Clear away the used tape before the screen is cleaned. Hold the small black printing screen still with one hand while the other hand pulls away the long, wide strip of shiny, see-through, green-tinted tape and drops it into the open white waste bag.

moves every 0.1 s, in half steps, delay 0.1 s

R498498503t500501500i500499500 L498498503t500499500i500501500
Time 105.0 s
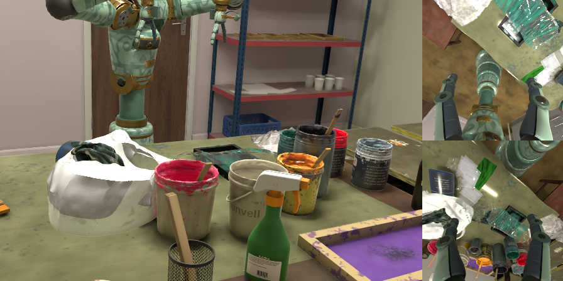C518 R455541620500600500543500590083t500451596i500549597e398518602 L510543663500600500457500410083t500550596i500451597e521510724

R503504502497498501500t500509500i500488500 L499504502498498499500t500490500i500512500
R509514501494494499500t500512500 L499514502497496501500t500488500
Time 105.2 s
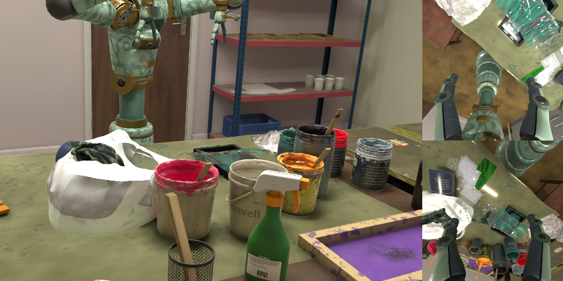C518 R455541620500600500543500590083t500451597i500548597e398518602 L510543663500600500457500410083t500549596i500451597e521510724

R519530500489488498500t500511500i500489500 L503530499495490501500t500489500i500511500
R531548495484482500500t500509499i500490499e525488494 L505546496491482499500t500492499i500510499
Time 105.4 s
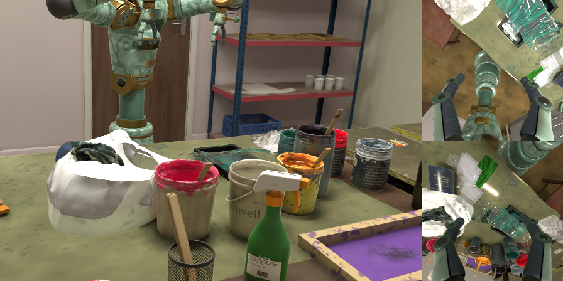C518 R457543620501600497540503591067t500460597i500539597e399517602 L510545662500600499459499409068t500540597i500461597e521511725

R538560495481478500500t500507500i500489500e536488491 L505560496489478498500t500493500i500511500
R540564496478476501500t500506500i500489500e546490490 L506568494488476500500i500511500
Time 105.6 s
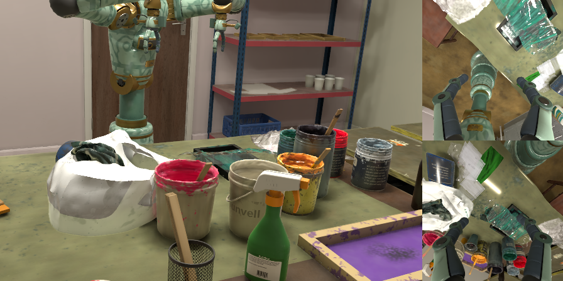C518 R461549619501600490533509594058t500465596i500534597e401516602 L511551661500600495466495406058t500535596i500466597e522513725

R537566497477476500500t500505500i500495500e550496491 L505572491487474499500t500495500i500510500
R536570498478476498500t500506500i500495500e550504491 L505572491487474499500t500494500i500505500
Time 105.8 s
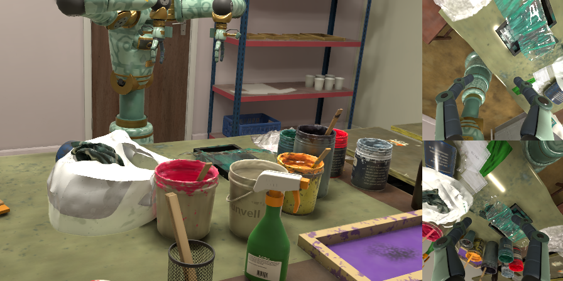C518 R466557618502598482524517595048t500468597i500527597e406515600 L512559660501600491475491403049t500532597i500472597e523518726

R532570501478476498500t500507500i500496500e552506492 L504572493486474501500t500493500i500505500
R531570503478476498500t500499500i500494499e560514494 L504572493487474499500t500492500
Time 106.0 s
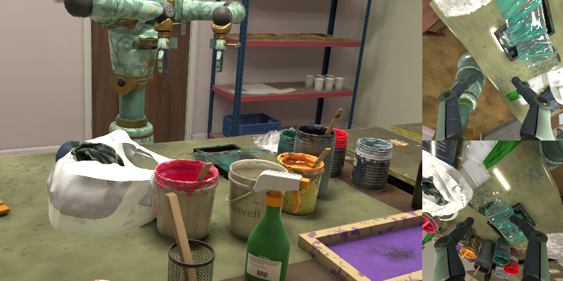C518 R470565618504596474516525596043t500472597i500526597e411515599 L512568659503599486485486402042t500529597i500476597e523522727

R530572504478476498500t500512498i500476493e561516495 L505570491488474500500t500495499i500515496
R528574503478476498500t500507499i500491498e564522499 L506570490488474500500t500497500i500501500
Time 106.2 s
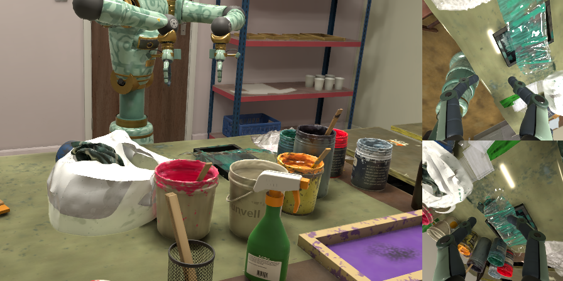C518 R473573618508594466507533594038t500473597i500522597e417517599 L513576658504598481495481402035t500524597i500478597e524527728

R527574505477476500500t500520495i500479492e560536501 L506572490487474499500e498524499
R524574507477476500500t500497501i500512503e558544505 L506572490487476499500e494548499
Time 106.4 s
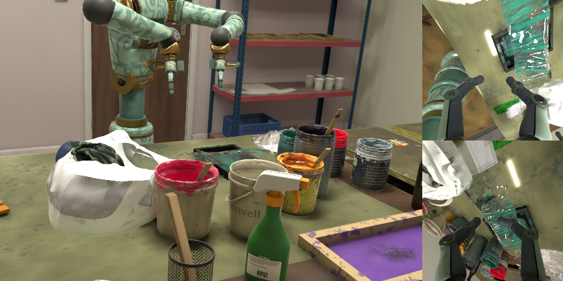C518 R477581618511591459498541591019t500481596i500511594e424519598 L514584656506597477505477403028t500522596i500483596e523532727

R524574507478476498500e554548507 L507570488487474499500
R523574509478476498500e554548512 L507570488487474499500
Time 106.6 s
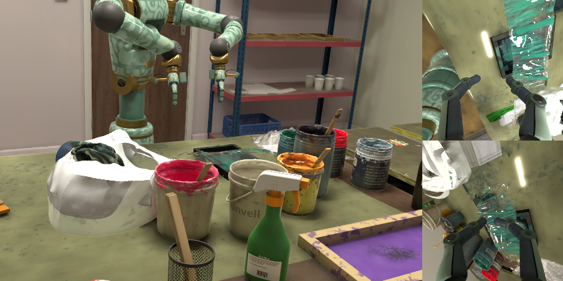C518 R480590618515587453490549587014t500485595i500510594e431524599 L515592655509596473514472405032t500522597i500479597e523536727

R519574511478476498500e548558517 L508568486487474499500
R518574513478476501500e541564520 L509568485487474499500
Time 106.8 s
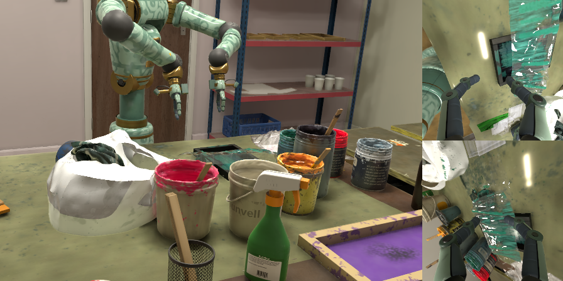C518 R482598619521582447482556581032t500478597i500521597e436529600 L516600653512594469524467409033t500522597i500479597e521542727

R516574512478476501500e535566524 L508566484488476500500
R514572511479478499500e527564526 L509560482488478500500
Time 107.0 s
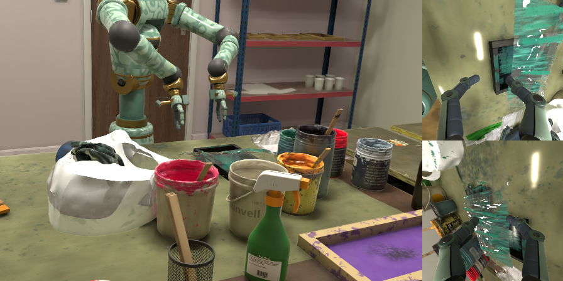C518 R484607620525578443475562574034t500477597i500522597e441537602 L517608651516593466532463413033t500522597i500479597e519548725

R509558512482482499500 L508546486491482499500
R505538510488488500500 L505528491494488499500
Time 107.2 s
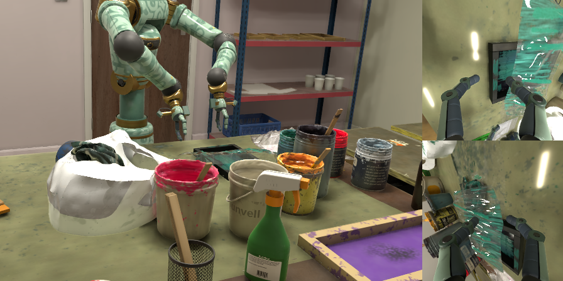C518 R486615621530573439469568567034t500477597i500522597e444544605 L518614648518591464539459417033t500522597i500479597e517552724

R503520507494494499500 L502514497496494500500
hold
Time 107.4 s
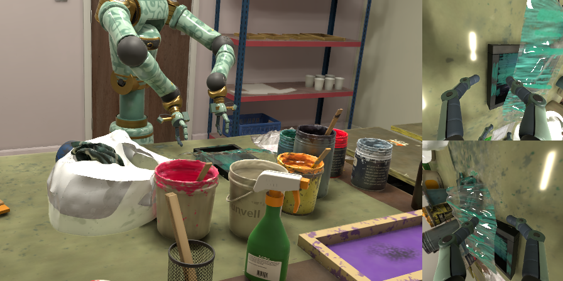C518 R487618622533571438467570563034t500477597i500522597e446548607 L519617647520591463542458420033t500522597i500479597e515555722

hold
hold
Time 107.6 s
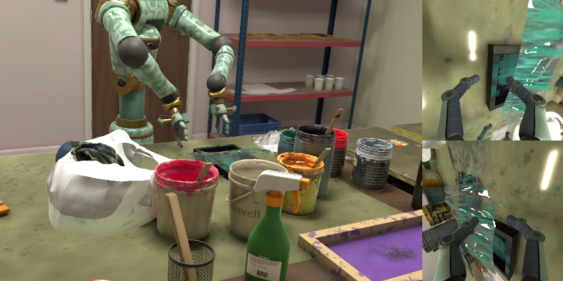C518 R487619622533571438467571562034t500477597i500522597e447548608 L519617647520591463543458420033t500522597i500479597e515556722

hold
hold
R499496502 L498496503
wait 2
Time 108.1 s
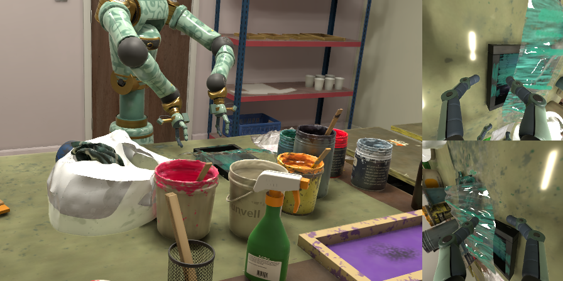C518 R487619622533571438467571563034t500477597i500522597e446548608 L519617647520591463543458420033t500522597i500479597e515555722

L499500502
R499504497 L502508497
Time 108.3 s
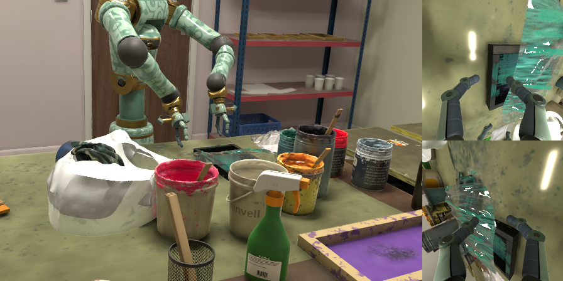C518 R487618622533571438467571563034t500477597i500522597e446548608 L519617647520591463543457420033t500522597i500479597e515555722

R503512490e493510500 L503518490
R507520481e487516502 L507528485
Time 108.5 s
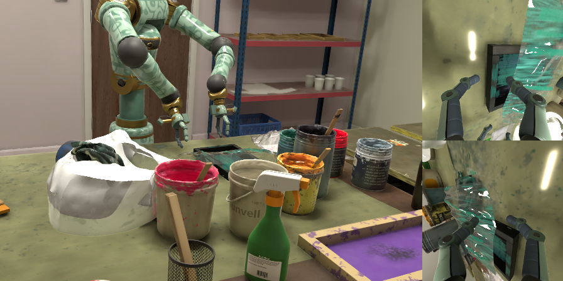C518 R487619621533571438467571563034t500477597i500522597e446548608 L520619646520590462543457420033t500522597i500479597e514556722

R512524472e492512502 L508534484
R515518467 L506532487
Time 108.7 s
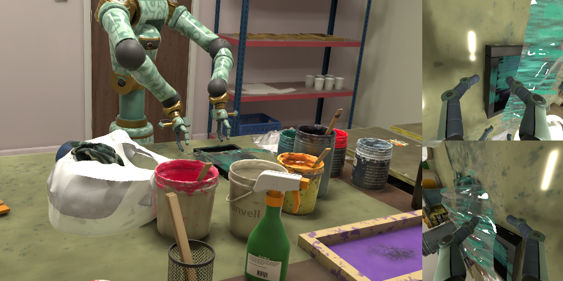C518 R488622618533571438467571563034t500477597i500522597e445550608 L520622644520591463543458420033t500522597i500479597e513557719

R518510466 L505524491
R515504472 L502512497
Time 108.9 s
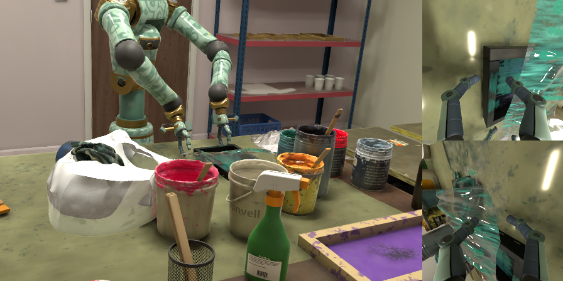C518 R490624614533571438467571563034t500477597i500522597e444551608 L521626643520591463542458420033t500522597i500479597e510559717

R510498480 L499502502
R505496491
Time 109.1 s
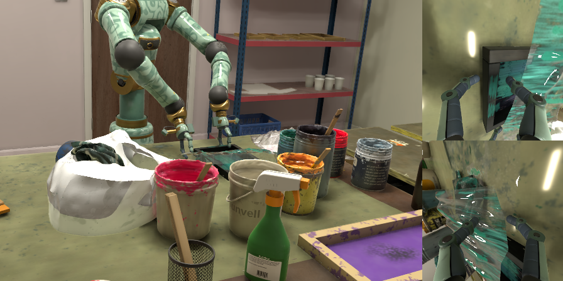C518 R492625611533571438467571563034t500477597i500522597e444550608 L521627642520591463542458420033t500522597i500479597e509560715

hold
hold
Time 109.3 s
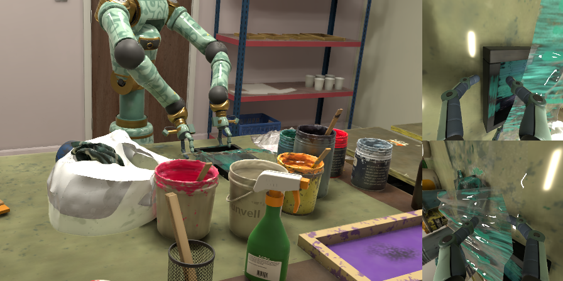C518 R492624610533571438467571563034t500477597i500522597e444550607 L521627642520591463542458420033t500522597i500479597e509560715

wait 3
R498500503
hold
R498498503
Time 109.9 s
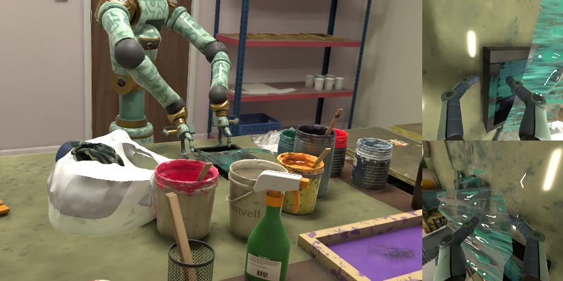C518 R492624610533571438467571563034t500477597i500522597e444550607 L521627642520591463542458420033t500522597i500479597e509560715

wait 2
Rt500505500i500495500 Lt500495500i500505500
hold
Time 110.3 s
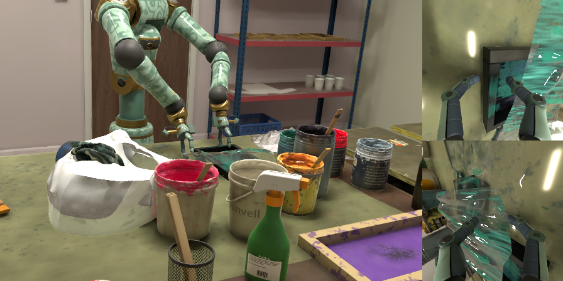C518 R492625610533571438467571563034t500477597i500522597e444550607 L521627642520591463542458420033t500522597i500479597e509560715

Rt500506500i500495500 Lt500495500i500505500
Rt500505500i500495500 Lt500495500i500505500
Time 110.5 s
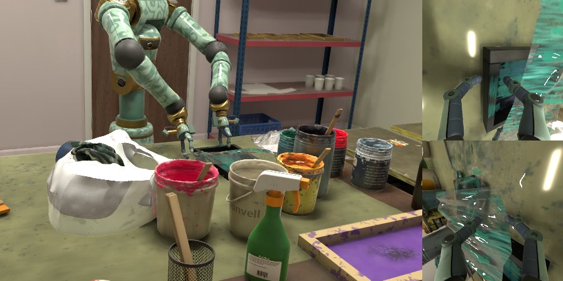C518 R492625610533571438467571563027t500481597i500519597e444550607 L521627642520591463542458420025t500518597i500482597e509560715

Rt500505499i500494499 Lt500495500i500505500
Rt500510497i500486496 Lt500495500i500505500
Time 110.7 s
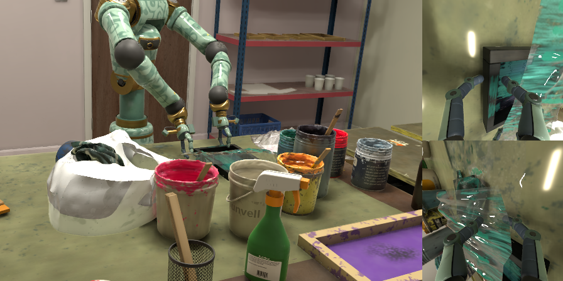C518 R492624610533571438467571563022t500484597i500517597e444550607 L521627642520591463542458420020t500516597i500484597e509560715

Rt500505499i500495499 Lt500495500i500505500
Rt500499501i500502501 Lt500495500i500506500
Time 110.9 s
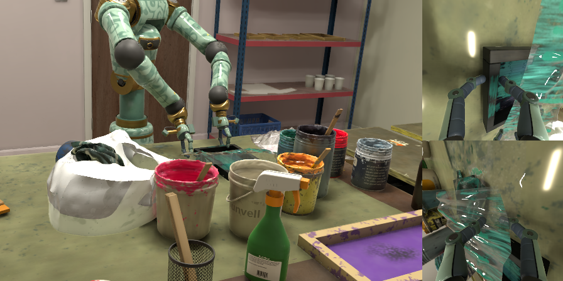C518 R492624610533571438467571563010t500489595i500510595e444550607 L521627642520591463542458420015t500513597i500487597e509560715

Lt500497499i500505498
Rt500496501 Lt500491496i500514494
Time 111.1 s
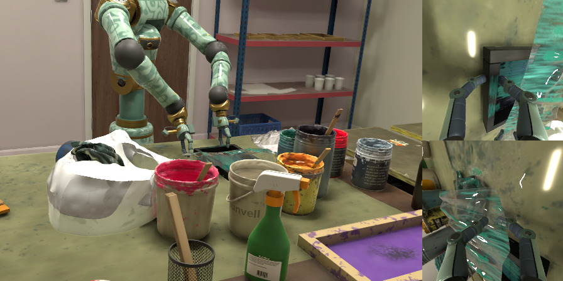C518 R492624610533571438467571563012t500488596i500511596e444550607 L521627642520591463542458420013t500512597i500487598e509560715

Lt500485492i500522488
Lt500483491i500524486
Lt500483491i500524487
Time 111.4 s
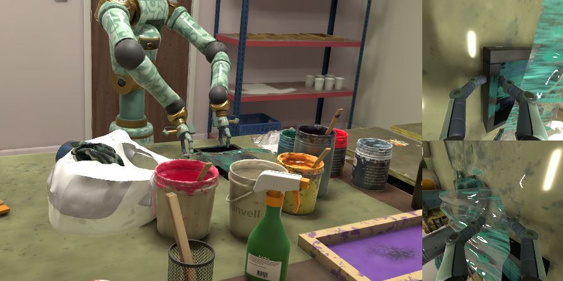C518 R492625610533571438467571563018t500485597i500514597e444550607 L521627642520591463543458420011t500511596i500489596e509560715

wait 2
Rt500505500i500495500
hold
Rt500505500i500494500
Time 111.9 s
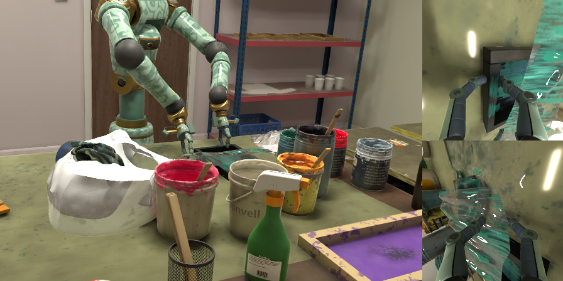C518 R492624610533571438467571563014t500487597i500513597e444550607 L521627642520591463543458420011t500511596i500489596e509560715

Rt500506500i500494500
Rt500505500i500494500
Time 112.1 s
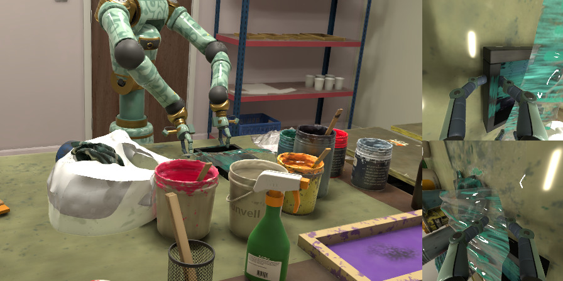C518 R492624610533571438467571563008t500490597i500510597e444550607 L521627642520591463543458420011t500511596i500489596e509560715

Rt500505500i500494500
Rt500506500i500494500
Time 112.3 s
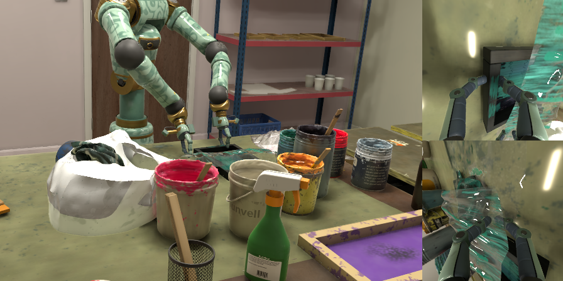C518 R492624610533571438467571563002t500494597i500507597e444550607 L521627642520591463543458420011t500511596i500489596e509560715

Rt500506500i500494500
Rt500507499i500493499
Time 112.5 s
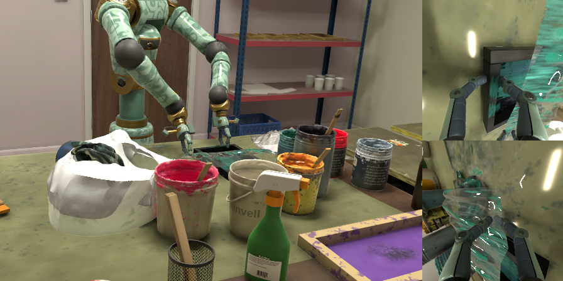C518 R492624610533571438467571563000t500495597i500506598e444550607 L521627642520591463543458420011t500511596i500489596e509560715

Rt500508496i500488494
Rt500520487i500471479
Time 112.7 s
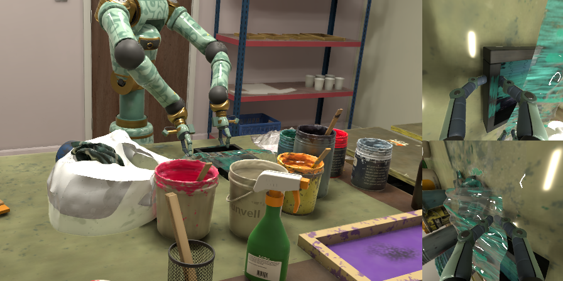C518 R492624610533571438467571563000t500496598i500506599e444550607 L521627642520591463543458420011t500511596i500489596e509560715

Rt500529476i500462461
Rt500531472i500461454
hold
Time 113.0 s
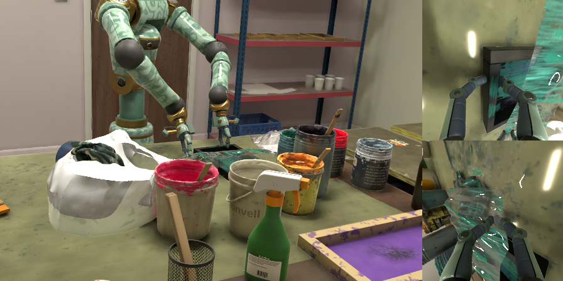C518 R492624610533571438467571563000t500497597i500505598e444550607 L521627642520591463543458420011t500511596i500489596e509560715

hold
hold
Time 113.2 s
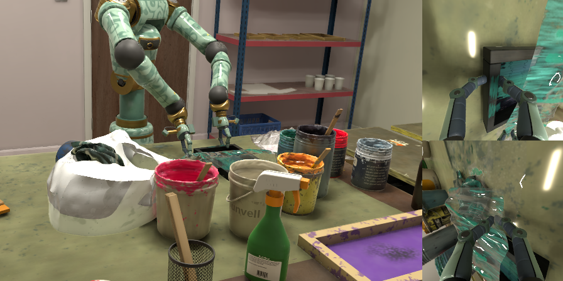C518 R492624610533571438467571563000t500498597i500505598e444550607 L521627642520591463543458420011t500511596i500489596e509560715

Rt500529473
hold
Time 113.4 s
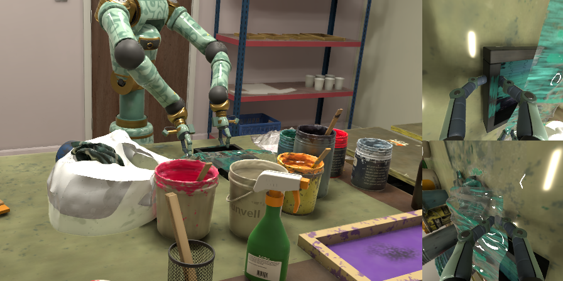C518 R492624610533571438467571563000t500498597i500506598e444550607 L521627642520591463543458420011t500511596i500489596e509560715

R499492502
R499480502
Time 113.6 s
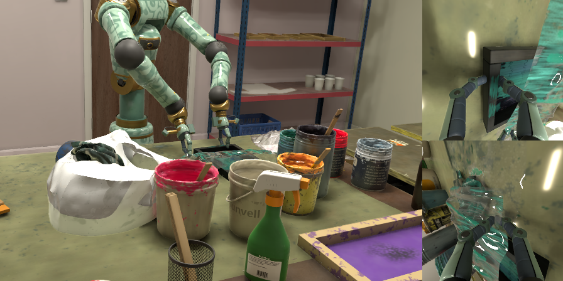C518 R492624610533571438467571563000t500498597i500506598e444550607 L521627642520591463543458420011t500511596i500489596e509560715

R499464502
R500452500
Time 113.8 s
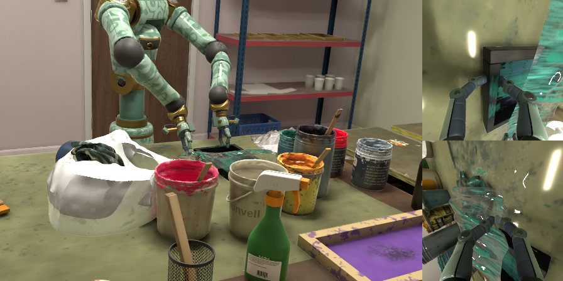C518 R492622610533571438467571563000t500498597i500506598e444549607 L521627642520591463543458420011t500511596i500489596e509560715

R499438497
R497424493
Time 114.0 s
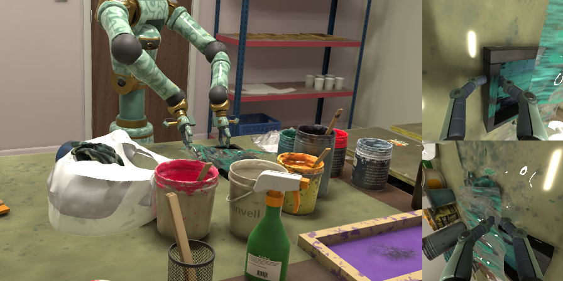C518 R492616610533571438467571563000t500498597i500506598e442546605 L521627642520591463543458420011t500511596i500489596e509560715

R496414488
R493404481
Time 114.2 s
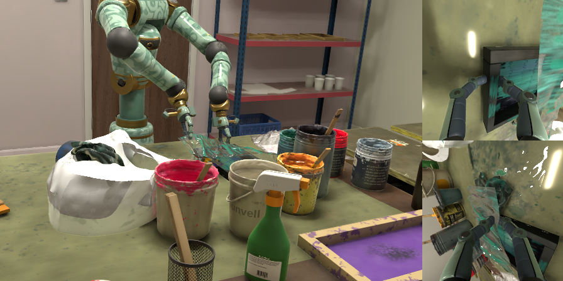C518 R492607609533571438467571563000t500498597i500506598e439541603 L521627642520591463543458420011t500511596i500489596e509560715

R490398475e455444482
R487400471e452448487
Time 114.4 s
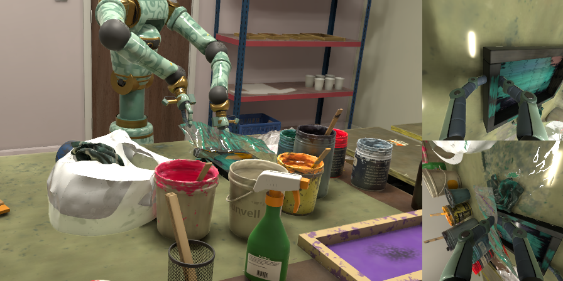C518 R491596606533571438467571563000t500498597i500506598e434536600 L521627642520591463543458420011t500511596i500489596e509560715

R485402467e442458491
R481404463496500500500e440462494
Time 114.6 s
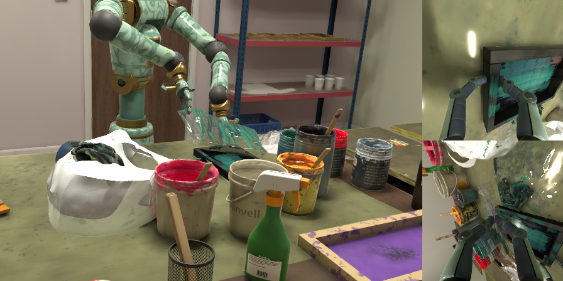C518 R490585602533571438467571563000t500498597i500506598e429530599 L521627642520591463543458420011t500511596i500489596e509560715

R478406459494502499500
R478408456493502496500
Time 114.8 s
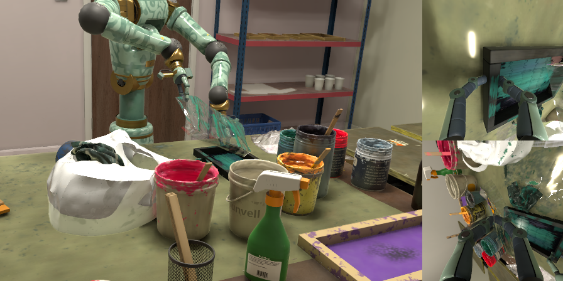C518 R487575598533569436467572561000t500498597i500506598e421525598 L521627642520591463543458420011t500511596i500489596e509560715

R476412450490502494500
R474416447489504495500
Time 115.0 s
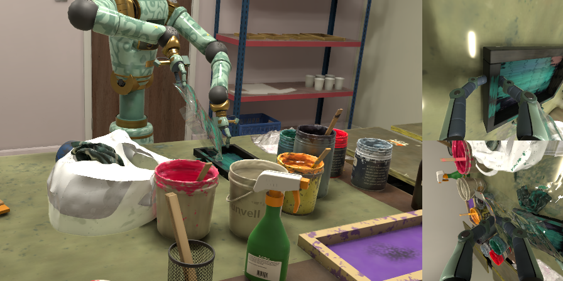C518 R485565592534567434469574560000t500498597i500506598e414523598 L521627642520591463543458420011t500511596i500489596e509560715

R470420445489504495500
R465426439487504494500
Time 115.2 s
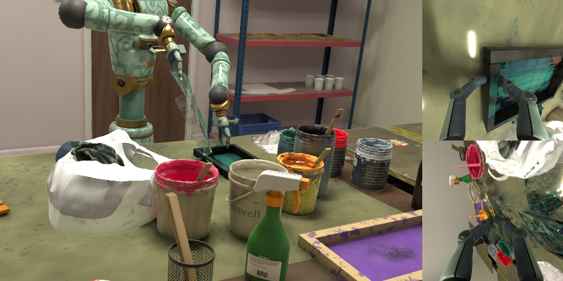C518 R482556586534564431472577557000t500498597i500506598e408523599 L521627642520591463543458420011t500511596i500489596e509560715

R460434431485504493500
R456444426485504493500
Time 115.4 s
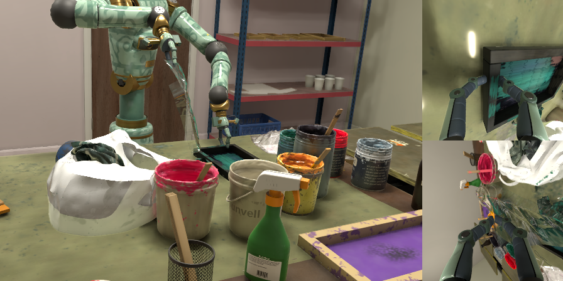C518 R478548578535559427474581553000t500499597i500506598e402523601 L521627642520591463543458420011t500511596i500489596e509560715

R452454424487504494500
R450464420487504494500
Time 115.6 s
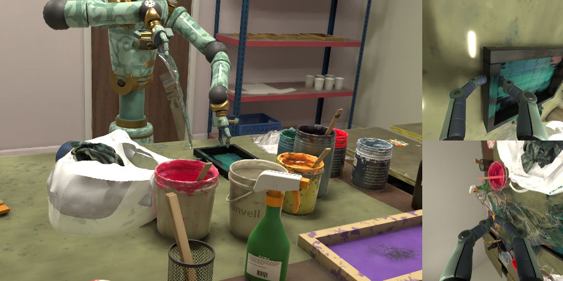C518 R473542569535555424477584549000t500499597i500506598e396525603 L521627642520591463543458420011t500511596i500489596e509560715

R447476418485504493500
R442486418485504493500
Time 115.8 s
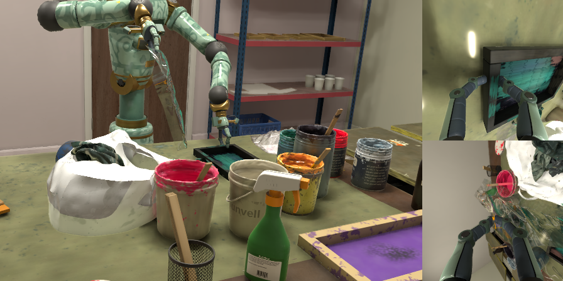C518 R467539560535550421479587545000t500499597i500506598e391526605 L521627642520591463543458420011t500511596i500489596e509560715

R442494418487504494500
R442500418489504495500e487514511
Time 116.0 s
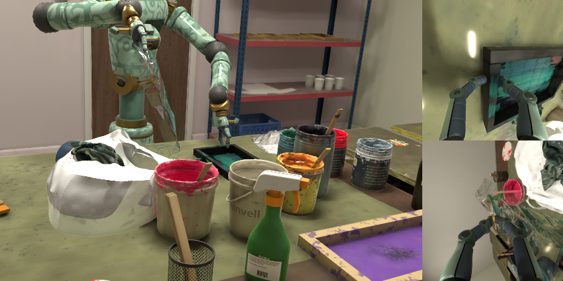C518 R461538550535545418482589541000t500499597i500506598e387528607 L521627642520591463543458420011t500511596i500489596e509560715

R445502422489504495500
R449502429489502495500
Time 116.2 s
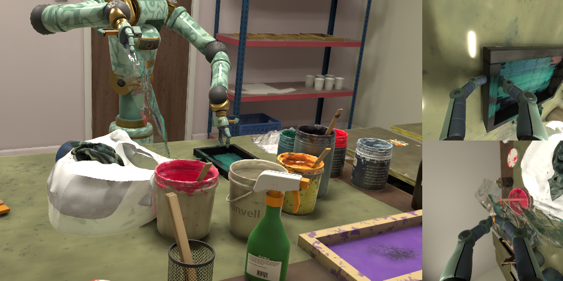C518 R454538541534541415484591538000t500499597i500506598e385529608 L521627642520591463543458420011t500511596i500489596e509560715

R455502440493502496500
R463500449495502497500
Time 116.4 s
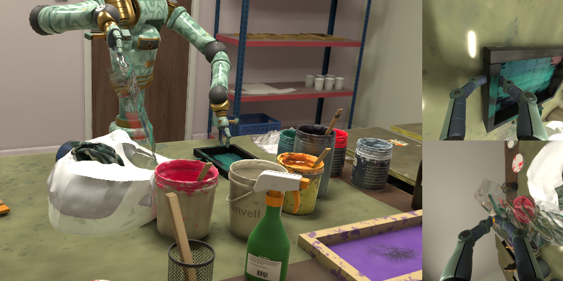C518 R449539533534537414486593534000t500499597i500506598e384530609 L521627642520591463543458420011t500511596i500489596e509560715

R472498462
R479498473497500498500
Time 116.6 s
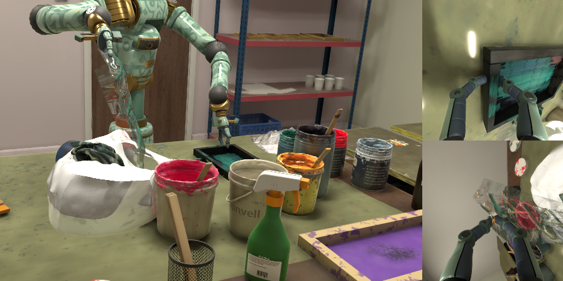C518 R445539527534536413487593533000t500499597i500506598e385529609 L521627642520591463543458420011t500511596i500489596e509560715

R486498484
R493498496
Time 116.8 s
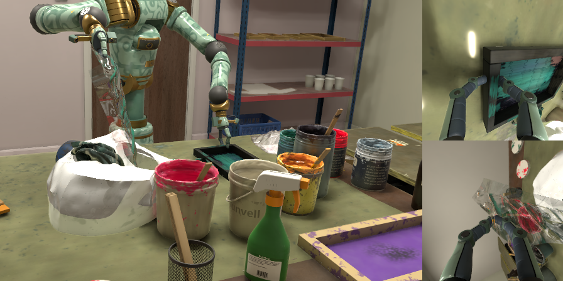C518 R443539524534534413488594532000t500499597i500506598e385529608 L521627642520591463543458420011t500511596i500489596e509560715

hold
hold
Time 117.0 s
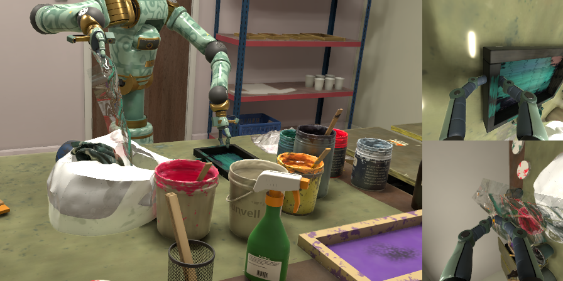C518 R443539523534534413488594532000t500499597i500506598e385529608 L521627642520591463543458420011t500511596i500489596e509560715

hold
hold
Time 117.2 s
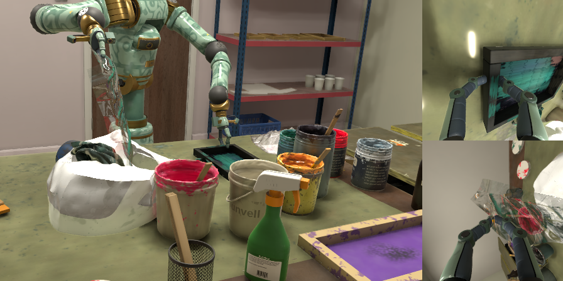C518 R443539524534534413488594532000t500499597i500506598e385529608 L521627642520591463543458420011t500511596i500489596e509560715

hold
hold
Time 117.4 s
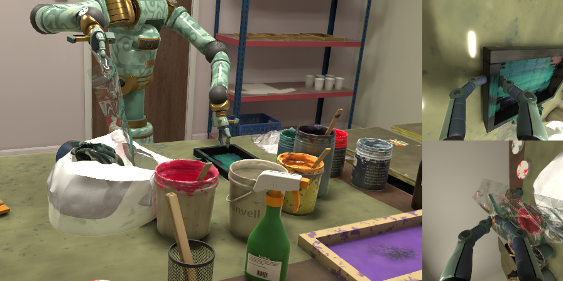C518 R443539524534534413488594532000t500499597i500506598e385529608 L521627642520591463543458420011t500511596i500489596e509560715

hold
hold
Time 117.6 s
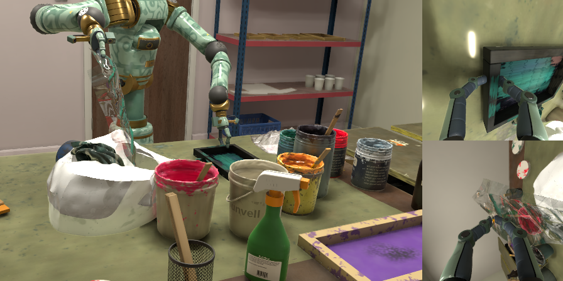C518 R443539524534534413488594532000t500499597i500506598e385529608 L521627642520591463543458420011t500511596i500489596e509560715

hold
hold
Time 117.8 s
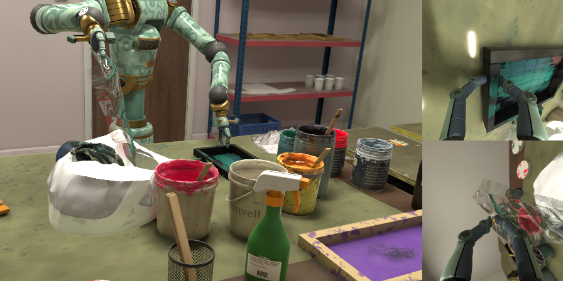C518 R443539524534534413488594532000t500499597i500506598e385529608 L521627642520591463543458420011t500511596i500489596e509560715

hold
hold
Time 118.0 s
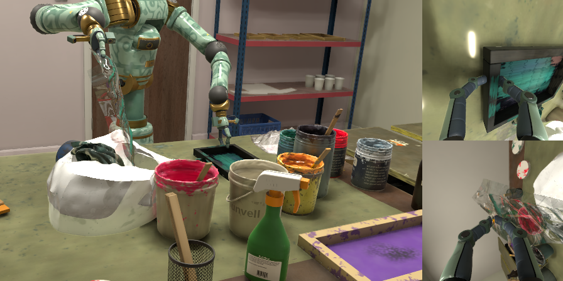C518 R443539524534534413488594532000t500499597i500506598e385529608 L521627642520591463543458420011t500511596i500489596e509560715

hold
hold
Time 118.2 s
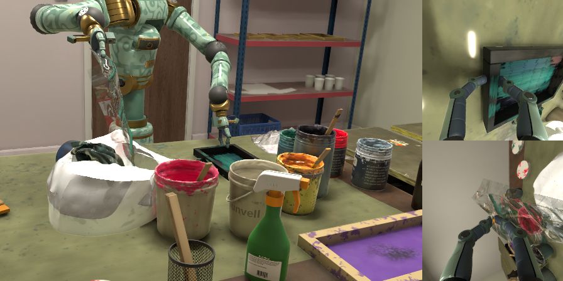C518 R443539524534534413488594532000t500499597i500506598e385529608 L521627642520591463543458420011t500511596i500489596e509560715

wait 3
R499510502
R499524502
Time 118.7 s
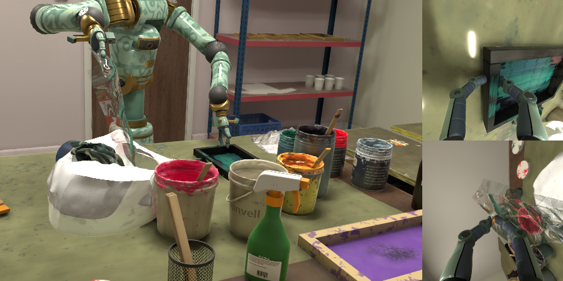C518 R443539524534534413488594532000t500499597i500506598e385529608 L521627642520591463543458420011t500511596i500489596e509560715

R500542504
R499560506e505510499
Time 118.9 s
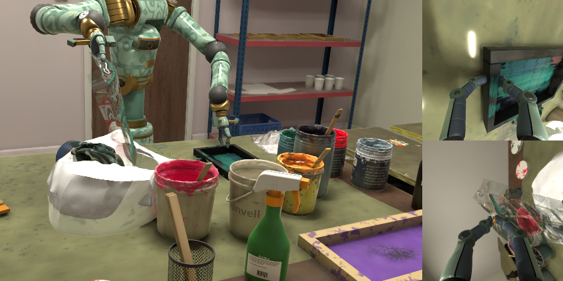C518 R443542523534534413488594532000t500499597i500506598e385529608 L521627642520591463543458420011t500511596i500489596e509560715

R499568509501500503500e507510497
R502568513504500505500e510504495
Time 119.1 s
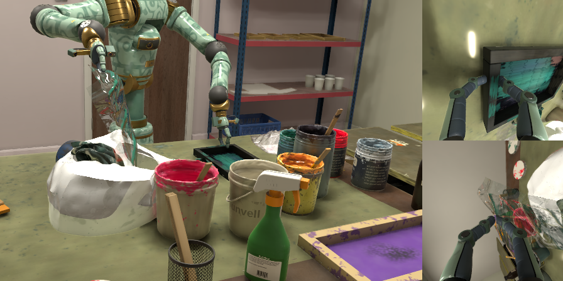C518 R443549524534535413488594532000t500499597i500506598e385530608 L521627642520591463543458420011t500511596i500489596e509560715

R500566519512500507500e507500497
R499564525519498511500
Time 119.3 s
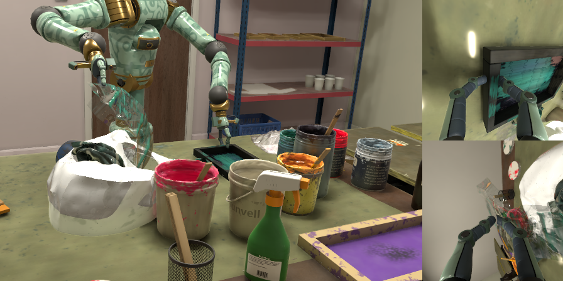C518 R443557525534536413486593534000t500499597i500506598e386531608 L521627642520591463543458420011t500511596i500489596e509560715

R501564529523496516500
R504562528524496519500
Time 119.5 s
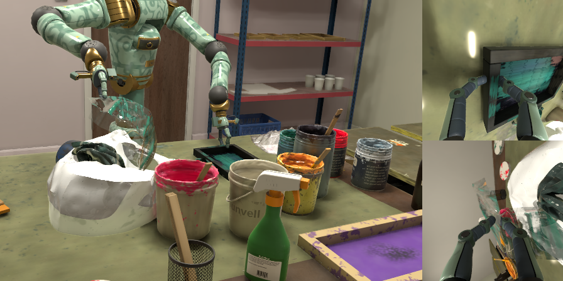C518 R443564527532544416482590540000t500499597i500506598e386531608 L521627642520591463543458420011t500511596i500489596e509560715

R507560530525498520500
R511558535526498518500
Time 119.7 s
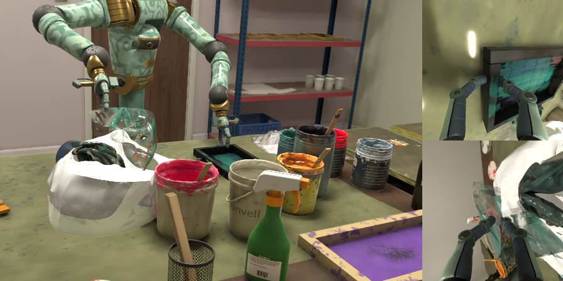C518 R444572530530554421475584548000t500499597i500506598e388530607 L521627642520591463543458420011t500511596i500489596e509560715

R516558535526496518500
R518558536526496518500
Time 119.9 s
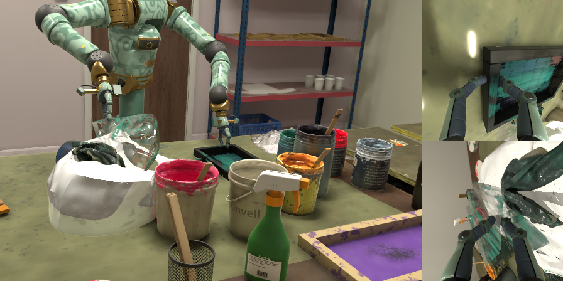C518 R445579533526563427469577556000t500498597i500506598e390529605 L521627642520591463543458420011t500511596i500489596e509560715

R519556537525498517500
R522552537523498516500
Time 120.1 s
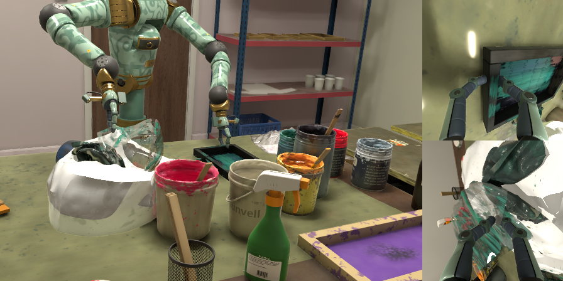C518 R447586537523572435463568563000t500498597i500506598e394528604 L521627642520591463543458420011t500511596i500489596e509560715

R523548535519498514500
R522544532516498512500
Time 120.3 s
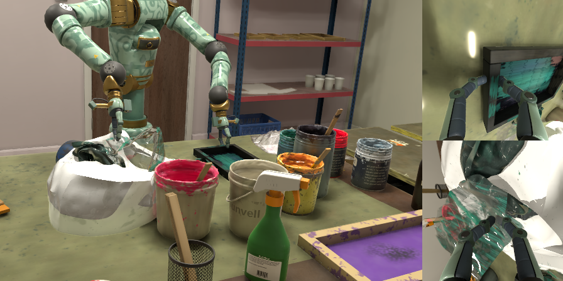C518 R450592541518579441458560568000t500498597i500506598e398528602 L521627642520591463543458420011t500511596i500489596e509560715

R518542525510498506500
R513540517505500503500
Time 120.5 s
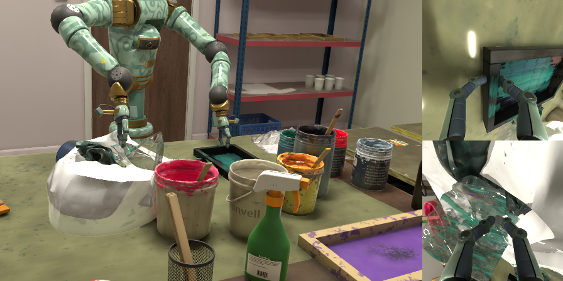C518 R452598544515583447455554571000t500498597i500506598e403528600 L521627642520591463543458420011t500511596i500489596e509560715

R512540512e534520495
R509540508
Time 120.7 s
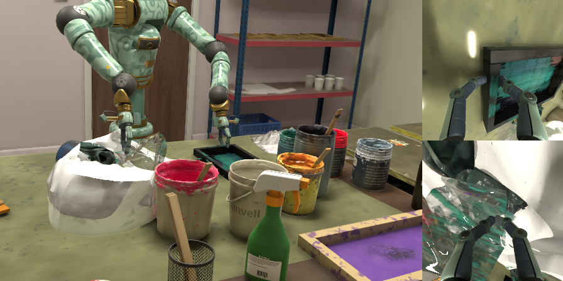C518 R454603546514585449454551572000t500498597i500506598e407529600 L521627642520591463543458420011t500511596i500489596e509560715

R506536506
R504526505
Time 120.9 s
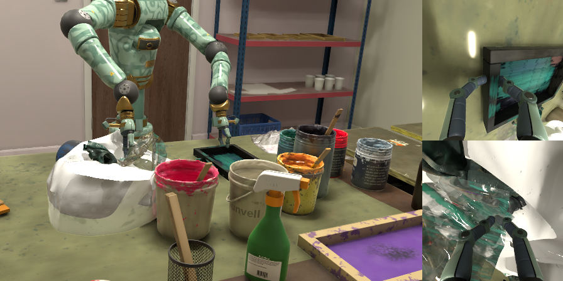C518 R455607547514585449454551573000t500498597i500506598e409531599 L521627642520591463543458420011t500511596i500489596e509560715

R501512505
hold
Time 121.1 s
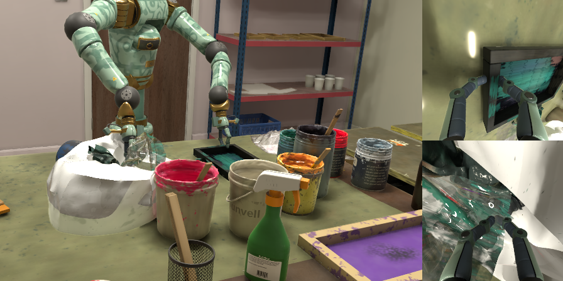C518 R456611547514585449454551573000t500498597i500506598e412533599 L521627642520591463543458420011t500511596i500489596e509560715

R498498503
hold
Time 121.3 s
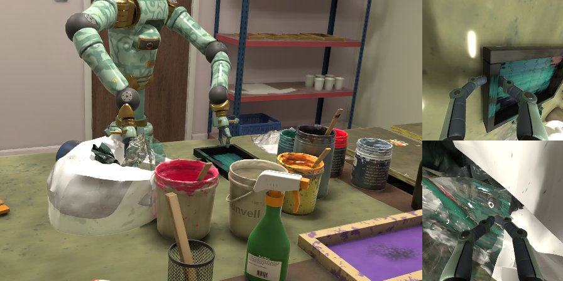C518 R456611547514585449454551573000t500498597i500506598e412533599 L521627642520591463543458420011t500511596i500489596e509560715

hold
hold
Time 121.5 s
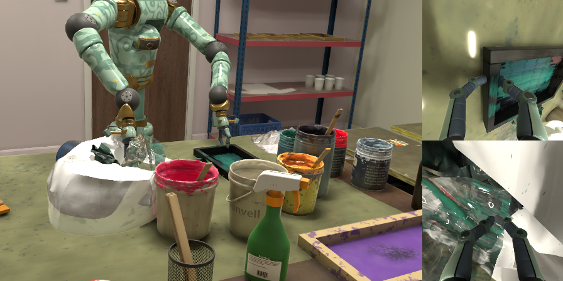C518 R456611547514585449454551573000t500498597i500506598e412533599 L521627642520591463543458420011t500511596i500489596e509560715

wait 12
Rt500525478i500462462
Rt500510491i500477483
Rt500490499i500503497
Rt500484500i500512498
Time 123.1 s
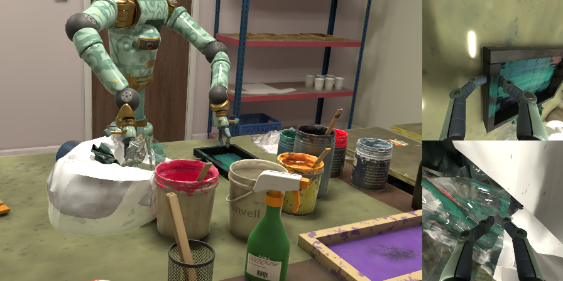C518 R456611547514585449454551573000t500498596i500505598e412533599 L521627642520591463543458420011t500511596i500489596e509560715

Rt500482501i500515499
Rt500487501i500513500
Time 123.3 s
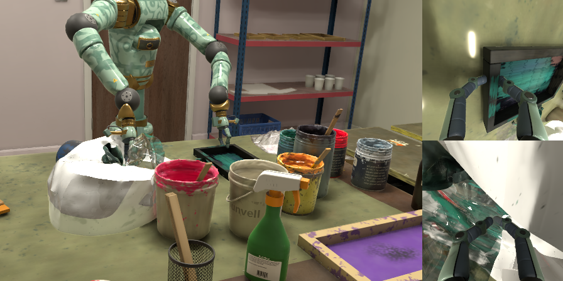C518 R456611547514585449454551573003t500492595i500507596e412533599 L521627642520591463543458420011t500511596i500489596e509560715

Rt500496501i500506501
Rt500501501i500501501
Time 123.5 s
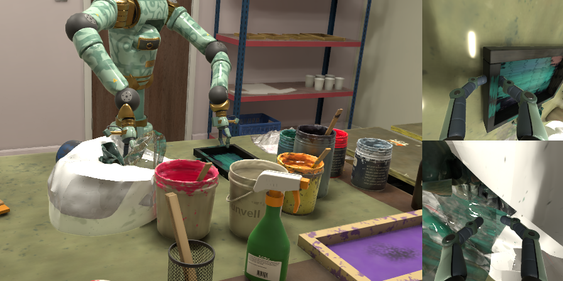C518 R456611547514585449454551573024t500481596i500516596e412533599 L521627642520591463543458420011t500511596i500489596e509560715

hold
Ri500499500
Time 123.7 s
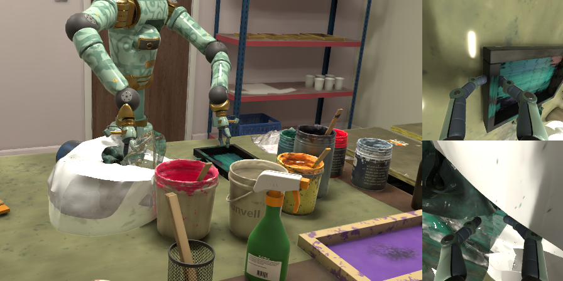C518 R456611547514585449454551573026t500481597i500519597e412533599 L521627642520591463543458420011t500511596i500489596e509560715

hold
hold
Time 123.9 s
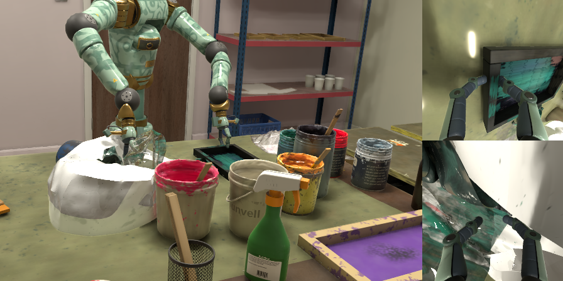C518 R456611547514585449454551573024t500482597i500518597e412533599 L521627642520591463543458420011t500511596i500489596e509560715

R497488510498500499500t500493500i500506500
R494478517498502496500t500492500i500508500
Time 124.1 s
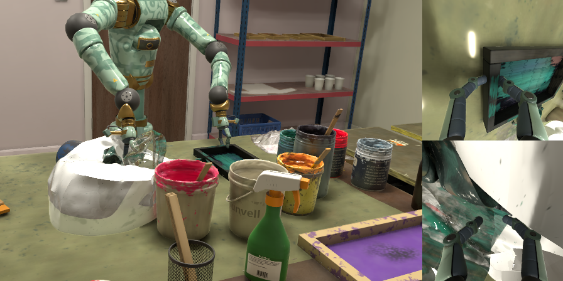C518 R456611547514585449454551573024t500482597i500517597e412533599 L521627642520591463543458420011t500511596i500489596e509560715

R493466524496504495500
R492456528494504494500
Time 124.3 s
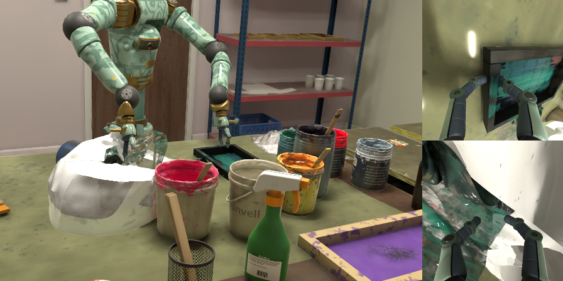C518 R455609548514584448455552572032t500478597i500521597e409532599 L521627642520591463543458420011t500511596i500489596e509560715

R492450528494504491500
R492446528494506491500
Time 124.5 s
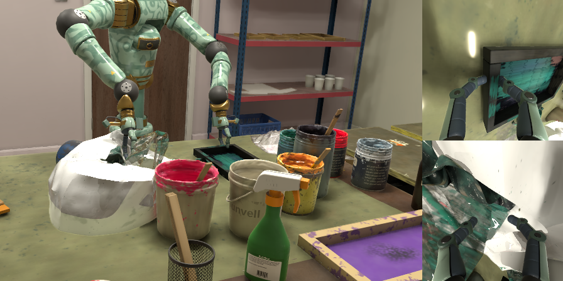C518 R454605551515583446457555572038t500475597i500524597e404530600 L521627642520591463543458420011t500511596i500489596e509560715

R492438525492508490500
R490430524490508489500
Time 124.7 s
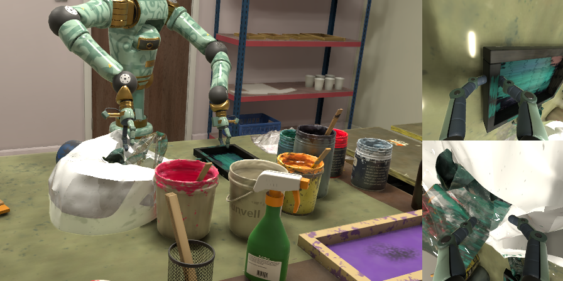C518 R454599554517581444461558572039t500475597i500525597e399529602 L521627642520591463543458420011t500511596i500489596e509560715

R491424523491506488500
R493420519491508488500
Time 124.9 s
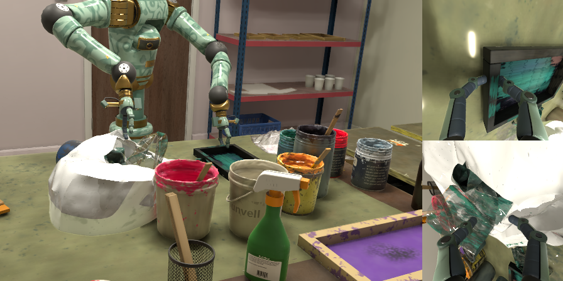C518 R453591556518578440466562570039t500475597i500525597e393528604 L521627642520591463543458420011t500511596i500489596e509560715

R494420517492508490500
R493428515492508490500
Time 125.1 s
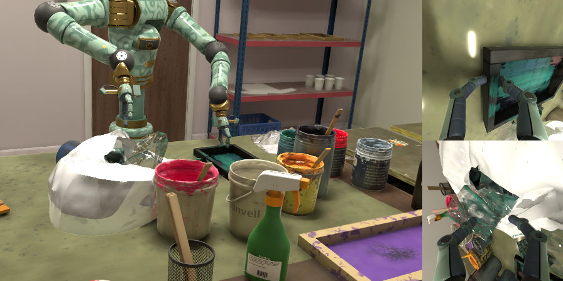C518 R452583558520575437471566569039t500475597i500525597e388527606 L521627642520591463543458420011t500511596i500489596e509560715

R494446510494506491500
R496464507496502495500
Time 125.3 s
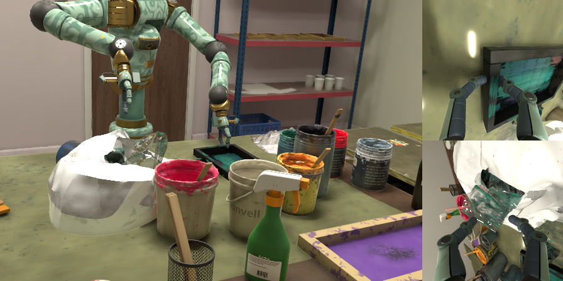C518 R451574559521572434475569568039t500475597i500525597e385527608 L521627642520591463543458420011t500511596i500489596e509560715

R500482504
hold
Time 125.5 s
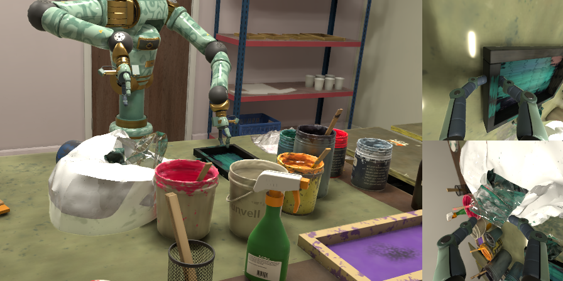C518 R451570560522571433477571567039t500475597i500525597e383527609 L521627642520591463543458420011t500511596i500489596e509560715

R498498503
R498498503
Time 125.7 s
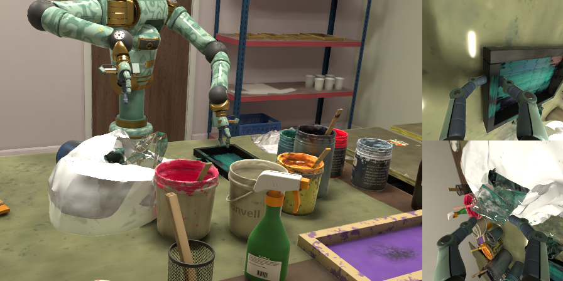C518 R451570560522571433477571567039t500475597i500525597e383527609 L521627642520591463543458420011t500511596i500489596e509560715

R501498503500502500500
R512500496503504499500
R524502487507506500500
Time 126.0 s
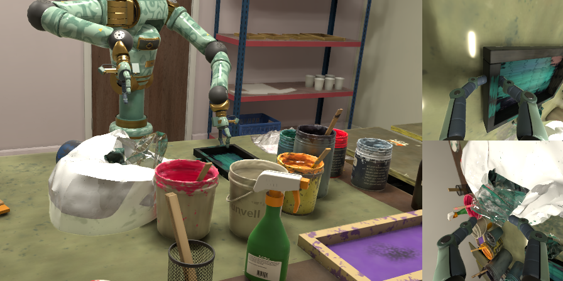C518 R451570560521571433478571567039t500475597i500525597e383527609 L521627642520591463543458420011t500511596i500489596e509560715

R544506478515512502500
R559508468521518504500
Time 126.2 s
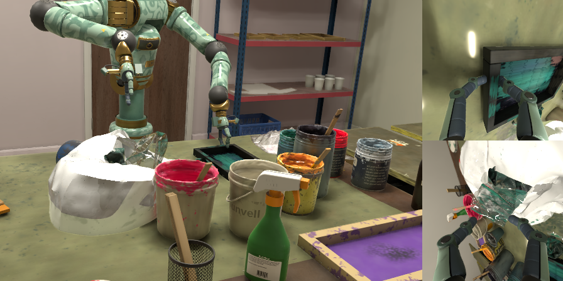C518 R454570558520573434480569570039t500475597i500525597e386527607 L521627642520591463543458420011t500511596i500489596e509560715

R565506467523520505500
R565506467526522504500
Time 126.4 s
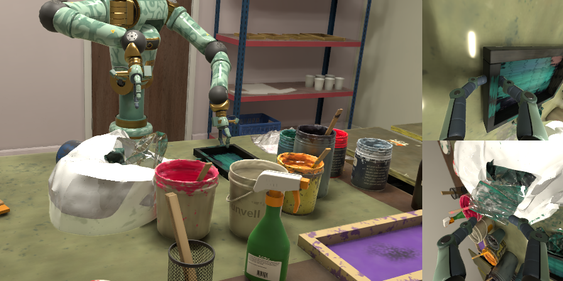C518 R460572554515578439484562576039t500475597i500525597e396526603 L521627642520591463543458420011t500511596i500489596e509560715

R565506467526524504500e615490476
R564510464525522506500
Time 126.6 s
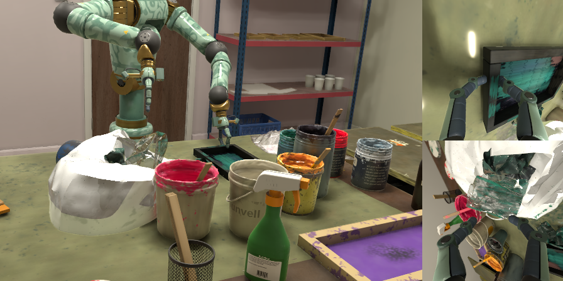C518 R468573550509584447489554583039t500475597i500525597e407526599 L521627642520591463543458420011t500511596i500489596e509560715

R555520463518516501500
R539538467512510500500
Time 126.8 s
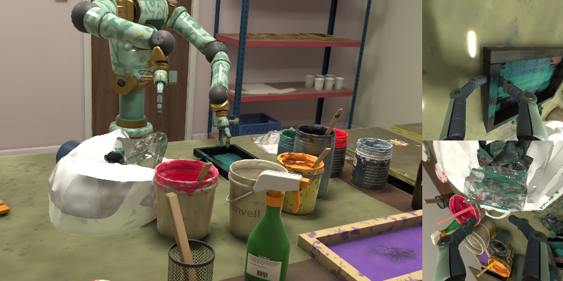C518 R475574546502589455496545589039t500475597i500525597e420525598 L521627642520591463543458420011t500511596i500489596e509560715

R502554478
R467562492
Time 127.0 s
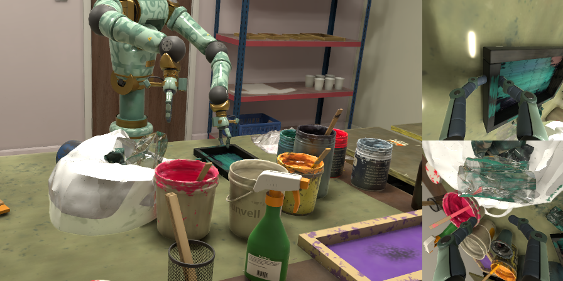C518 R480579542501591459499541591039t500475597i500525597e430527599 L521627642520591463543458420011t500511596i500489596e509560715

R454556498
R461550499
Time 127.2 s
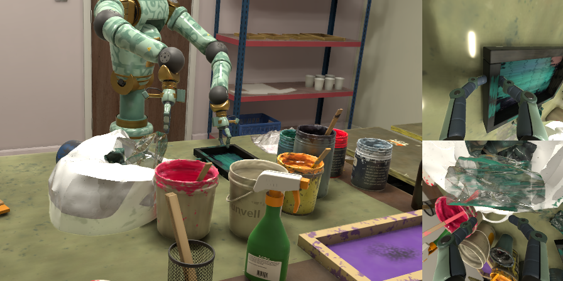C518 R477586541500591460499540591039t500475597i500525597e430530599 L522627642520591463543458420011t500511596i500489596e509560715

R467544501
R471540501
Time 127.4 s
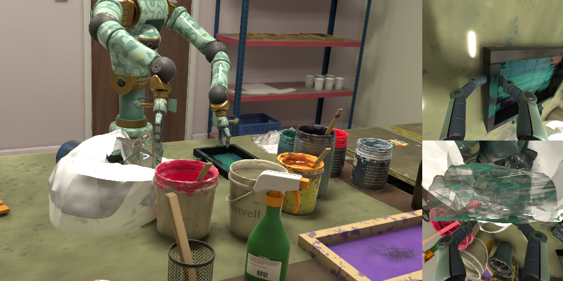C518 R473592540501591459500541591039t500475597i500525597e428532599 L521627642520591463543458420011t500511596i500489596e509560715

R473538502
R474538501
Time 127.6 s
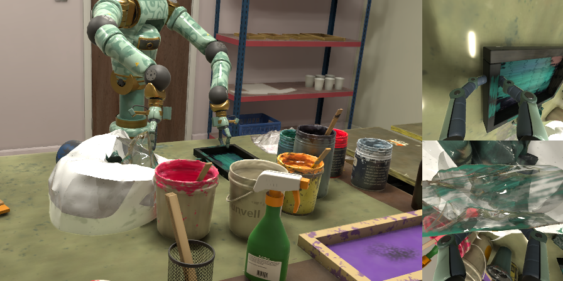C518 R470597540501591459499541591039t500475597i500525597e427534599 L521627642520591463543458420011t500511596i500489596e509560715

R478540501500502500500
R485542502
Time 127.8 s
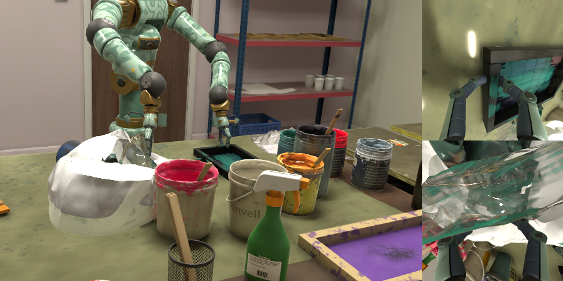C518 R467602540500591459499541591039t500475597i500525597e426536599 L521627642520591463543458420011t500511596i500489596e509560715

R490536501
R495528501
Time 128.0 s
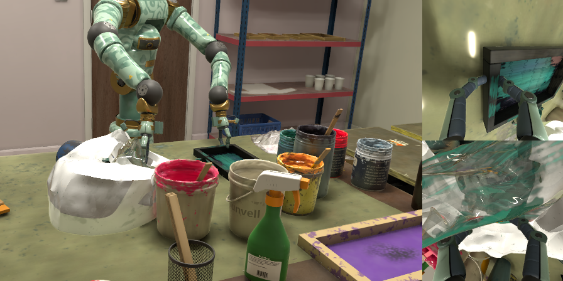C518 R465607539500591459500541591039t500475597i500525597e427539600 L521627642520591463543458420011t500511596i500489596e509560715

R496514502
hold
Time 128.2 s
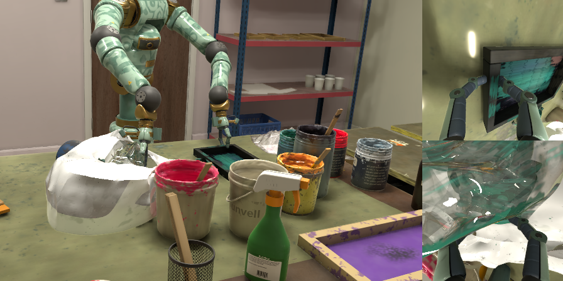C518 R465610539500591459500541591039t500475597i500525597e429541601 L521627642520591463543458420011t500511596i500489596e509560715

hold
hold
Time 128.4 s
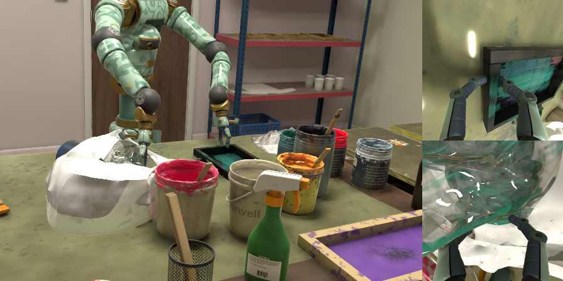C518 R465611539500591459500541591039t500475597i500525597e429542601 L521627642520591463543458420011t500511596i500489596e509560715

hold
hold
R499494506
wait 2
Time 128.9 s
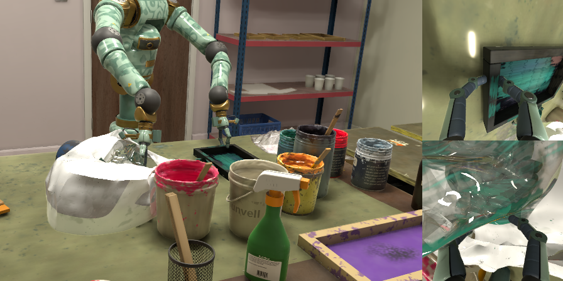C518 R465611539500591459500541591039t500475597i500525597e429542601 L521627642520591463543458420011t500511596i500489596e509560715

hold
hold
R500486507498498499500 Lt500490496i500514494
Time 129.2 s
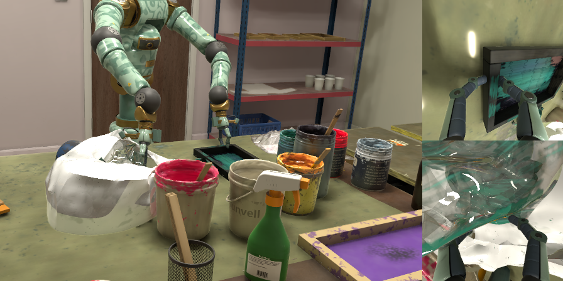C518 R465611539500591459500541591039t500475597i500525597e429542601 L521627642520591463543458420011t500511596i500489596e509560715

R503474511497498501500 Lt500499500i500501500
R503462514495496501500e484470492 Lt500502500i500498500
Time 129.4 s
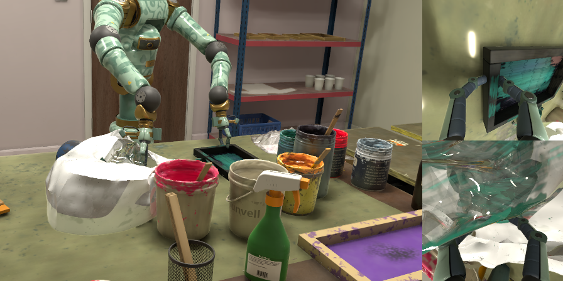C518 R465609539501591459499541591039t500475597i500525597e428541600 L521627642520591463543458420011t500511596i500489596e509560715

R504452516494496499500 Lt500504500i500496500
R500448519494496499500 Lt500509500i500491500
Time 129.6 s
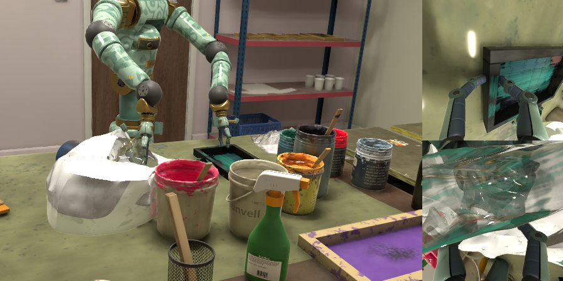C518 R466605541501590457498543590039t500475597i500525597e426537599 L521627642520591463543458420015t500513597i500487597e509560715

R496444521493494500500 L498496503t500511500i500489500
R493438526493494500500 L496488507t500508500i500493500
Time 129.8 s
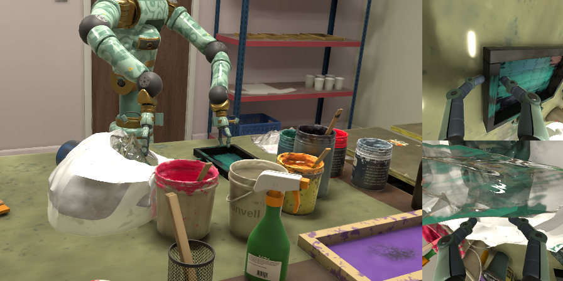C518 R466599542502589455496545589039t500475597i500525597e421534599 L521627642520591463543458420023t500517597i500483597e509560716

R489432530491494499500 L494474513
R485430533491492499500 L489456522
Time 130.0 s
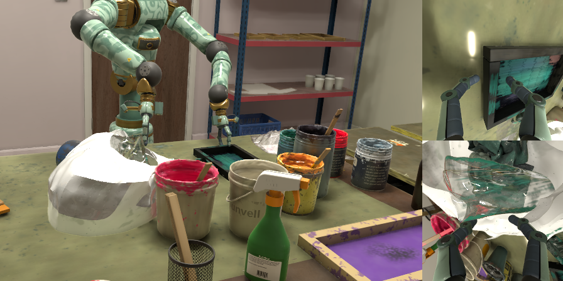C518 R465592545503588452494548588039t500475597i500525597e416531598 L521625643520591463542458420034t500523597i500478597e510560716

R482432534491492499500 L486440527
R480434532491492499500 L485434528t500499500
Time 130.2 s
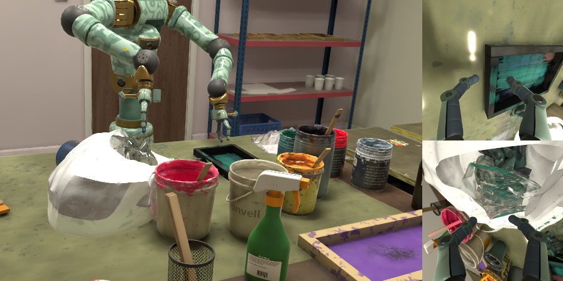C518 R463584548505586449492551586039t500475597i500525597e409528599 L520620645520591463542457420034t500523597i500478597e512558719

R482440529491494499500 L485436528
R487456522494496499500 L488450523
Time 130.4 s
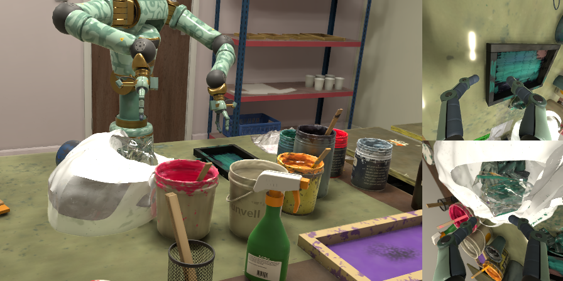C518 R461577552507584446490554584039t500475597i500525597e403527600 L518613648520590462542457420034t500523597i500478597e516554723

R491470515 L492468516
R495486509499498502500 L495484509
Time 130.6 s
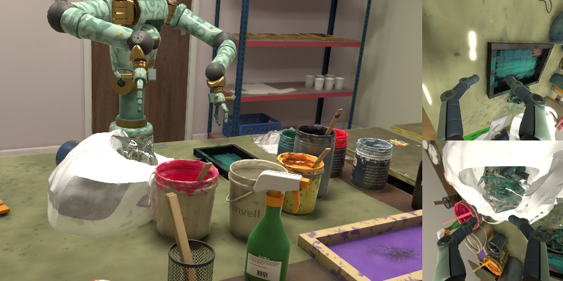C518 R460573554508583445489556582039t500475597i500525597e399526602 L517608650520590462542457420033t500522597i500478597e518552726

L498494503
hold
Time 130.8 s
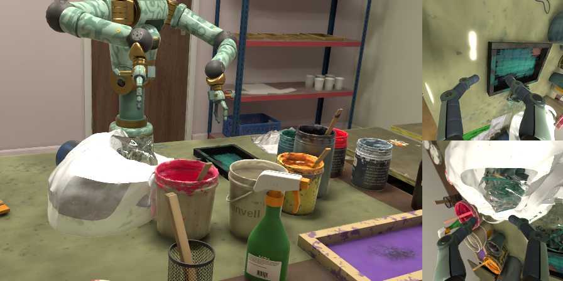C518 R459572554508583445488556582039t500475597i500525597e398526602 L517607651520591463542458420033t500522597i500478597e518551727

L499498502
R498496503
hold
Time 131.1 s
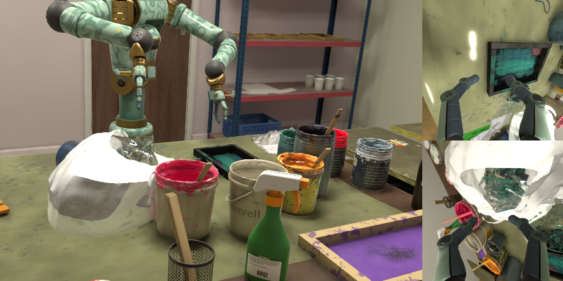C518 R459572554508583445488556582039t500475597i500525597e398526602 L517607651520591463542458420033t500522597i500478597e518551727

R501498498498500503500
R506500487493502512500
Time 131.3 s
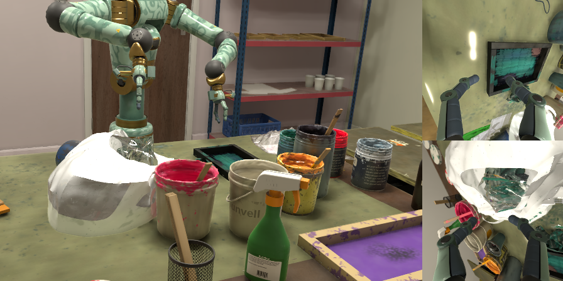C518 R459572554507583445488556582039t500475597i500525597e398526602 L517607651520591463542458420033t500522597i500478597e518551727

R510500476489502522500
R513500468488502528500
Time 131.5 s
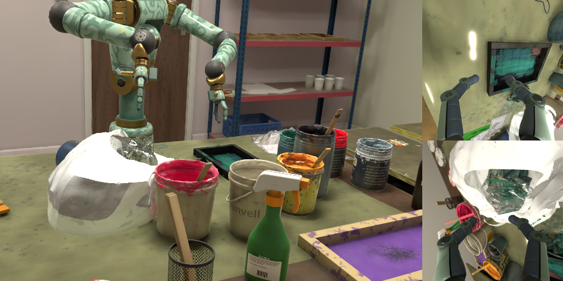C518 R460572551502581442485558580039t500475597i500525597e401526601 L517607651520591463542457420033t500522597i500478597e518551727

R513500463486502531500
R513502463484502530500
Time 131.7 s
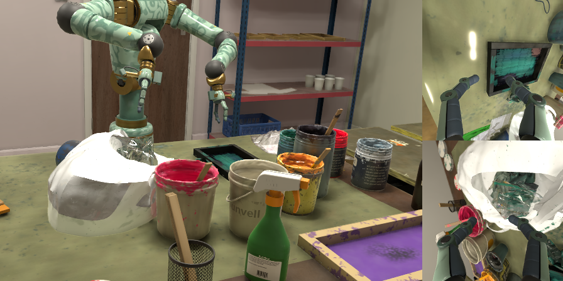C518 R462573547492578438479559578039t500475597i500525597e406526600 L517607651520591463542458420033t500522597i500478597e518551727

R513502463484502530500
R513500463484502530500e573502495
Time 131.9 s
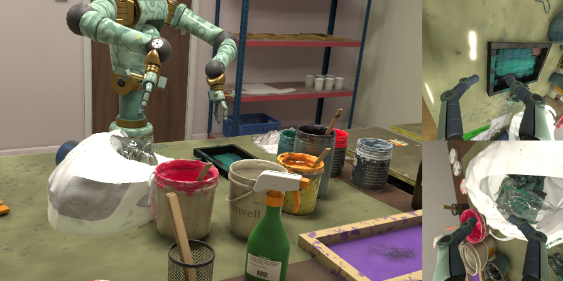C518 R463573543483573434472561574039t500475597i500525597e413527598 L517607651520591463542458420033t500522597i500478597e518551727

R513500463486502531500
R514498462484504530500
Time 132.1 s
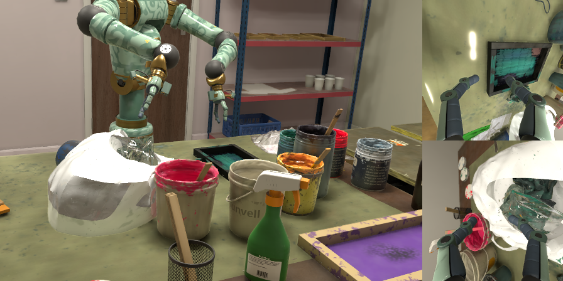C518 R465573538474566430466562571039t500475597i500525597e420527598 L517607651520591463542458420033t500522597i500478597e518551727

R513502468485504528500
R511500474488502523500
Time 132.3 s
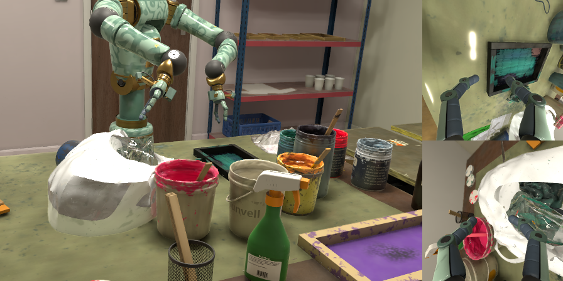C518 R466573533465559427460561568039t500475597i500525597e429528599 L517607651520591463543458420033t500522597i500478597e518551727

R506498483492500516500
hold
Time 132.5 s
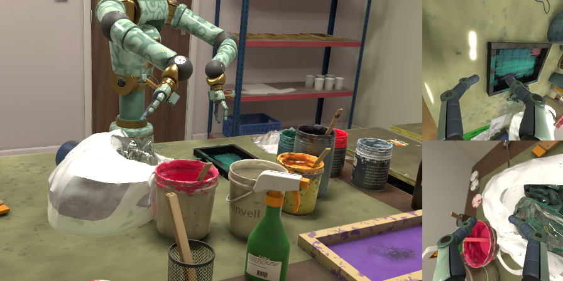C518 R467574530460553425455560566039t500475597i500525597e436530600 L517607651520591463542458420033t500522597i500478597e518551727

hold
hold
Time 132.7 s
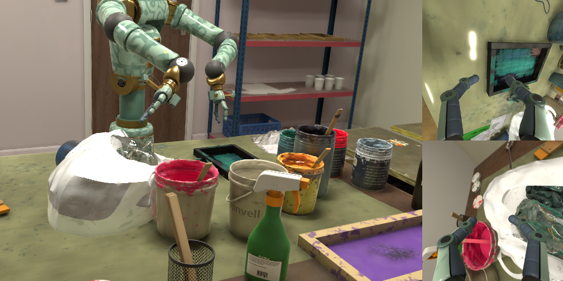C518 R467574530460551424454560565039t500475597i500525597e438531601 L517607651520591463542458420033t500522597i500478597e518551727

hold
hold
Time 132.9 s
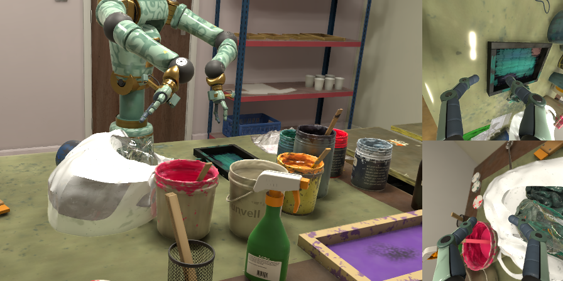C518 R467574530460552424454560565039t500475597i500525597e438531601 L517607651520591463542457420033t500522597i500478597e518551727

hold
hold
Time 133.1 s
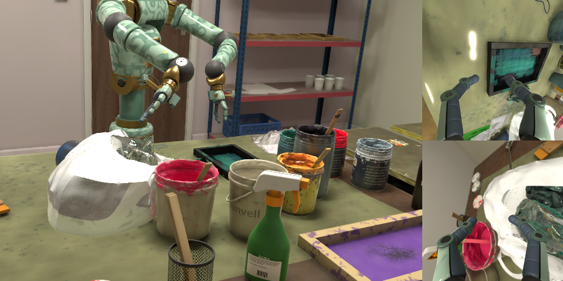C518 R467574530460552424454560565039t500475597i500525597e438531601 L517607651520591463542458420033t500522597i500478597e518551727

hold
hold
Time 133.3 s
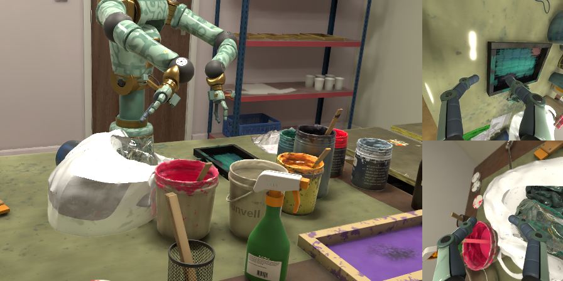C518 R467574530460552424454560565039t500475597i500525597e438531601 L517607651520591463542458420033t500522597i500478597e518551727

hold
hold
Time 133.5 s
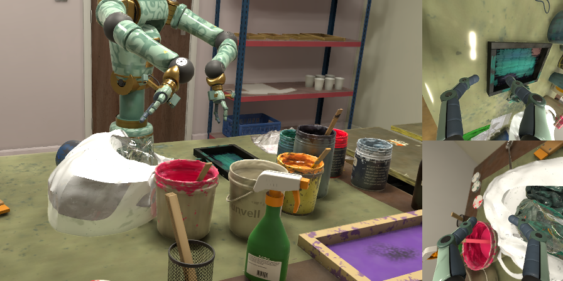C518 R467574530460552424454560565039t500475597i500525597e438531600 L517607651520591463542458420033t500522597i500478597e518551727

done
